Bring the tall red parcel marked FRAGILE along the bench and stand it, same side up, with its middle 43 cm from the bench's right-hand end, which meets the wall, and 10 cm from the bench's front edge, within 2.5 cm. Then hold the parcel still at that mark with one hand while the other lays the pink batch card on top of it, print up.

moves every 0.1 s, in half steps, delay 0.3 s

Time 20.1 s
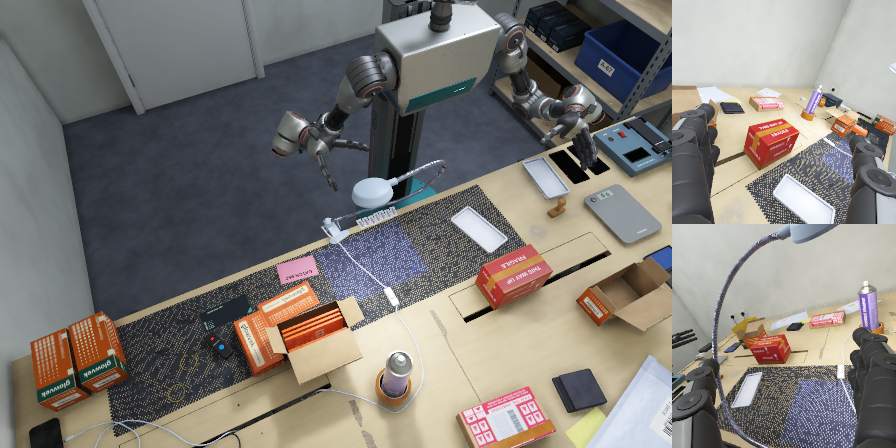C556 R506760480574507434435528430126t500425645i523574647m500574647r477574647e483818571 L670763494461507408410477536126t500576645i523426647m500426647r477426647e686816608

hold
B500498494
B500494480
B500488463
B500483449
B501481441
B502481440
B503483447
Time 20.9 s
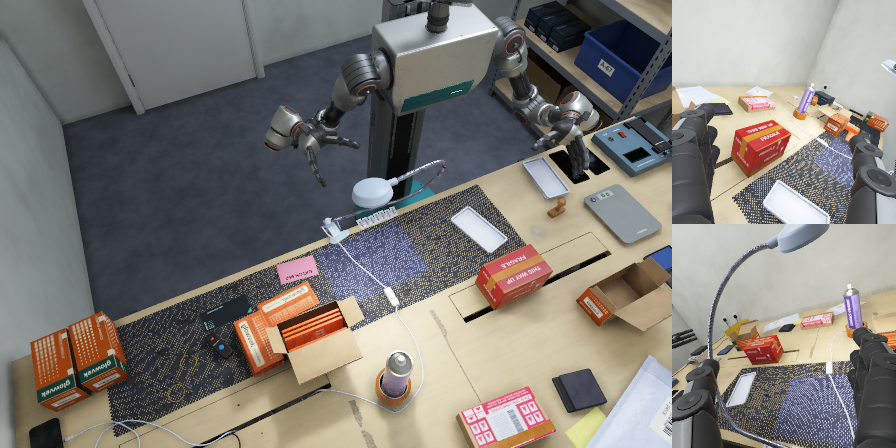C556 R498760484570507429431528434126t500425645i523574647m500574647r477574647e479818575 L663763488456507410412477541126t500576645i523426647m500426647r477426647e684816600

B503488460
B501493478
hold
hold
hold
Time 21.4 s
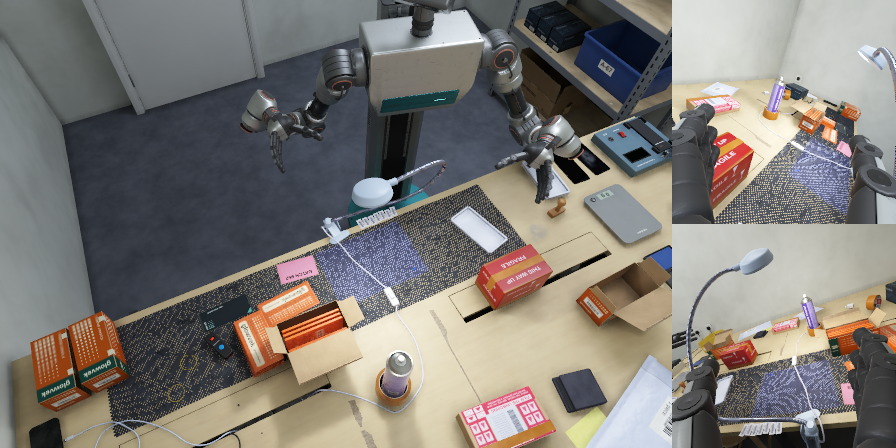C556 R467761497554507416418529450126t500425645i523574647m500574647r477574647e470818590 L629763466438507422423477559126t500576645i523426647m500426647r477426647e675816573

hold
hold
hold
hold
hold
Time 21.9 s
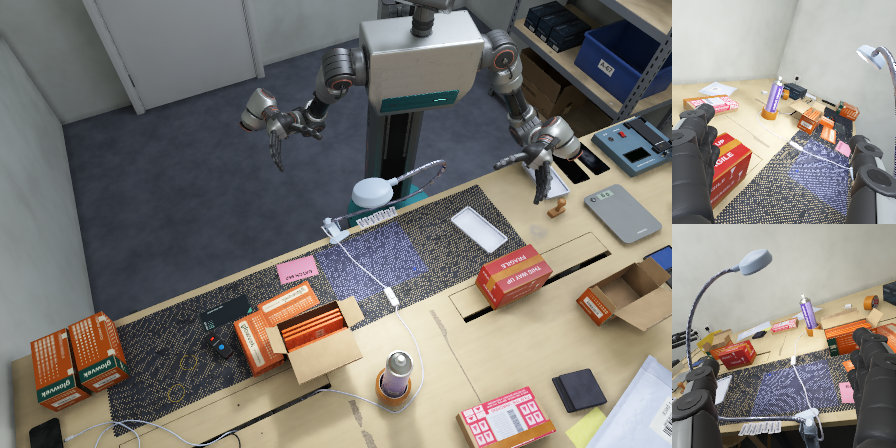C556 R467760497554507416418528450126t500425645i523574647m500574647r477574647e469818590 L629763466438507422423477559126t500576645i523426647m500426647r477426647e674816572

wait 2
Lr500498499
Lr500491496
Lr500483491
Lr500481489
Lr500481487
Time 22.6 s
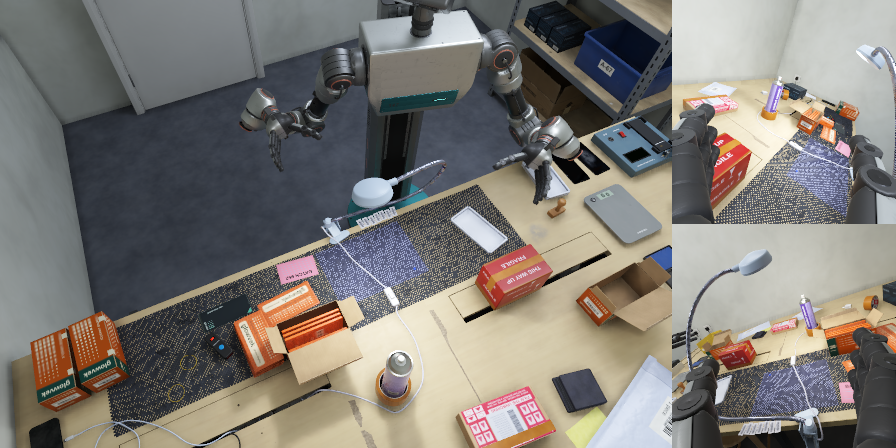C556 R467760497554507416418528450126t500425645i523574647m500574647r477574647e469818590 L629763466438507422423477559126t500576645i523426647m500426647r477426646e674816572

Lr500486490
hold
hold
hold
R510500488502494496500 L511506474498504492500
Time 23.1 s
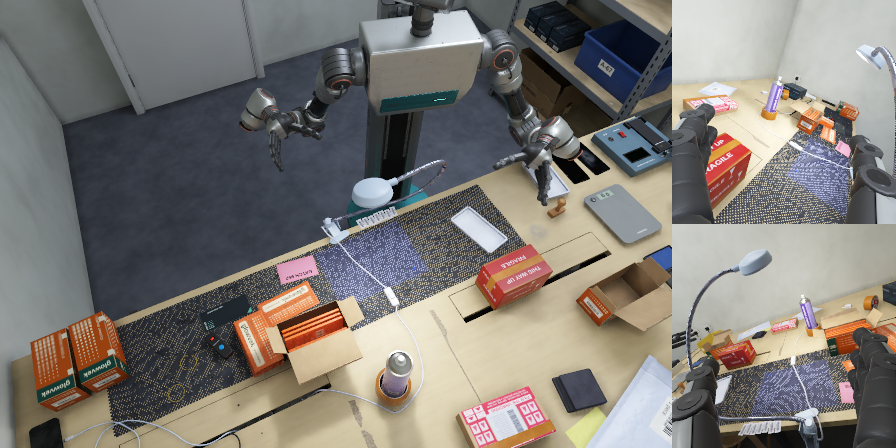C556 R467760497554507416418528450126t500425645i523574647m500574647r477574647e469818590 L629763466438507422423477559126t500576645i523426647m500426647r477404634e674816572

R525500475504486490500 L522514447497508482500
R537502463508480486500 L524522423497514476500
R545502459512478484500 L520528413497518472500
R549502459514476484500 L512532416499520470500e514464414
R553502463514476486500 L504536424503520470500e508462416
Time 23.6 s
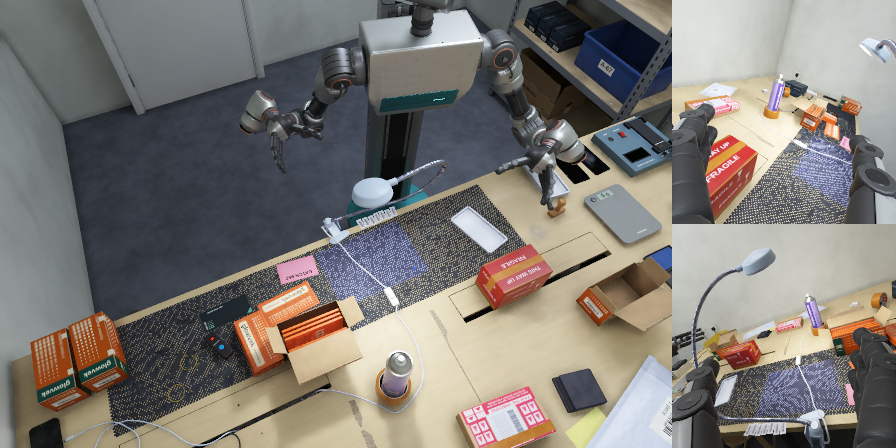C556 R469760495558506419422532446126t500425645i523574647m500574647r477574647e467818588 L631764461436510424423483562126t500576645i523426647m500426647r477397629e677813567

R555502468516476486500 L498540430507520470500
R555502470516476486500 L496542438509520470500
R557502474518476489500 L496546446511520472500
R557502478520476491500 L493548454515518472500
R559504482522478493500 L497548462517516472500
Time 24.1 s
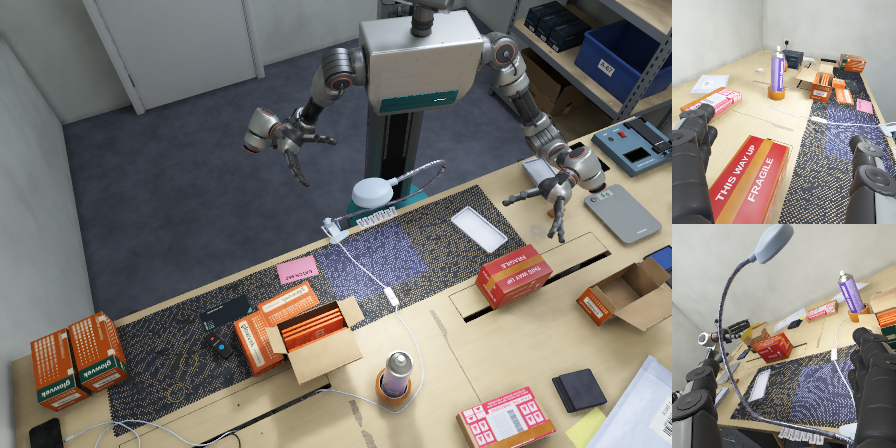C556 R484761485576506435441550436126t500425645i523574647m500574647r477574647e458817576 L633774439428529437435502576126t500576645i523426647m500426647r477397629e681803545

R558506486522480495500 L503548468517514472500
R556506490524480495500 L507548476519512473500
R554506492524480495500 L511546480519510473500
R550506495522482497500 L514542486517508476500
R542506499520486501500 L516536490517506478500
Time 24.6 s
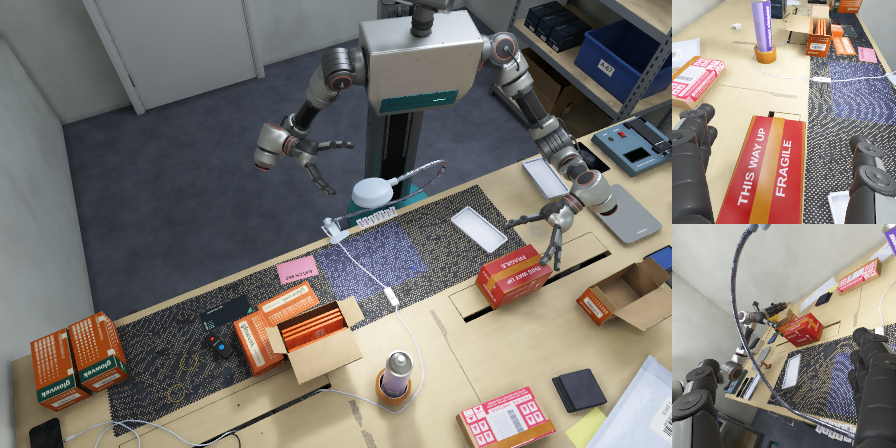C556 R500762479589510455460567437126t500425645i523574647m500574647r477574647e450815564 L633788427429555456451505587126t500576645i523426647m500426647r477397629e681791528

R532506501516490500500 L516528494515504482500
R520504501512492500500 L514518498510502488500
R510502500 L508510500
L502502500500500498500
L500500500500500498500
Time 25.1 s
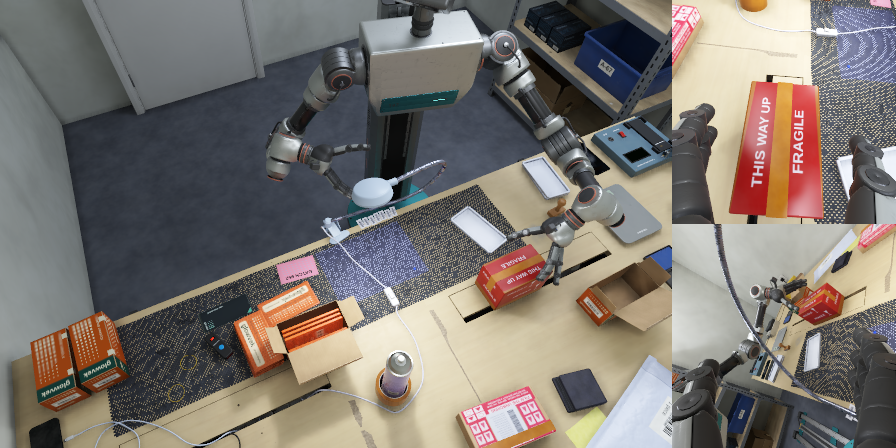C556 R513764478595515471471580447126t500425645i523574647m500574647r477574647e446812554 L637799424439574472458501591126t500576645i523426647m500426647r477397629e680782519

hold
L498504500
L490520496
L484538492e480518497
L484548492
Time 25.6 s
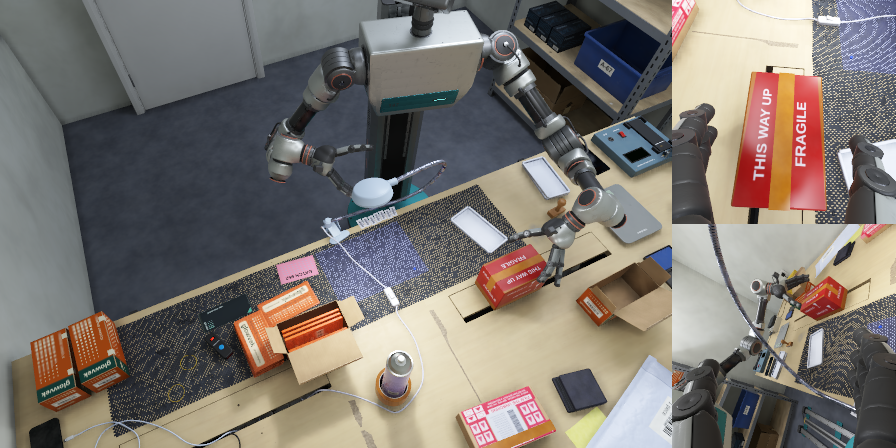C556 R514764478595516474472581448126t500425645i523574647m500574647r477574647e445811553 L638800424442577473458500591126t500576645i523426647m500426647r477397629e680781518

L490550494
L496544498
L500534500
L500518500
L500506500
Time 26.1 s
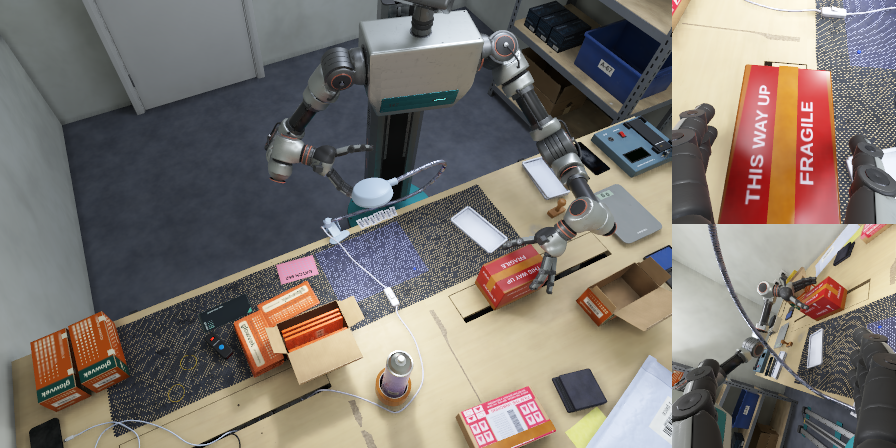C556 R514764478595516473472581448126t500425645i523574647m500574647r477574647e445811553 L635810422442577474458500591126t500576645i523426647m500426647r477397629e677785518

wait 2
Lt500497500i500503500m500503500
Lt500495500i500505500m500505500
Li500505500m500505500
Lt500496500i500504500m500504500
Lt500496500i500504500m500505500
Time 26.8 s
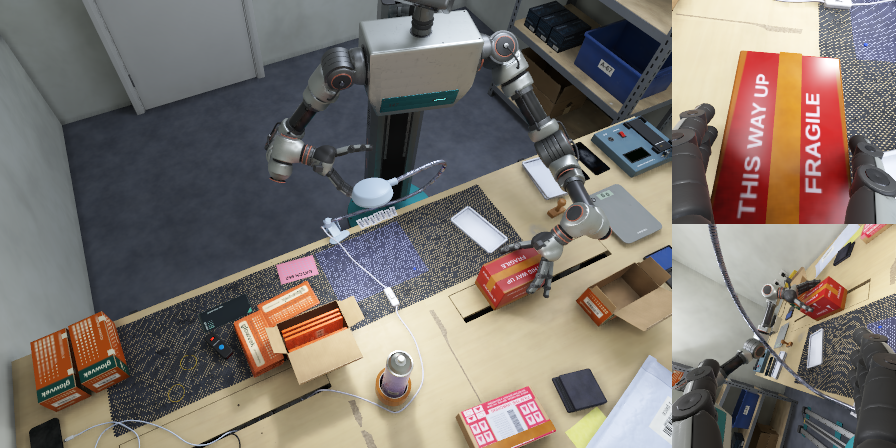C556 R514764478595516473472581448126t500425645i523574647m500574647r477574647e445811553 L635815422442577473458500591126t500575645i523427647m500427647r477397629e676786519

Lt500496500i500504500
Li500504500m500504500
Lt500497500i500504500m500504500
Lt500497500i500504500m500504500
Lt500502500i500504500m500504500
Li500504500m500504500
Li500504500m500504500
Lt500497500i500499500m500499500
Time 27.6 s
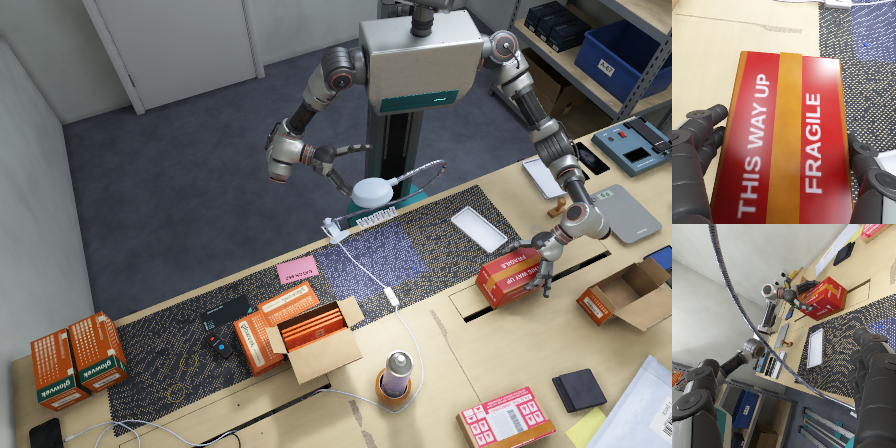C556 R514764478595516473472581448126t500425645i523574647m500574647r477574647e445811553 L635815422442577473458500591111t500567645i523438647m500438647r477397629e676786519

Lt500486502i500505501m500505501r500502501
Lt500477503i500512501m500512501r500505504
Lt500473502i500519501m500519501r500506505
R500500500 Lt500477502i500520501m500520501r500506505
Lt500477502i500521501m500521501r500506505
Lm500522501r500507505
Lr500507504
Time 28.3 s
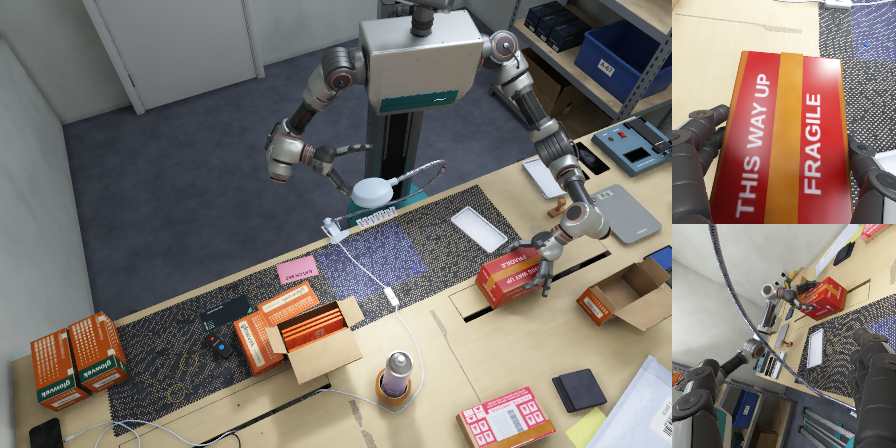C556 R514764478595516473472581448126t500425645i523574647m500574647r477574647e445811553 L635815422442577473458500591105t500563645i523441647m500441647r477402632e676786519

Lr500507504
R502500500502500500500 L500496500r500507504
R512504500508496500500 L500478502r500507504
R526506503514492500500 L502454508r500507504
R536510507522490501500 L507428526
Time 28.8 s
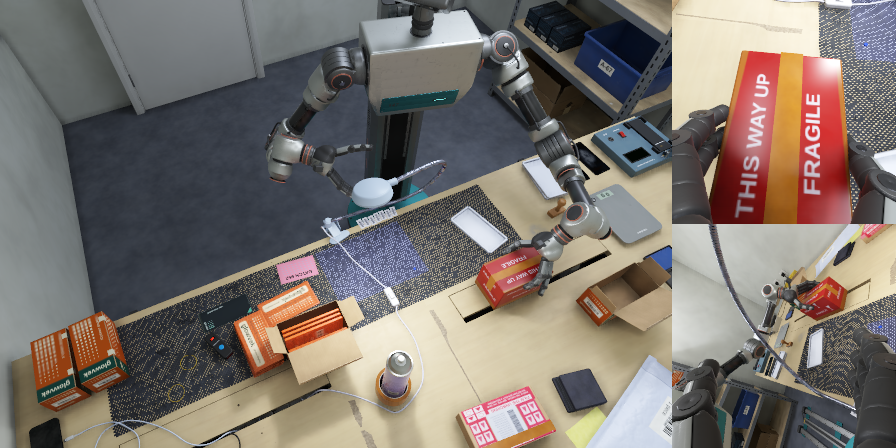C556 R514764478595516474472581448126t500425645i523574647m500574647r477574647e445811553 L635815422442577473458500591105t500563645i523441647m500441647r477412640e676786519

R540512511528488503500 L513410548r500504502
R542514513530488505500 L518410567e541492531
R540514513530488507500 L520420577
R536514515530490507500 L520432587
R532516515530492507500 L519436591
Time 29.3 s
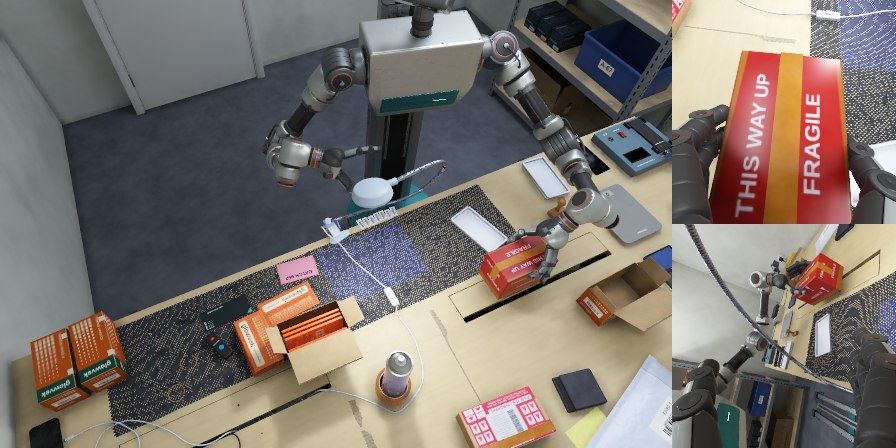C556 R522767479596521484474588460126t500425645i523574647m500574647r477574647e443809548 L636802428442577473458500591104t500563645i523441647m500441647r477420644e682784521

R527516519530492509500 L519440595
R523516519530494511500 L519442599
R521518519532496511500 L517444599e538492555
R519518519532498511500 L515444596
R513518518530500513500 L513444596
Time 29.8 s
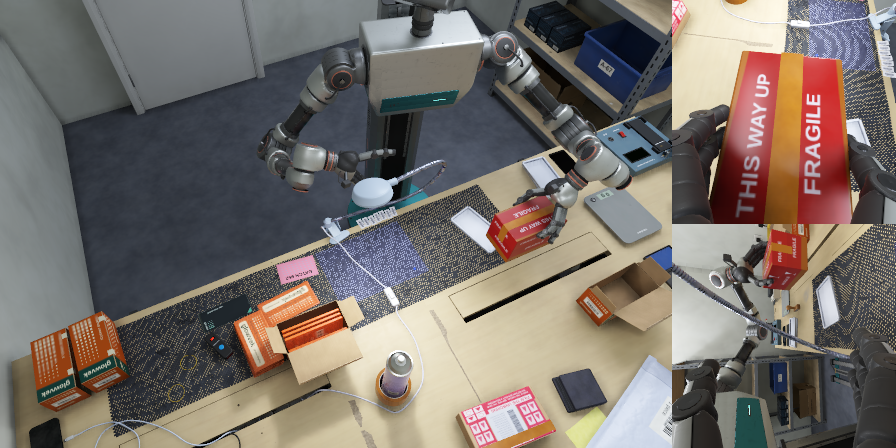C556 R531771484596530500471594485126t500425645i523574647m500574647r477574647e440805539 L641784451442577473458501591104t500563645i523441647m500441647r477421645e695782535

R511516518530500513500 L511444598
R509516520530500513500 L509442596
R507514518530502513500 L507440594
R503514518530504513500 L505438594
R501514518528506513500 L503434592e538448561
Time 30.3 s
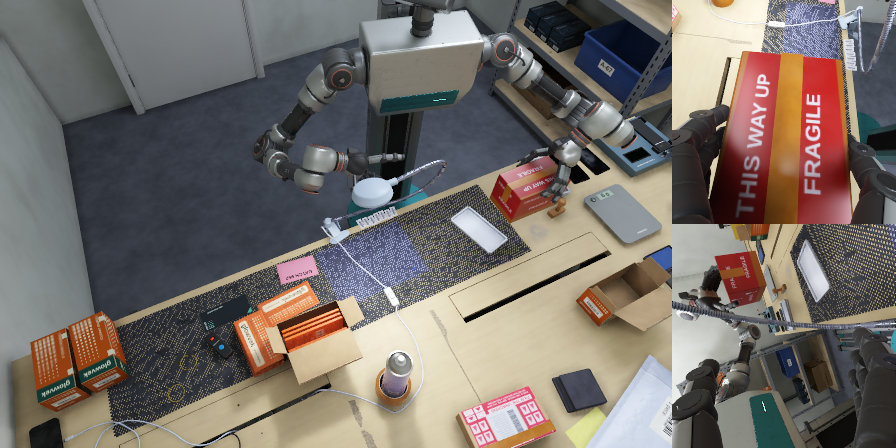C556 R536776489592538512460591512126t500425645i523574647m500574647r477574647e437801534 L645769477442577473458501591104t500563645i523441647m500441647r477421645e705778551

R500512516528506515500 L499430590e536440559
R500512516528506515500 L496426586
R498510514526508513500 L492428576
R496508512522508511500 L490432566500500502500
R496506510516506508500 L493444550
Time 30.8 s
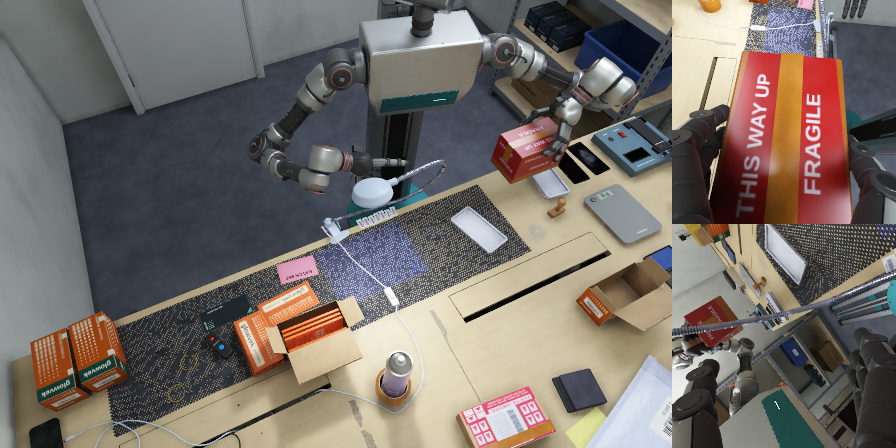C556 R538780494587545520451578538126t500425645i523574647m500574647r477574647e434796531 L646753502442577473458501591104t500563645i523441647m500441647r477421645e715766566

R498504508512504506500 L495458536
L497476518
R500502500502500500500
hold
hold
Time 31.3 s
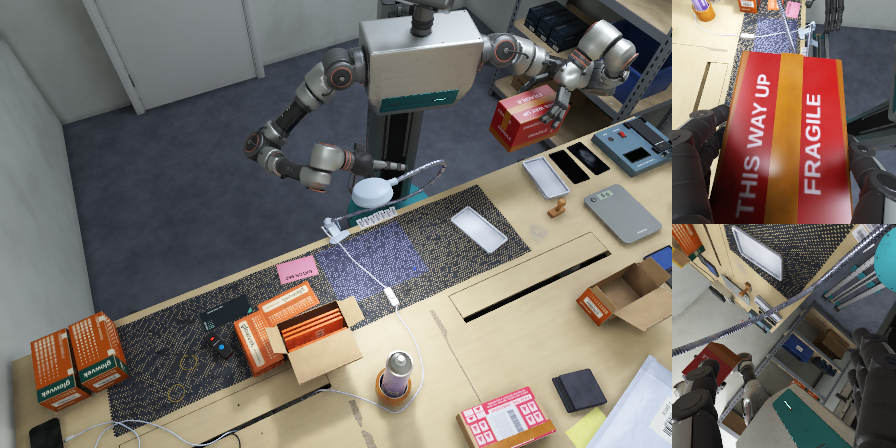C556 R537782497584549523447565555126t500425645i523574647m500574647r477574647e432793530 L644738519442577472458501591104t500563645i523441647m500441647r477421645e718756570

R498498500
R500494500 L500492500
R500486500e504490498 L500482500e502476504
R500474500e504476500 L500470502e502466504
R498464502e502464502 L500462502e500462500
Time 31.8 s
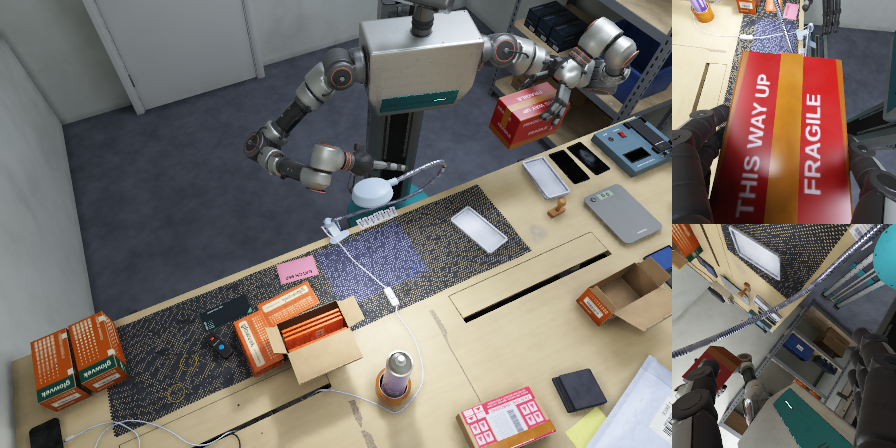C556 R537783497584549523447564555126t500425645i523574647m500574647r477574647e432793530 L644737519442577473458500591104t500563645i523441647m500441647r477421645e718756571

R498458502e500460498 L500454502e502454500
R500450500e500458492 L500446502e504442502
R500454500e500458494 L500450500e502448502
R500460502e500460500 L500458500e500458500
R500462502e500462502 L500458502e500460498
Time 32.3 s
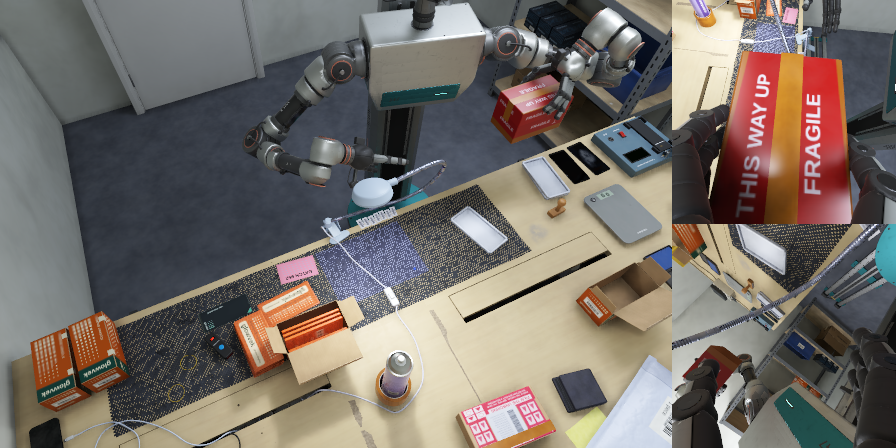C556 R537774497584549523447564555126t500425645i523574647m500574647r477574647e432786530 L644729519442577473458500591104t500563645i523441647m500441647r477421645e719747571

R498464500e500462502 L500460502e500460498
R498462500e500462500 L500458502e500458500
R500462500e502462500 L500458500e500458500
R500460500e502460500 L500456500e500456500
R500462502e500460502 L500458502e500460498
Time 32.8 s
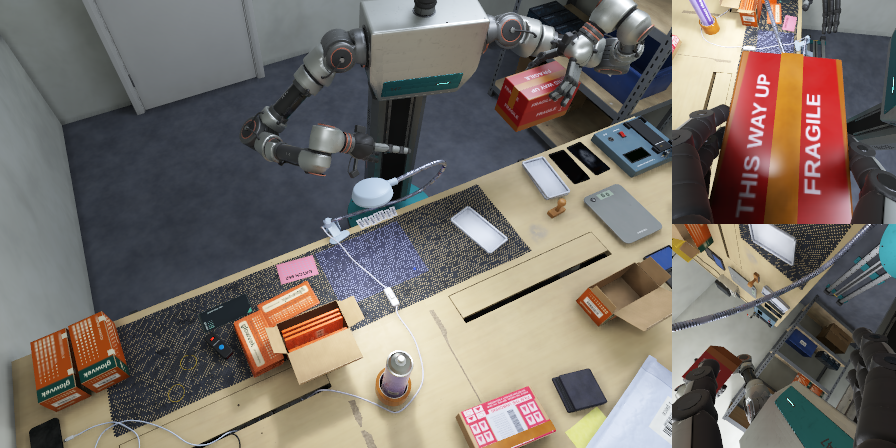C556 R537763497584549523447564555126t500425645i523574647m500574647r477574647e432775529 L644717519442577473458500591104t500563645i523441647m500441647r477421645e719735571

R498464502e500460502 L500460502e500462498
R498460500e500460500 L500458502e500458500
R500458500e500460498 L500454502e502454500
R500462500e500462500 L500458500e500458500
R500462500e500462500 L500460500e500460500
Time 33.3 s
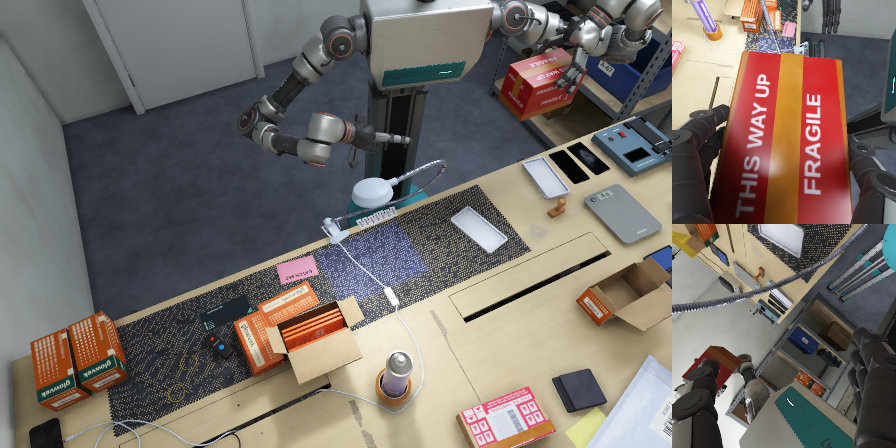C556 R537752497584549523447564555126t500425645i523574647m500574647r477574647e432765529 L644707519442577473458500591104t500563645i523441647m500441647r477421645e719724571

R498462500e500462500 L500458502e500460500
R498462502e500462500 L502458502e500460500
R500464502e500464502 L500462502e500462500
R500464500e502462500 L500460502e500460500
R500462500e502462500 L500458500e500458500
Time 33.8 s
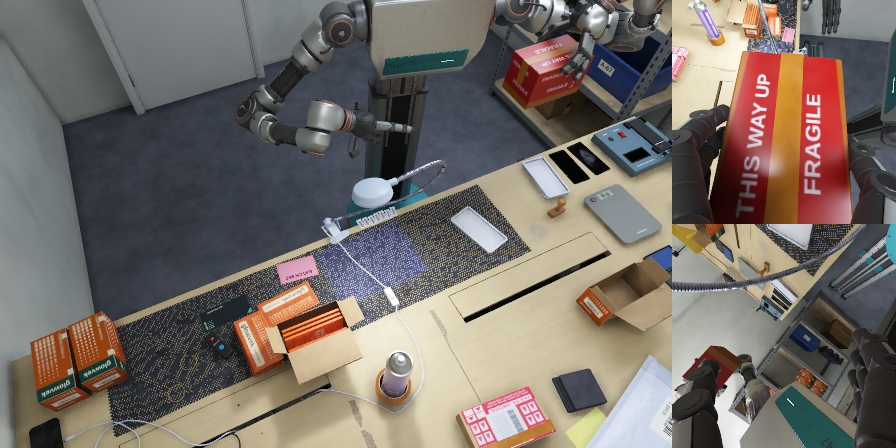C556 R537741497584549523447564555126t500425645i523574647m500574647r477574647e432754529 L644696519442577473458500591104t500563645i523441647m500441647r477421645e719713571

R498462502e500460502 L500458500e500460500
R498468502e500462506 L500466502e498468498
R500478500e502470506 L500476502e498478498
R500490500e502484504 L500486502e498490498
hold
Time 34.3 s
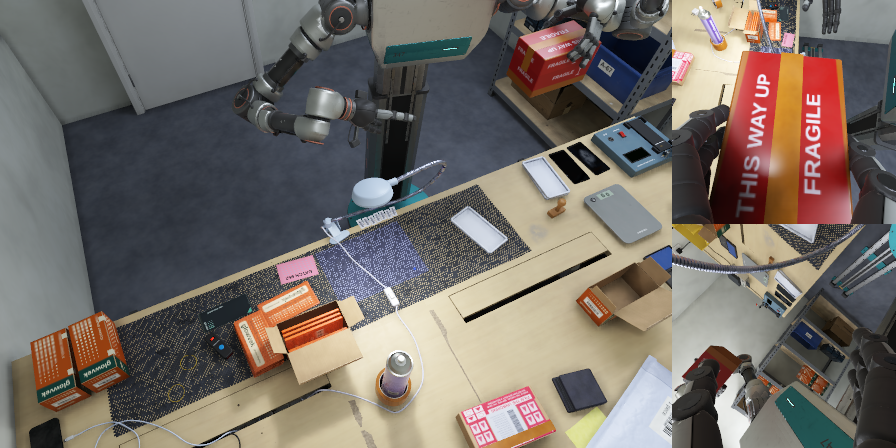C556 R537731497584549523447564555126t500425645i523574647m500574647r477574647e432743529 L644685519442577473458500591104t500563645i523441647m500441647r477421645e719703571

hold
hold
hold
hold
B501499500
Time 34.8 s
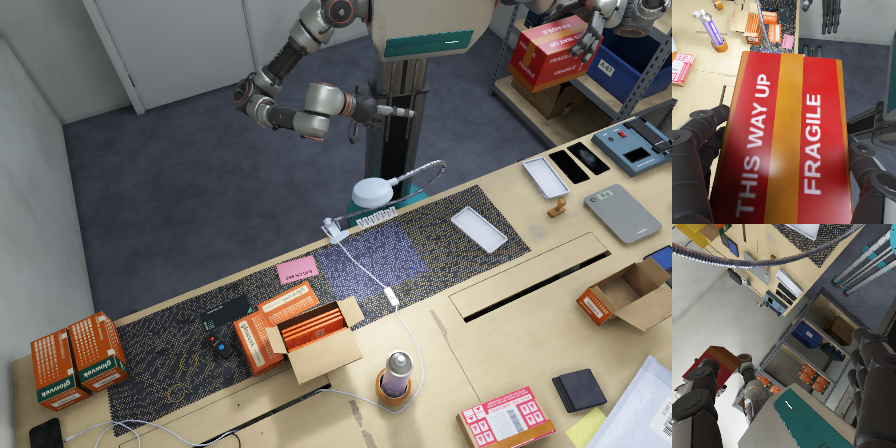C556 R537728497584549523447564555126t500425645i523574647m500574647r477574647e432739530 L644683519442577473458500591104t500563645i523441647m500441647r477421645e718701571

B502495501
B503489502
B504482503
B506477504
B508472505
B509467506
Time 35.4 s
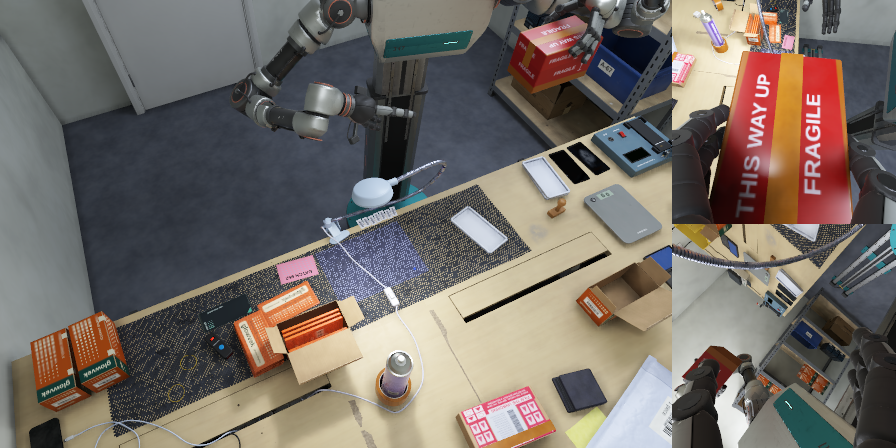C556 R536728496584550524447564555126t500425645i523574647m500574647r477574647e430739529 L643683518442576472458500591104t500563645i523441647m500441647r477421645e716701570

B510462507
B511457507
B512453508
B513448509
B514445510
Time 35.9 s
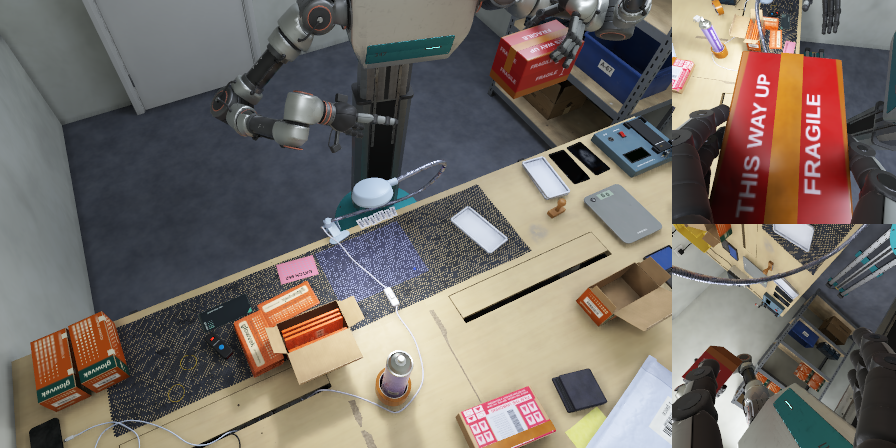C556 R522728488583549525445564554126t500425645i523574647m500574647r477574647e416739519 L628683513442577471456500590104t500563645i523441647m500441647r477421645e701701567

B514441510
B513438510
B514435511
B514433512
B514431512
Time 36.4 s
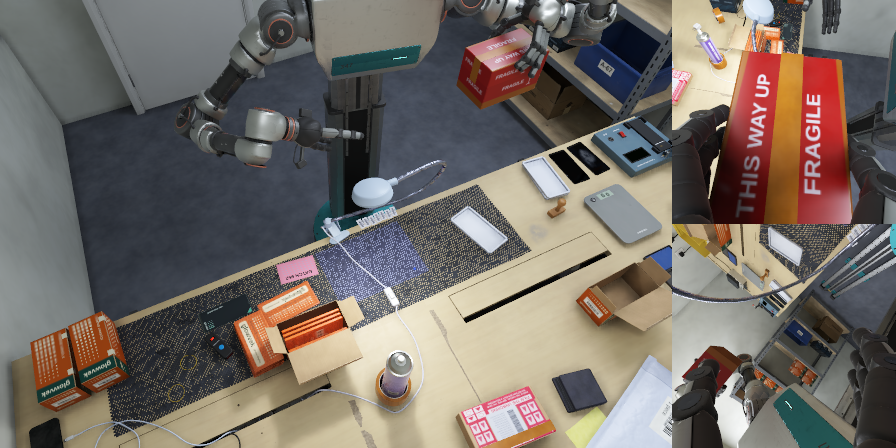C556 R498728475582549528444564552126t500425645i523574647m500574647r477574647e391739502 L603682503443577469453500588104t500563645i523441647m500441647r477421645e674701559

B514430512
B513429512
B512428512
B511428512
B511429512
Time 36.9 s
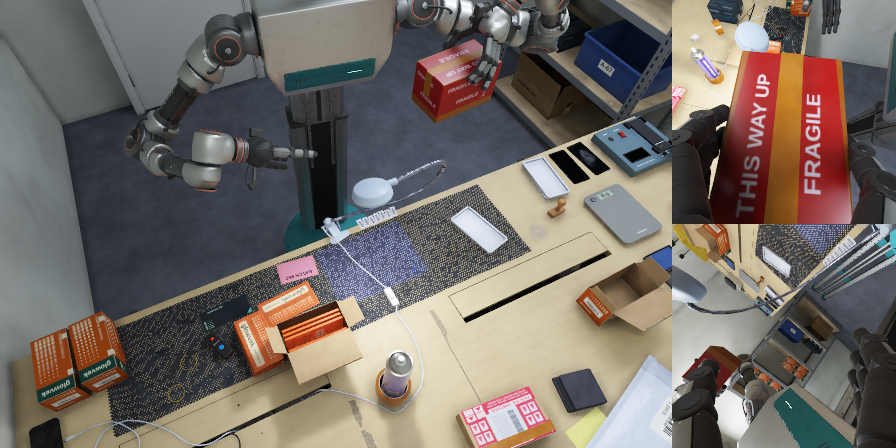C556 R467728458581549532441564550126t500425645i523574647m500574647r477574647e359739481 L571682491445577467449500586104t500563645i523441647m500441647r477421645e640701550

B510430512
B509431512
B509433511
B507435511
B506438511
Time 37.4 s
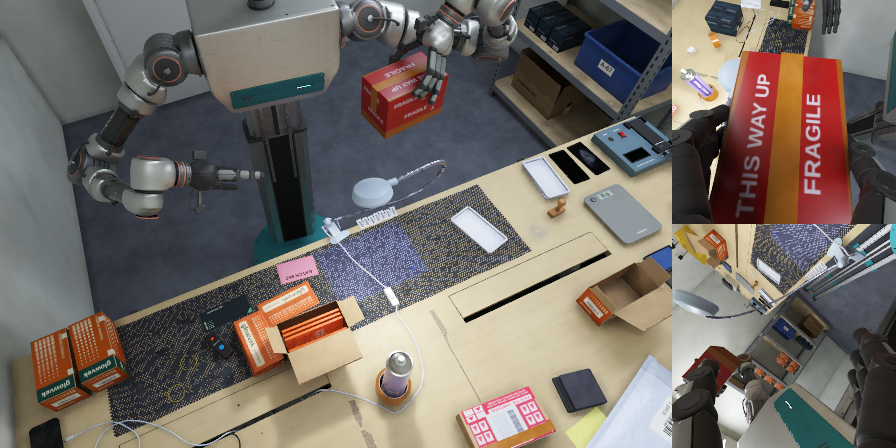C556 R435728441579549536439564547126t500425645i523574647m500574647r477574647e327739459 L537682479447577464445500583104t500563645i523441647m500441647r477421645e603701541

B506442510
B505445509
B504449508
B503454508
B503458507
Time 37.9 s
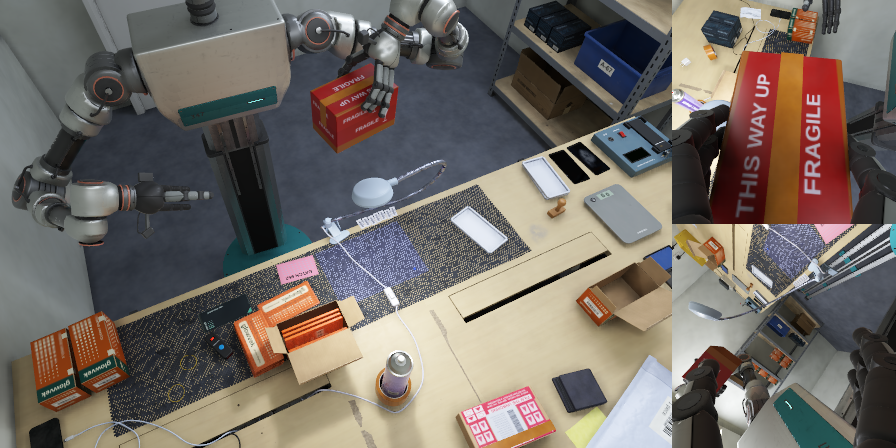C556 R406728426578549539437564544126t500425645i523574647m500574647r477574647e298739439 L507682468448577462441500581104t500563645i523441647m500441647r477421645e571701533

B503463506
B502468505
B501474505
B501479504
B501485503
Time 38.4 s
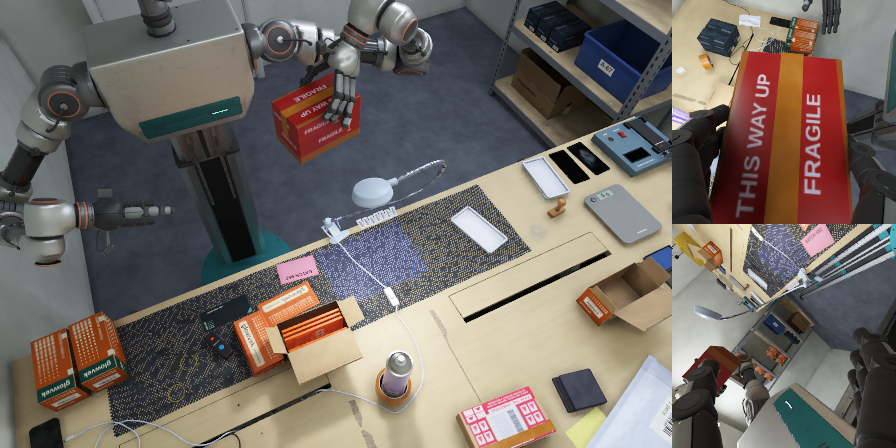C556 R387728415577549541436564542126t500425645i523574647m500574647r477574647e277739425 L486682460449577461439500579104t500563645i523441647m500441647r477421645e548701527

B500491501
hold
hold
hold
hold
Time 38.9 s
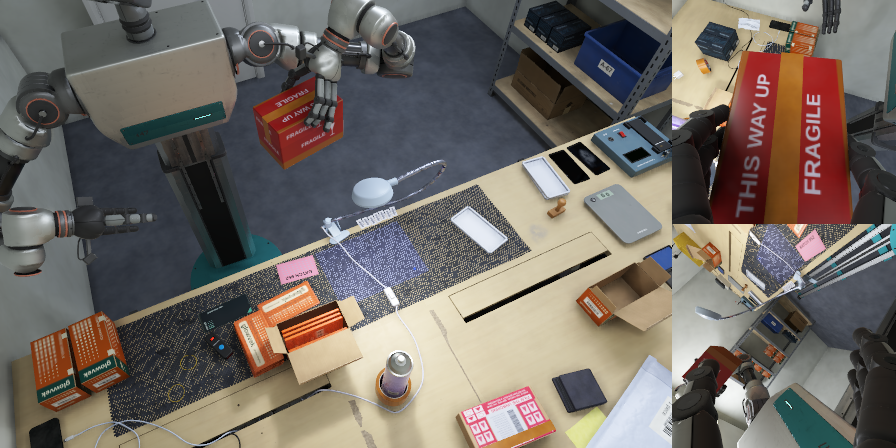C556 R378728411576549542436564542126t500425645i523574647m500574647r477574647e269739419 L477682457450577460438500579104t500563645i523441647m500441647r477421645e538701525

hold
hold
hold
hold
hold
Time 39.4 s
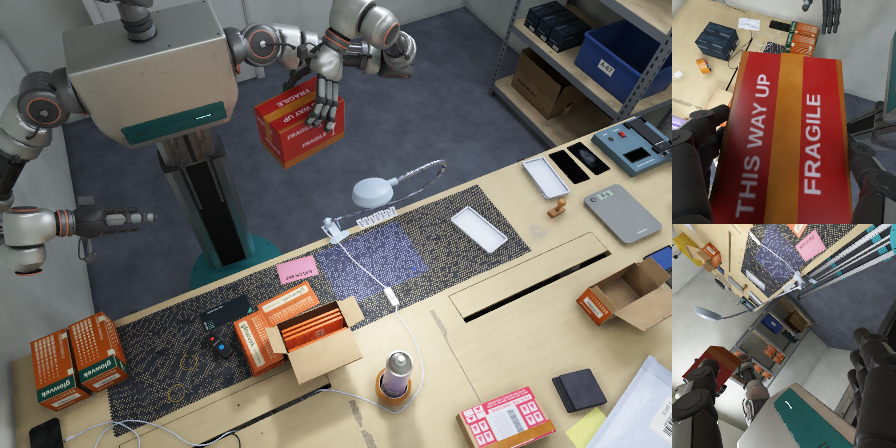C556 R379728411576549542436564542126t500425645i523574647m500574647r477574647e269739420 L478682457450577460438500579104t500563645i523441647m500441647r477421645e538701525

hold
Ri500505498r500505498
Ri500514493r500514493
Ri500523487r500523487
hold
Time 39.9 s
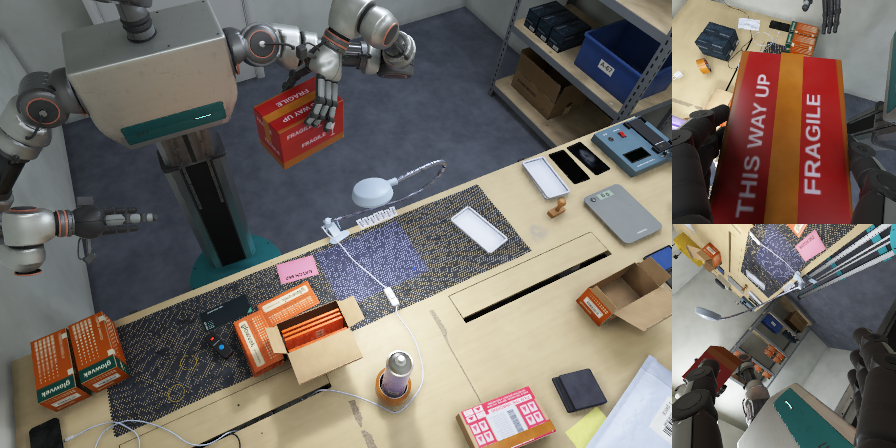C556 R379728411576549542436564542126t500425645i523574647m500574647r477574647e269739419 L478682457450577460438500579104t500563645i523441647m500441647r477421645e538701525

Ri500513491r500513491
Ri500509493r500509493
hold
hold
R514520512504500508500t500503500m500498500
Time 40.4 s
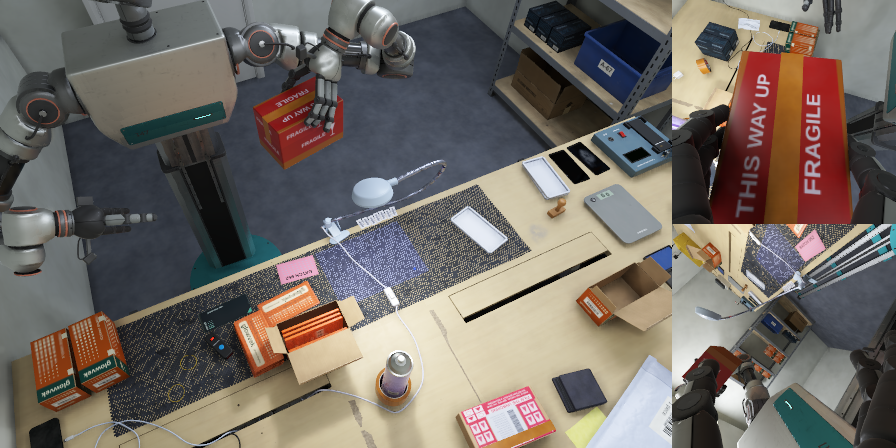C556 R379728411576549542436564542126t500425645i523596634m500574647r477596634e269739419 L477682457450577460438500579104t500563645i523441647m500441647r477421645e538701525

R531540527510502516500t500508500m500492500
R547556533515506522500t500512500m500488500
R559568534517510526500t500511500m500489500
R565572530517512528500t500509499m500489499
R565572526517514526500t500507499m500489499
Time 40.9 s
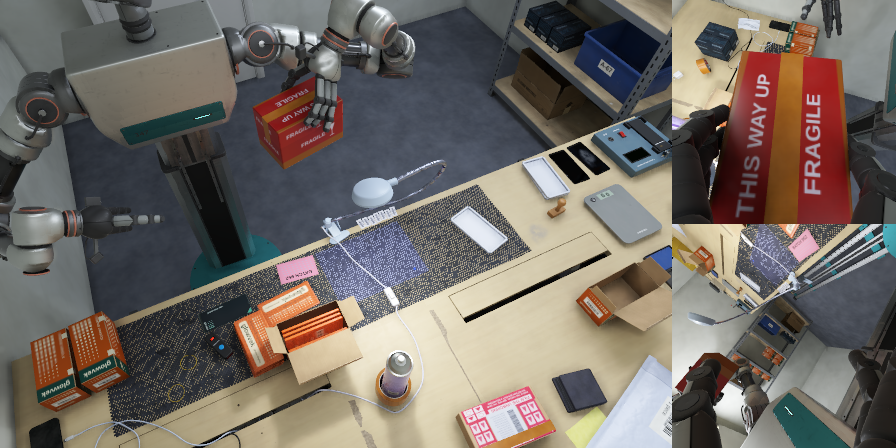C556 R382733414573552543432559544125t500428645i523603629m500570647r477603629e271741418 L477682457450577460438500579104t500563645i523441647m500441647r477421645e538701525

R567572522515516526500t500506500m500489500
R569570520513518524500t500506500m500495500e572540500
R570570518511520522500t500507500m500494500e572540508
R570572518511520522500t500508500
R568574516509520520500t500501500m500497500
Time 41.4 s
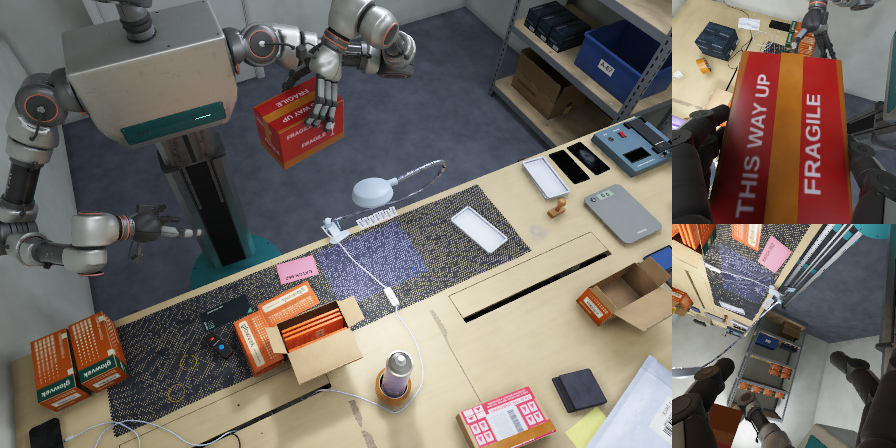C556 R400753422564562545427532560093t500441645i523603629m500552646r477603629e288750414 L477682457450577460438500579104t500563645i523441647m500441647r477421645e538701525

R566574516507522520500t500502500i500499501m500492500r500499501
R566574518505522520500i500500499m500499500r500500499
R564576518503520518500t500504499
R562580518503520518500t500505500m500503500
R560580518502522516500t500504500i500502498
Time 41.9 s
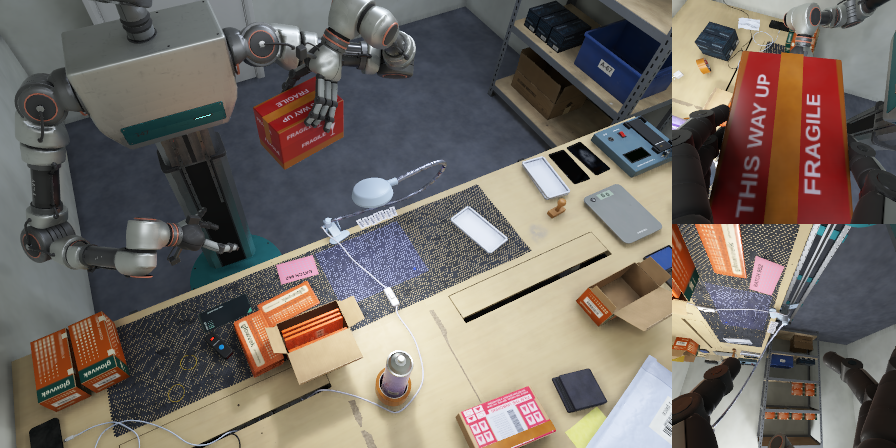C556 R419773426559570541436510576081t500447645i523602629m500546646r477602629e307759417 L478682457450577460438500579104t500563645i523441647m500441647r477421645e538701525

R556582518500520516500i500502498r500502498
R552584517498520516500
R550586515496520514500r500502498
R548586515494520512500i500502498e549516541
R542582511492518510500i500505496r500505496e545512541
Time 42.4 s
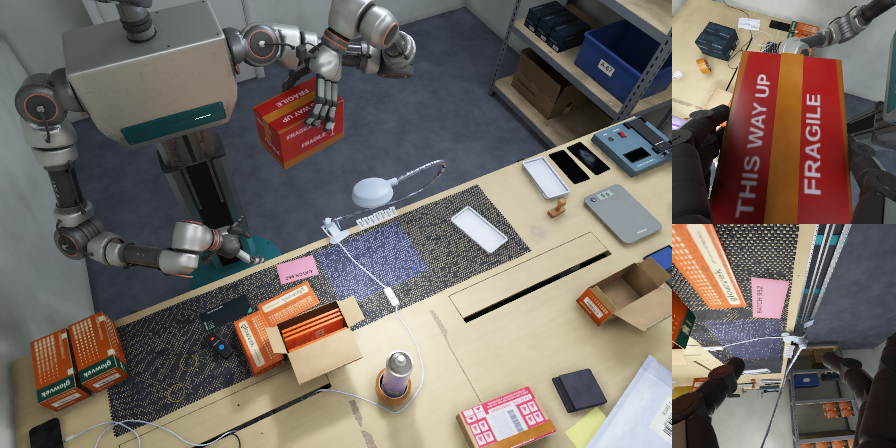C556 R436795431553578533450498587077t500451645i523599633m500546646r477598633e324765423 L478682457450577460438500579104t500563645i523441647m500441647r477421645e538701525

R534574509490516508500
R524558505492512506500
R516540502494508504500
R508520500i500502498r500502498
R502506500498502500500
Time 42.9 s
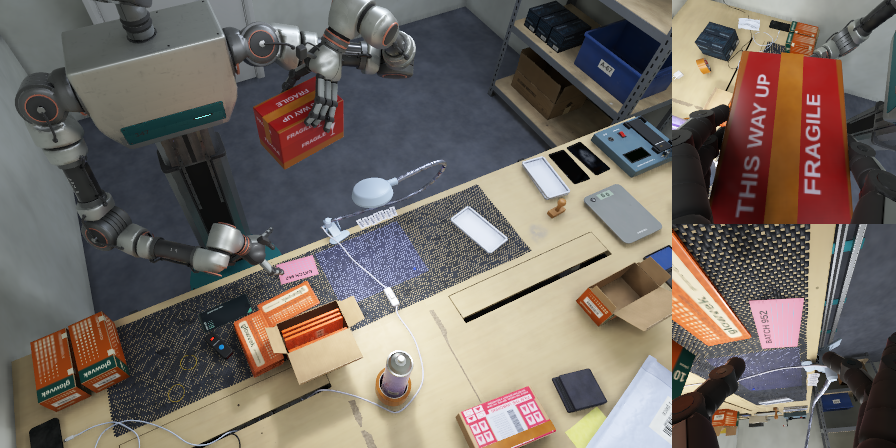C556 R448818435549585519466498594077t500452645i523599632m500546646r477599632e337768433 L478682457450577460438500579104t500563645i523441647m500441647r477421645e538701525

hold
Ri500503498r500502498
R500500500
R512512502i500502498r500503497
R528526507
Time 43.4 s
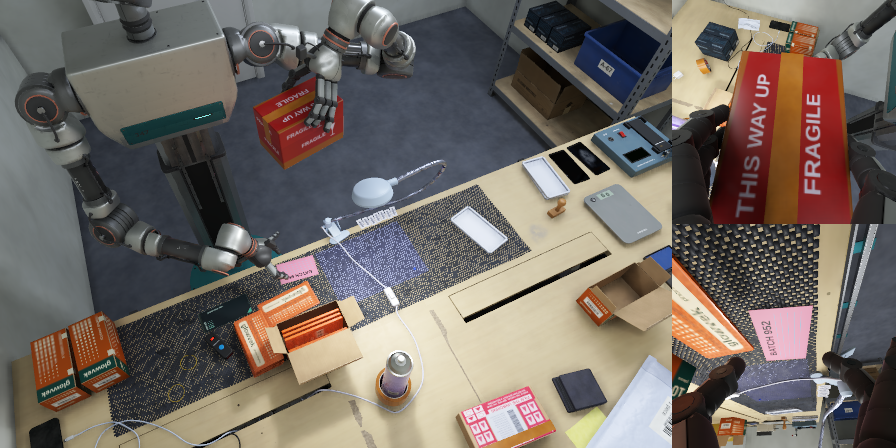C556 R451824435548587515470500595077t500452645i523601631m500546646r477601631e340769435 L478682457450577460438500579104t500563645i523441647m500441647r477421645e538701525

R536534509
R538536511
R532536509
R520532505500502500500
R510526502
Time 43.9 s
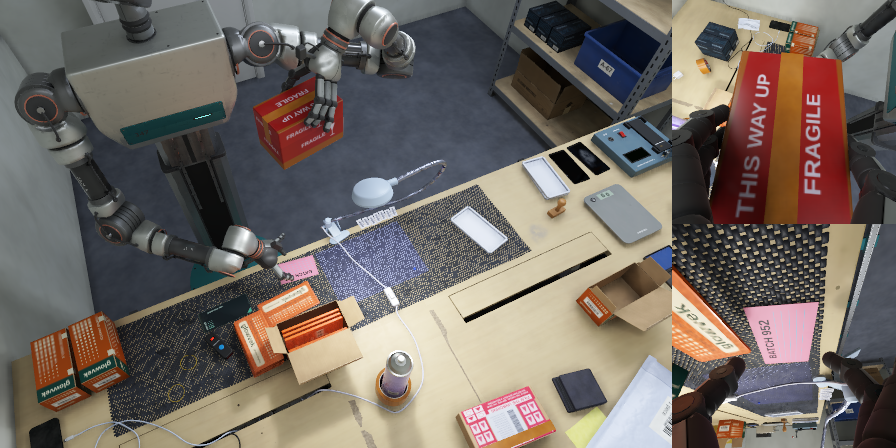C556 R456829436548587515470500595077t500452645i523603629m500546646r477601631e345768436 L477682457450577460438500579104t500563645i523441647m500441647r477421645e538701525

R504520500500500500500
R500512500
hold
hold
Rt500505500m500494500r500502498
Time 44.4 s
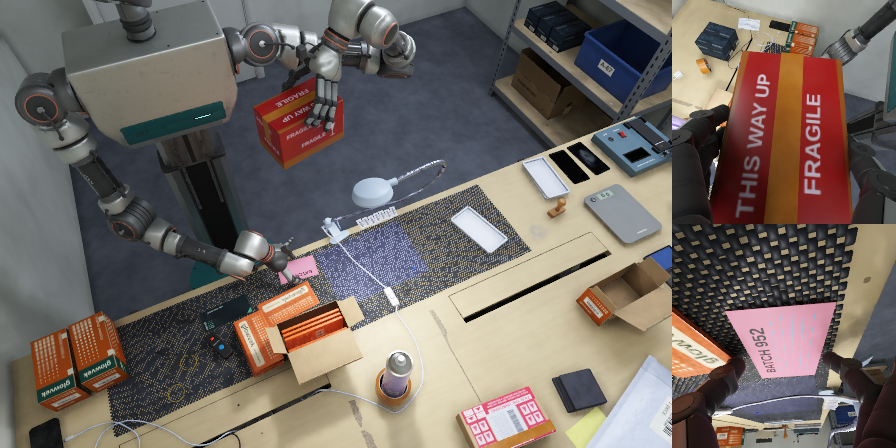C556 R461837437548587515470500595076t500452645i523603629m500546646r477601631e353767438 L477682457450577460438500579104t500563645i523441647m500441647r477421645e538701525

Rt500510500m500489500
Rt500511500
Rt500510500m500495500
Rt500504500m500496500
Rt500504500
Rt500501500m500498500
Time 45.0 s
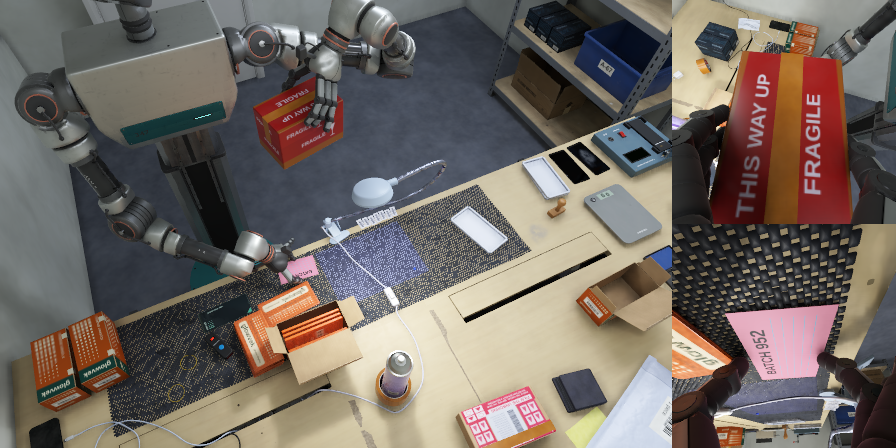C556 R461837437548587515470500595064t500457645i523603629m500539646r477600632e353767438 L477682457450577460438500579104t500563645i523441647m500441647r477421645e538701525

Rt500505499i500498502m500493499r500502498
Rt500508499i500494505m500488498r500499501
Rt500510499i500494505m500486498r500495504
Rt500511499i500494505m500488498r500493505
Ri500494505r500493505
Ri500494505m500489498r500493505
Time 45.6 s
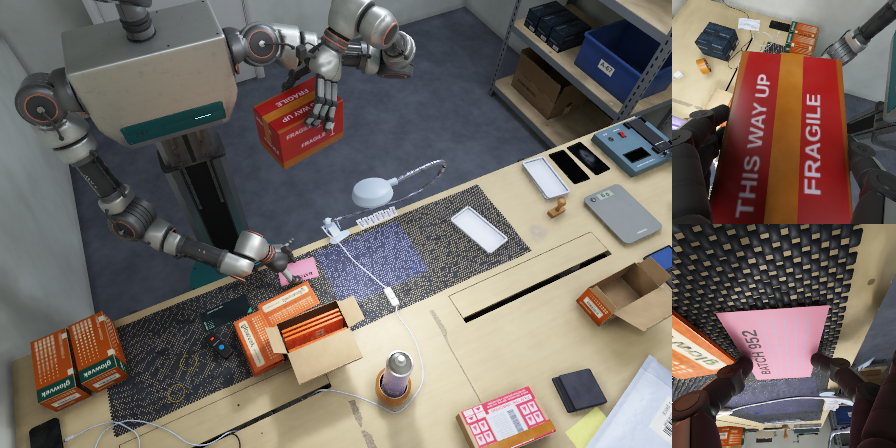C556 R461837437548587515470500595054t500460645i523601630m500532646r477599633e353767438 L477682457450577460438500579104t500563645i523441647m500441647r477421645e538701525

Rt500510499i500493505m500490498r500493504
Rt500509499r500494504
Rm500491499
Ri500496502r500496502
Rt500508499i500496502r500498501
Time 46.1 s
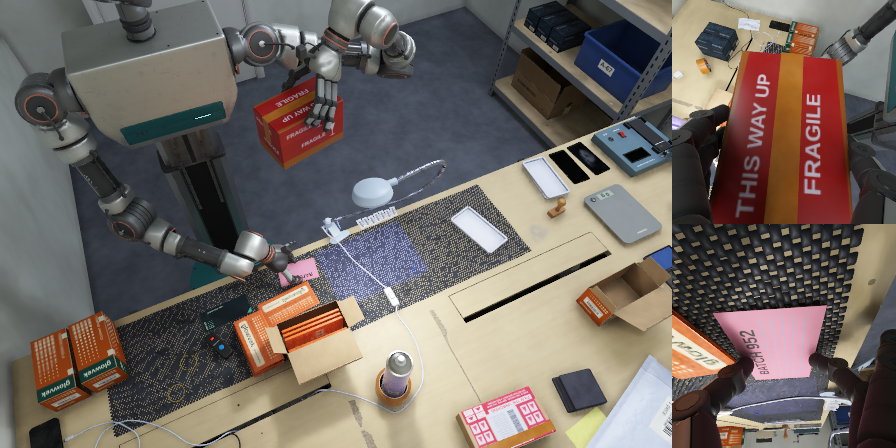C556 R461837437548587515470500595054t500461645i523592638m500532646r477589640e353767438 L477682457450577460438500579104t500563645i523441647m500441647r477421645e538701525

Ri500496502m500492498
R498498502t500507499i500496502m500493499r500499500
R498492502m500494499r500499500
R498480500
R498470500
R500468500t500505500i500501499m500494499r500501499
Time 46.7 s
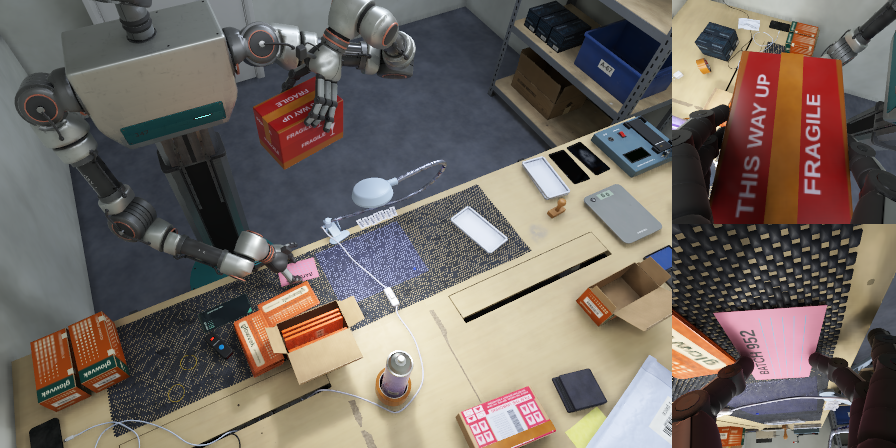C556 R461837437548587515470500595054t500461645i523584642m500532646r477583643e353767438 L477682457450577460438500579104t500563645i523441647m500441647r477421645e538701525

R500470500i500502499r500502499
R500478500i500503498m500495499r500503499
Ri500503498r500503498
Ri500503498r500502499
Rt500504499m500495499r500502498
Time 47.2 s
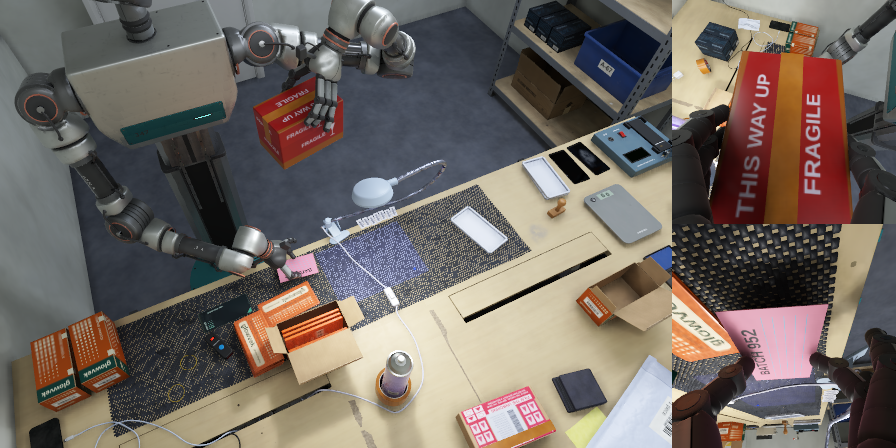C556 R461830437548587515470500595054t500462645i523583642m500533647r477583642e351767437 L477682457450577460438500579104t500563645i523441647m500441647r477421645e538701525

Ri500503499r500503498
R490488494 L498512498
R477470479i500502499r500502499 L494538490
R461456461500498500500 L485562480500502500500
R449448447m500494499 L477580471
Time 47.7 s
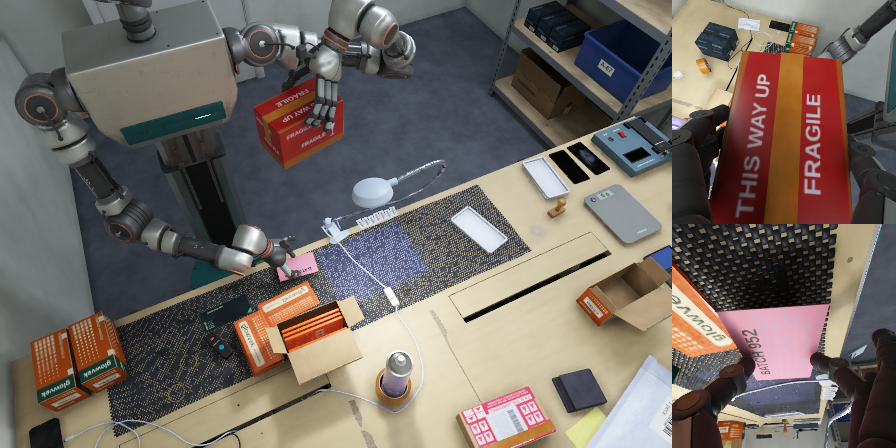C556 R461829437548587515470500595054t500462645i523588640m500534647r477587640e351767437 L477683457450577460438500579104t500563645i523441647m500441647r477421645e538701525

R442448432500498500500i500499500r500499501 L467588467500502500500
R440452424500496500500i500498501 L459588465500502500500
R438458424 L453582463500502500500
R434464422500496500500 L449578461500504500500
R432468422e447486464 L443572458
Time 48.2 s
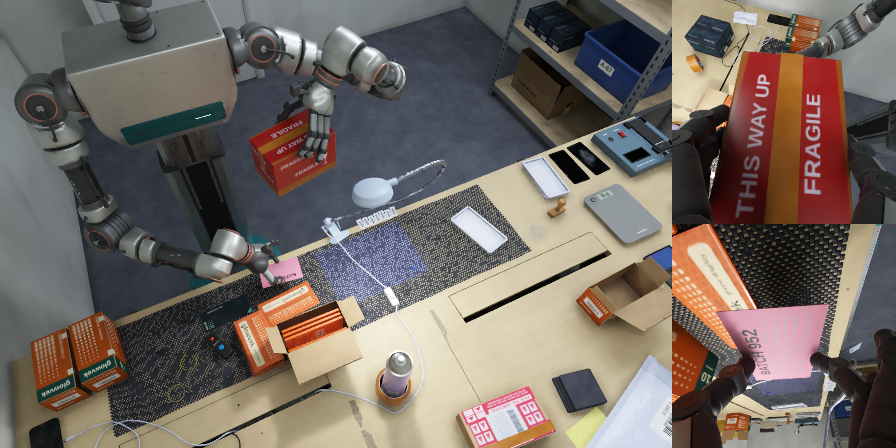C556 R448816423547587515469500595054t500462645i523588640m500534647r477589639e339766429 L471704450449576461440500580104t500563645i523441647m500441647r477421645e533717522

R432472420502498500500 L437568456500502498500
R428476422500498500500 L433564456500504500500
R426476424500496500500 L431562456500504500500
R424478428 L427560456
R422478430500498500500 L425556456498504500500
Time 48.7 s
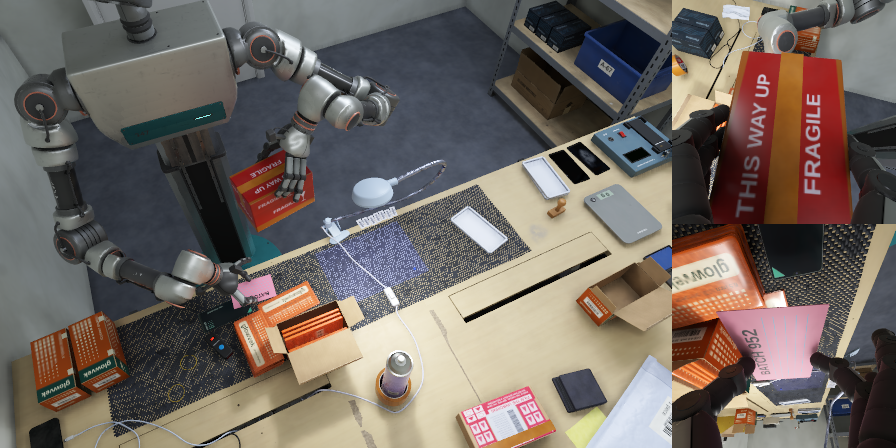C556 R430807402547587517466500594054t500462645i523587640m500534647r477588640e325762418 L456725438448577463442500581104t500563645i523441647m500441647r477421645e527731513

R420480432 L423552456e444550442
R418480434500498500500 L423552454500504500500e440548444
R416480436 L421550454500504500500e439542446
R414480438500498500500 L421548456500504500500
R414480442 L421548456500504500500
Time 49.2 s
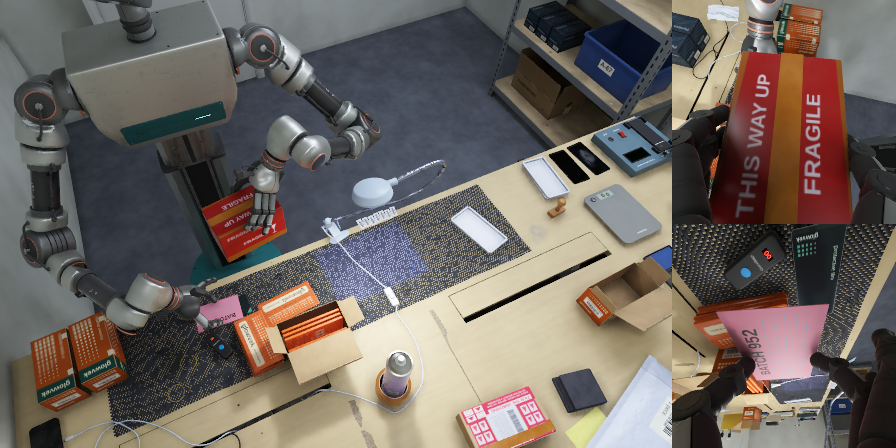C556 R409801382547587518464500593054t500462645i523587640m500534647r477588640e309755410 L436743426446577464445500583104t500563645i523441647m500441647r477421645e514745498

R412480443e452476495 L419546454498504500500
R412480443500498500500e454476497 L419546456498504500500
R410478445e456472495 L419546456500504500500
R409478447 L419548456500504500500
R409480449 L419548456498504500500e433518468
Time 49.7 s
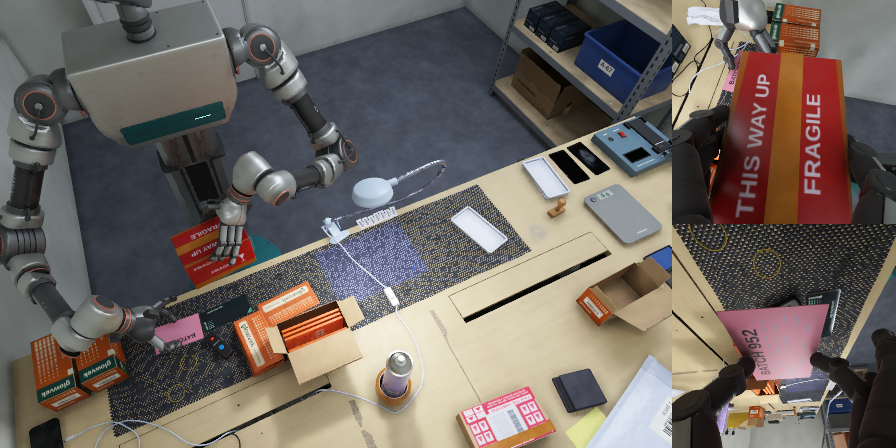C556 R385795366547586519463500593054t500462645i523587640m500534647r477588640e294748407 L414757413445577467448500586104t500563645i523441647m500441647r477421645e497755484

R407478451 L419548458498504500500e431516470
R407476451 L419548460500504500500e435510468
R409478455500498500500 L421552460500504502500e437506470
R415480460 L423554458498504502500e437504472
R429482466 L427558460498504500500e437502474
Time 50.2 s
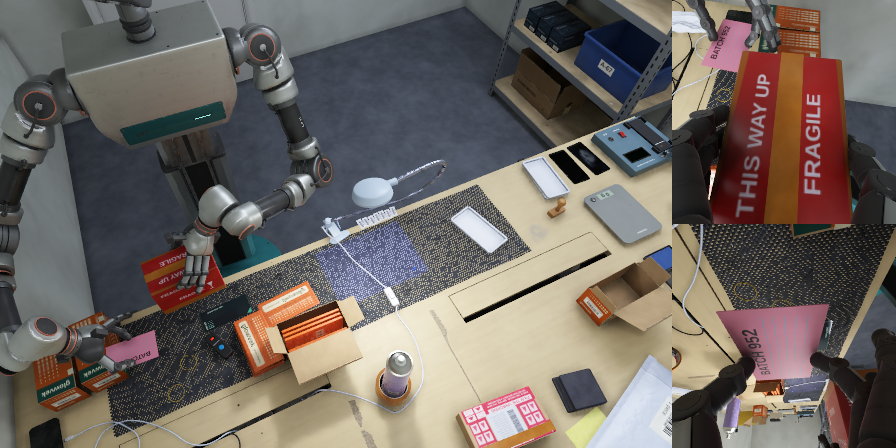C556 R359789351547586519462500593054t500462645i523587640m500534647r477588640e282739406 L391772401444577469452500588104t500563645i523441647m500441647r477421645e479760475

R449486475 L429564464498504500500e437500476
R470490485 L435568468500504500500e438500482
R488496496 L443574472
L455572477
L470566483
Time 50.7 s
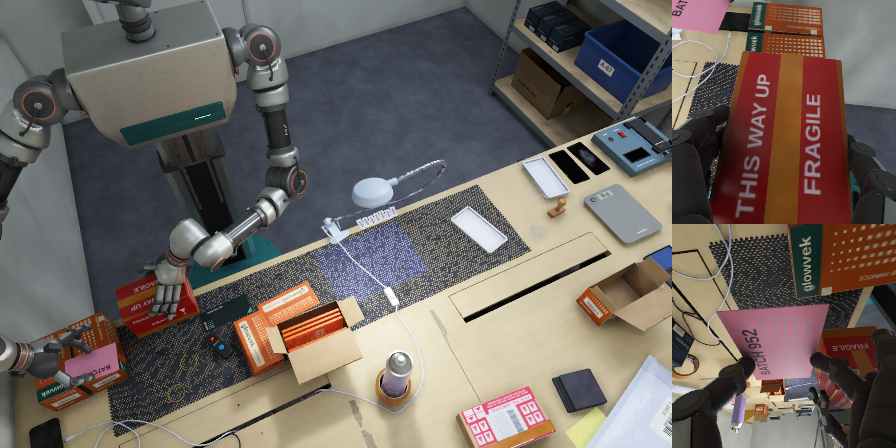C556 R340784342547586520461500592054t500462645i523587640m500534647r477588640e276732405 L370790390443577472456500590104t500563645i523441647m500441647r477421645e461761467

L482556489
L490544494
L494534496
L496526498e486504506
L500516500
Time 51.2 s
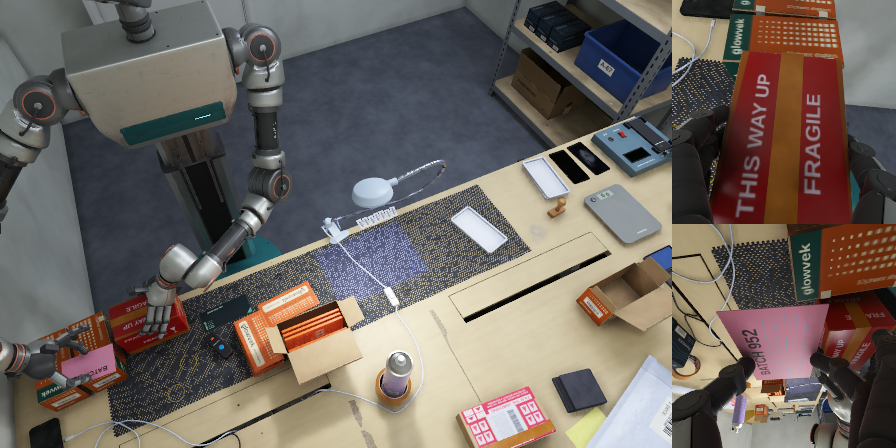C556 R339784341547586520461500592054t500462645i523587640m500534647r477588640e275732404 L360809385442577473456499590104t500563645i523441647m500441647r477421645e449761465

L502504500
L502498500
hold
hold
R489506522
R477516545
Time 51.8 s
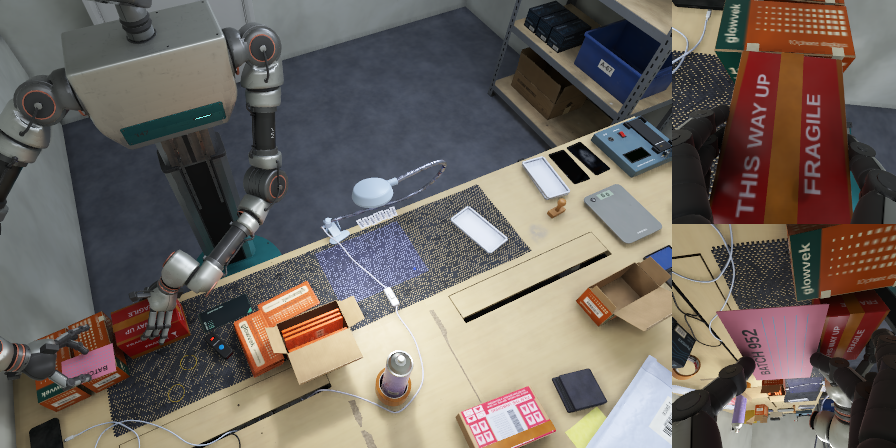C556 R339784341547586520461500592054t500462645i523587640m500534647r477588640e275732404 L359814385442577472456500590104t500563645i523442647m500441647r477421645e445761465

R468522567500498500500
R468528581500496500500
R476534587500496500500
R490538588500496500500
R516538580500494500500
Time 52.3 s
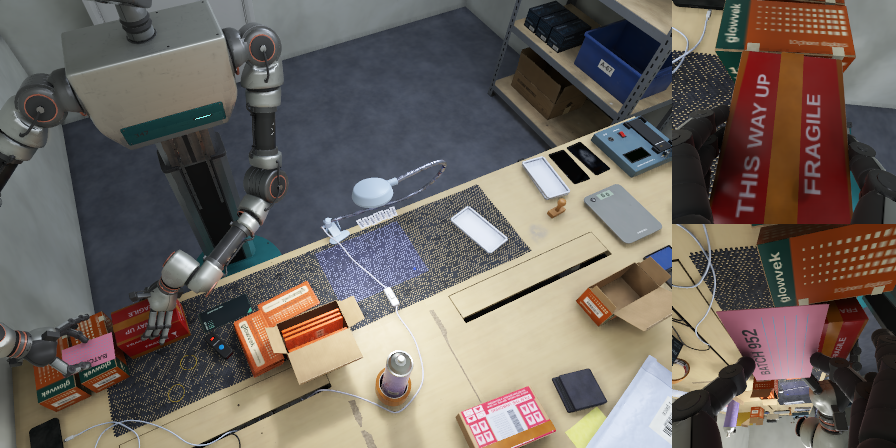C556 R335787350546587520461500592054t500462645i523587640m500534647r477588640e268731411 L359814385442577472456500590104t500563645i523442647m500441647r477421645e446761465

R540538573e499520530
R560534560
R567530548500498500500
R561524536
R551520525
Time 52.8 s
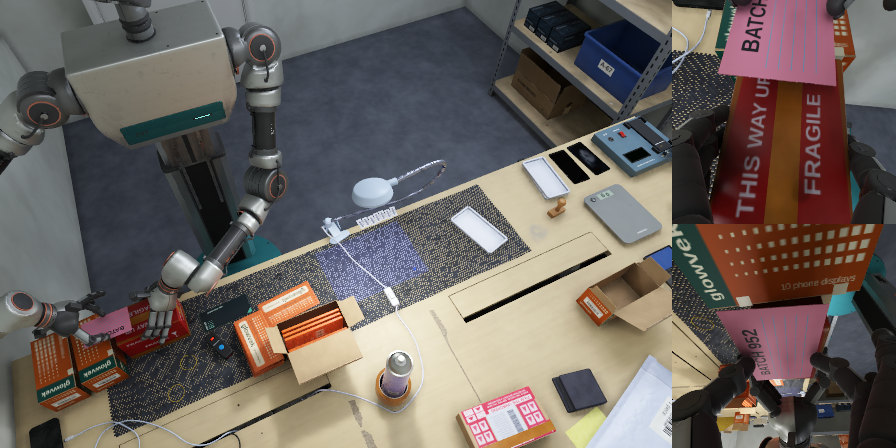C556 R338799374545587521457500590054t500462645i523587640m500534647r477588640e259731424 L359814385442577472456500590104t500563645i523442647m500441647r477421645e446761465

R538518517
R528518513
R518516509
R512514506
R506508504
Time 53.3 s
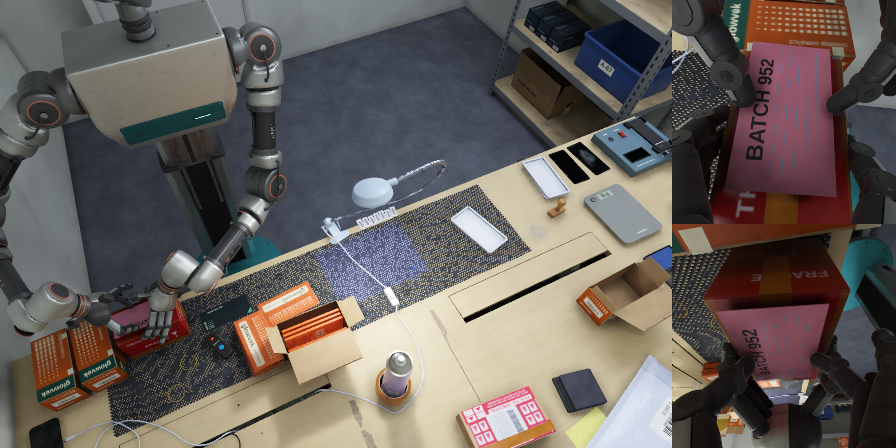C556 R352805382545587521456500590054t500462645i523587640m500534647r477588640e265739425 L359814385442577472456500590104t500563645i523442647m500441647r477421645e445761465

hold
Rt500505500r500499500
Ri500499501m500493499r500498501
Ri500498501
Rt500501500i500503498m500498500r500503498
Rt500494500i500511493m500507500r500511493
Rt500489500i500515490m500513500r500515489
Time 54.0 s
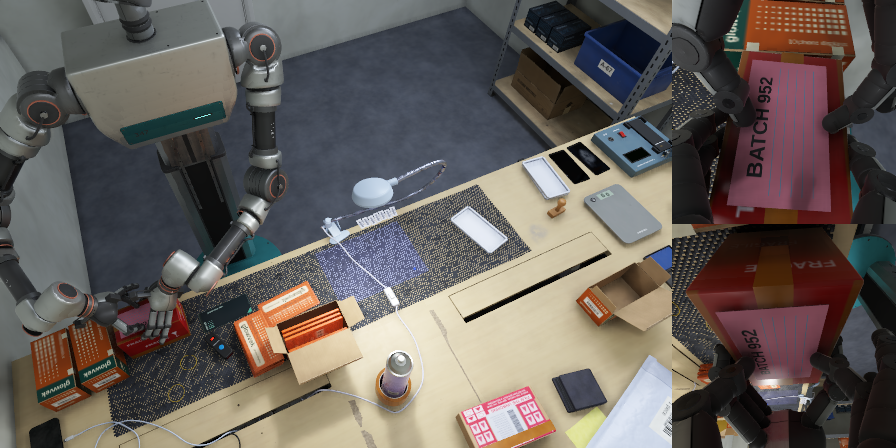C556 R354807383545587521456500590054t500462645i523587640m500534646r477587641e267741425 L360814385443577472456500590104t500563645i523442647m500441647r477421645e446761465

Ri500512491m500515500r500512491
Rm500514500r500507494
Rm500511500
Rm500508500
hold
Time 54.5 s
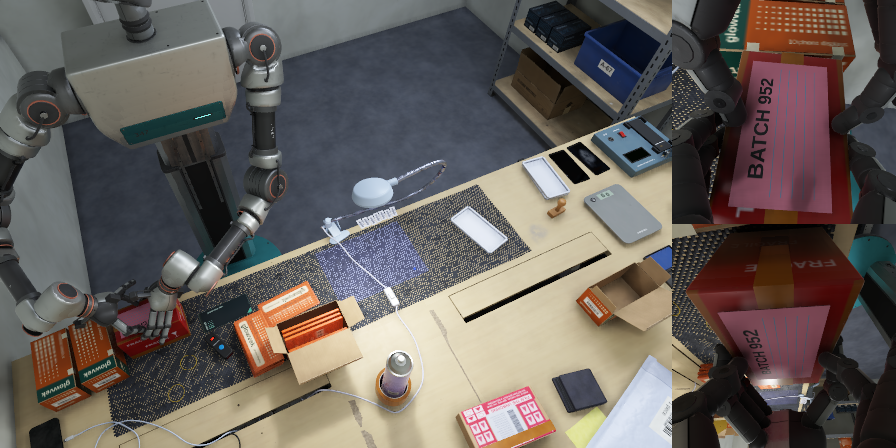C556 R354807383545587521456500590073t500453645i523601631m500544646r477600631e267741425 L359814385443577472456500590104t500563645i523442647m500441647r477421645e446761465

R502500498m500501500
R502498496m500496500
R502496496m500495500
R502494496
R502488498t500498500m500496500
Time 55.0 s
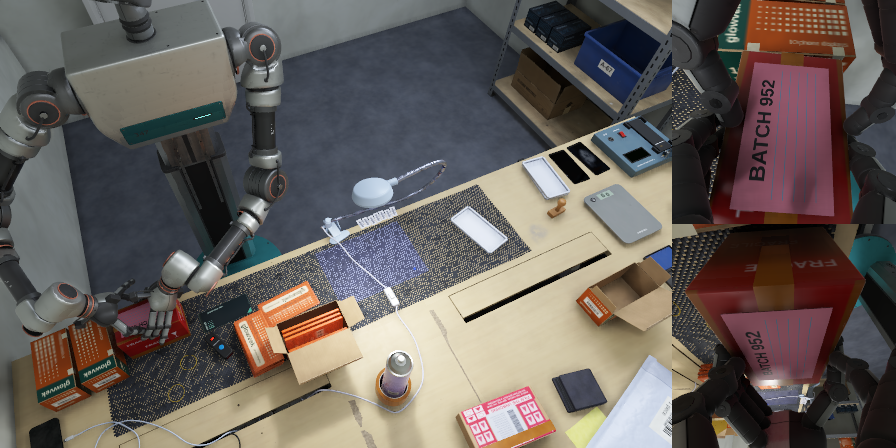C556 R354807383545587521456500590084t500451645i523602630m500553646r477602629e267741425 L359814384443577472456500590104t500563645i523442647m500441647r477421645e445761465

R502484500
R500476498m500499500
R498466496
R498452490
R499440480
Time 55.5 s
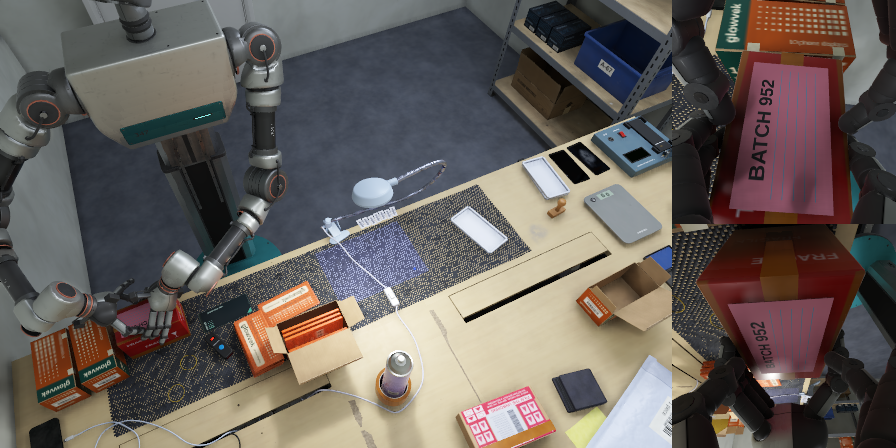C556 R355805382545587521456501590079t500451645i523602630m500548646r477602629e267741424 L359814384442577472456500590104t500563645i523442647m500441647r477421645e445761465

R499432468
R501432460t500501500e509488470
R503440456
R503450456
R501460466
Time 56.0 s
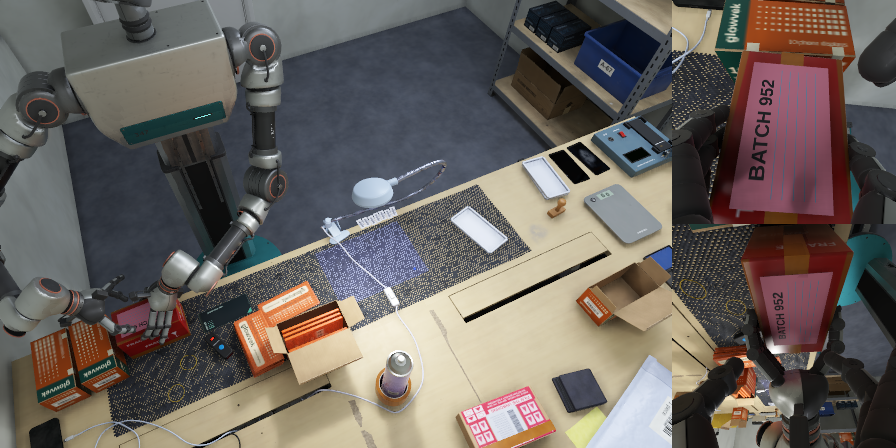C556 R354789376545587521456501590080t500450645i523602630m500548646r477602629e265736420 L359814385443577472456500590104t500563645i523442647m500441647r477421645e445761465

R501474476
R500488488
hold
hold
R500500502
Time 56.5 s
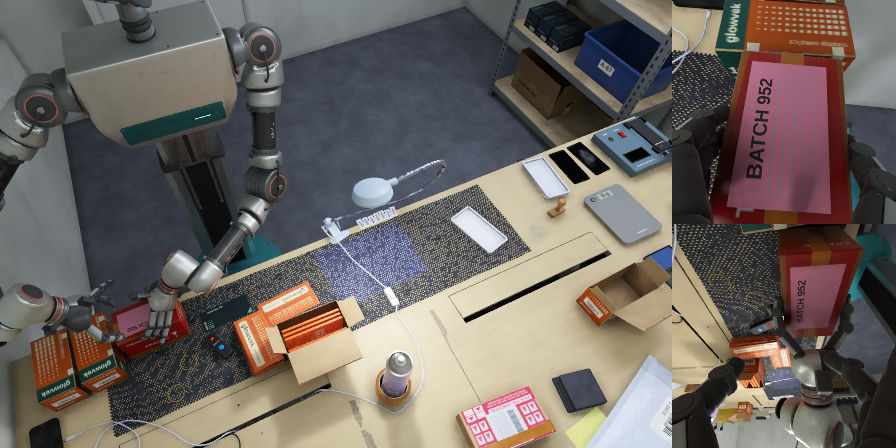C556 R355778367545587521456500590079t500451645i523602630m500548646r477602629e269733413 L359814385442577472456500590104t500563645i523442647m500441647r477421645e446761465

hold
L500500500t500488502i500510501m500510501
Lt500501500i500500501m500500501
L500500500i500499500m500499500
Lt500501500i500498500m500498500
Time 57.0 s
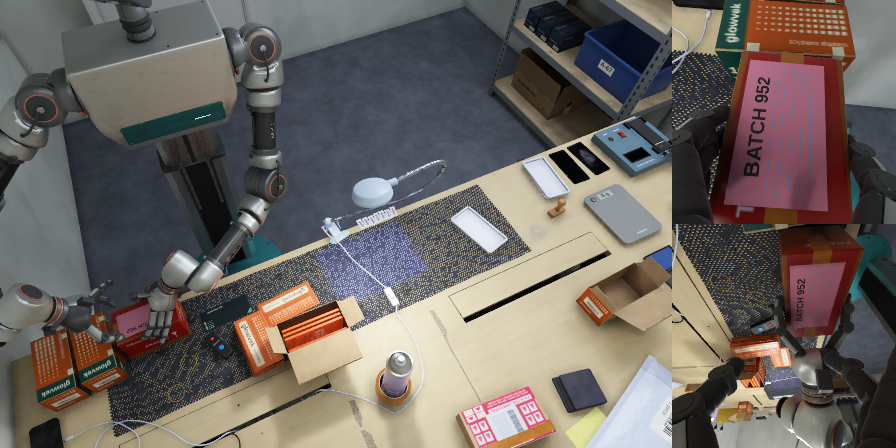C556 R355778367545587521456500590079t500451645i523602630m500548646r477602629e269733412 L359814385442577472456500590104t500564645i523442647m500441647r477421645e446761465

L500500500500500500500t500501501i500498500m500498500
Lt500502501i500497500m500497500
Lt500505501i500490500m500490500r500490495
Lt500508500i500488499m500488499r500486492
Lt500507500r500482488
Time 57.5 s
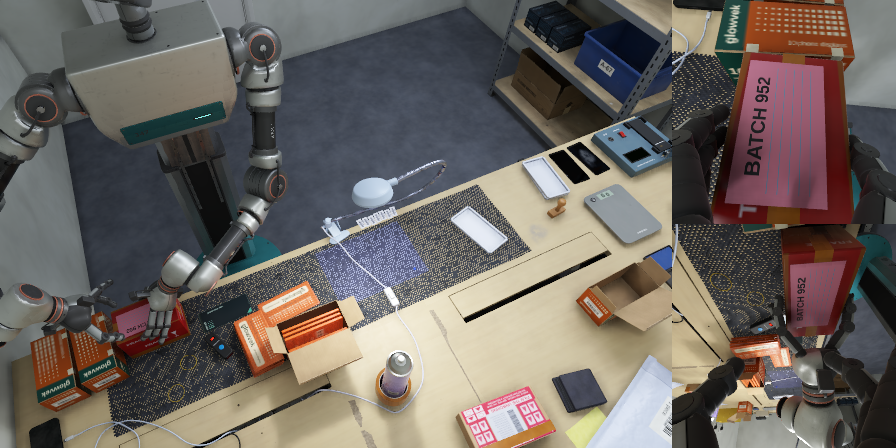C556 R355778367545587521456501590079t500451645i523602630m500548646r477602629e269733412 L359814385442577472456500590112t500568645i523439647m500439647r477421645e445761465

Lt500505499m500496500r500486490
Lt500503499r500490492
Li500499500r500494495
L500488500t500499500
L504466502t500498501
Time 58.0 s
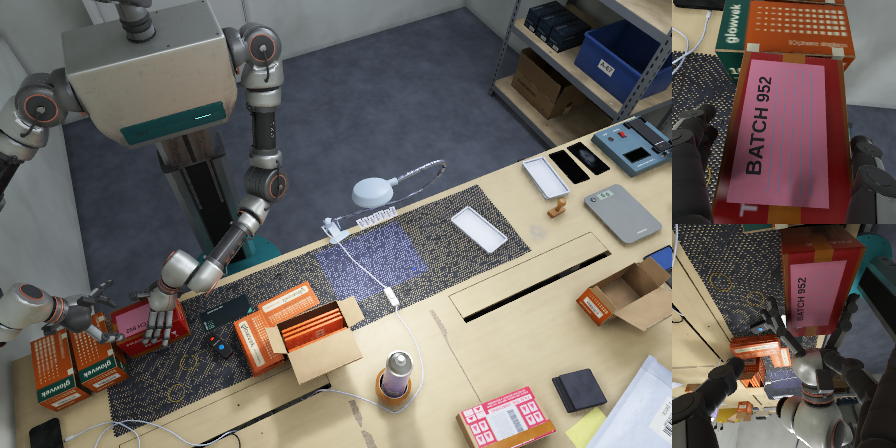C556 R355778367545587521456500590079t500451645i523602630m500548646r477602629e269733412 L359814385442577472456500590126t500577644i523427646m500426646r477404634e446761465

L510444504r500499499
L516430506
L524424509e530498499
L532422513e534500503
L536426517e538498503
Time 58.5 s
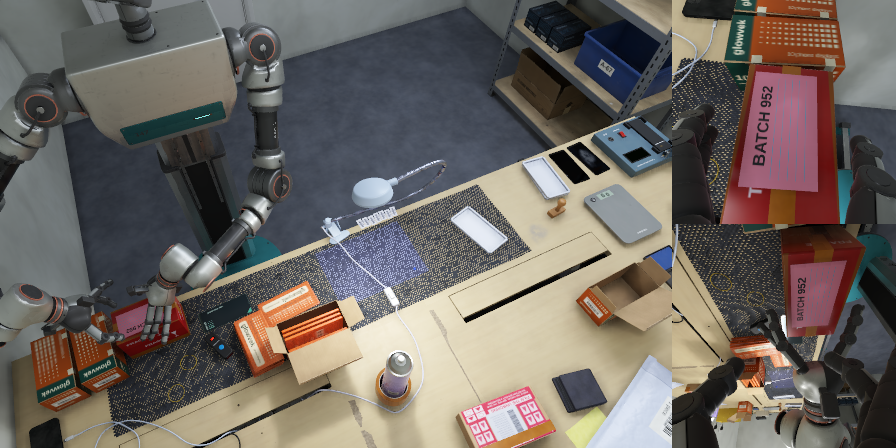C556 R355778367545587521456501590079t500451645i523602630m500548646r477602629e269733412 L361806385443577472456500590126t500577645i523426646m500426647r477398630e448761465

L539436519
L536448517
L526462511
L516478506
hold
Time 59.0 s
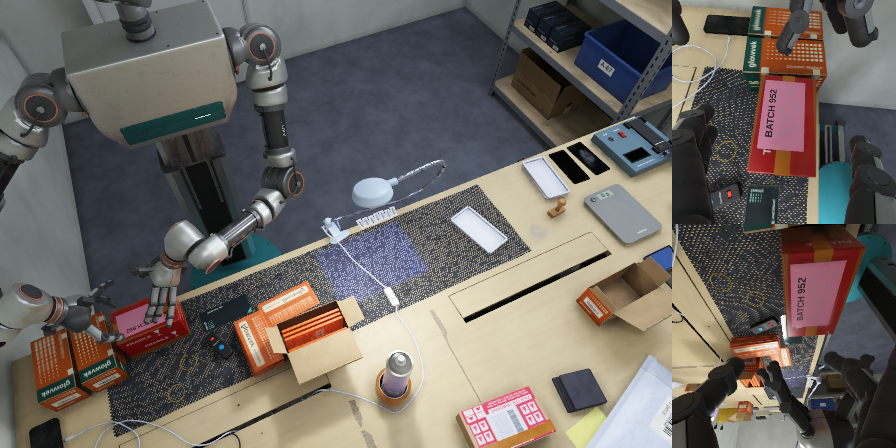C556 R355778367545587521456501590079t500451645i523602630m500548646r477602629e269733412 L370786390443577471456500590126t500576645i523426646m500426647r477398629e458760465

hold
hold
L500500500
hold
hold
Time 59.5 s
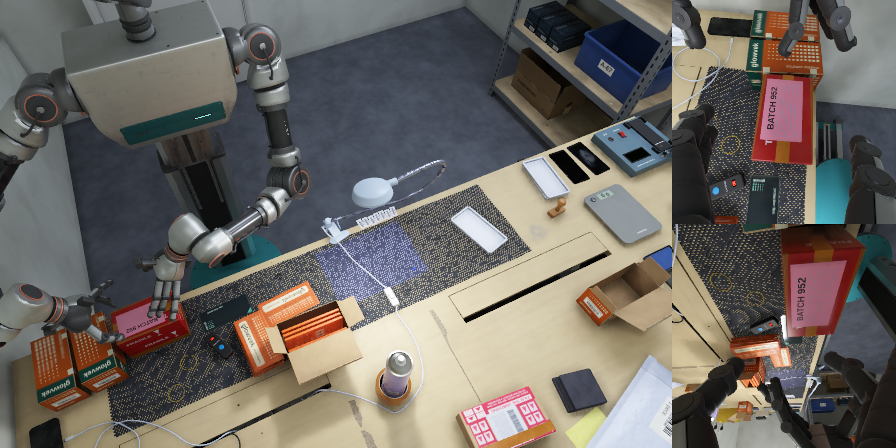C556 R355778367545587521456500590079t500451645i523602630m500548646r477602629e269733412 L373782391442577472456500590126t500576645i523426646m500426647r477398629e462760465

hold
hold
hold
hold
hold
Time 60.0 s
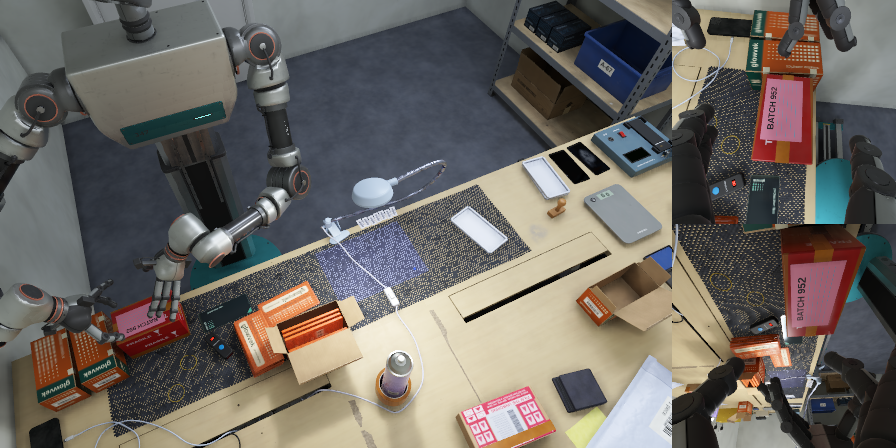C556 R355778367545587521456501590079t500451645i523602630m500548646r477602629e269733412 L373782391442577472456500590126t500576645i523426646m500426647r477398629e462760465

done
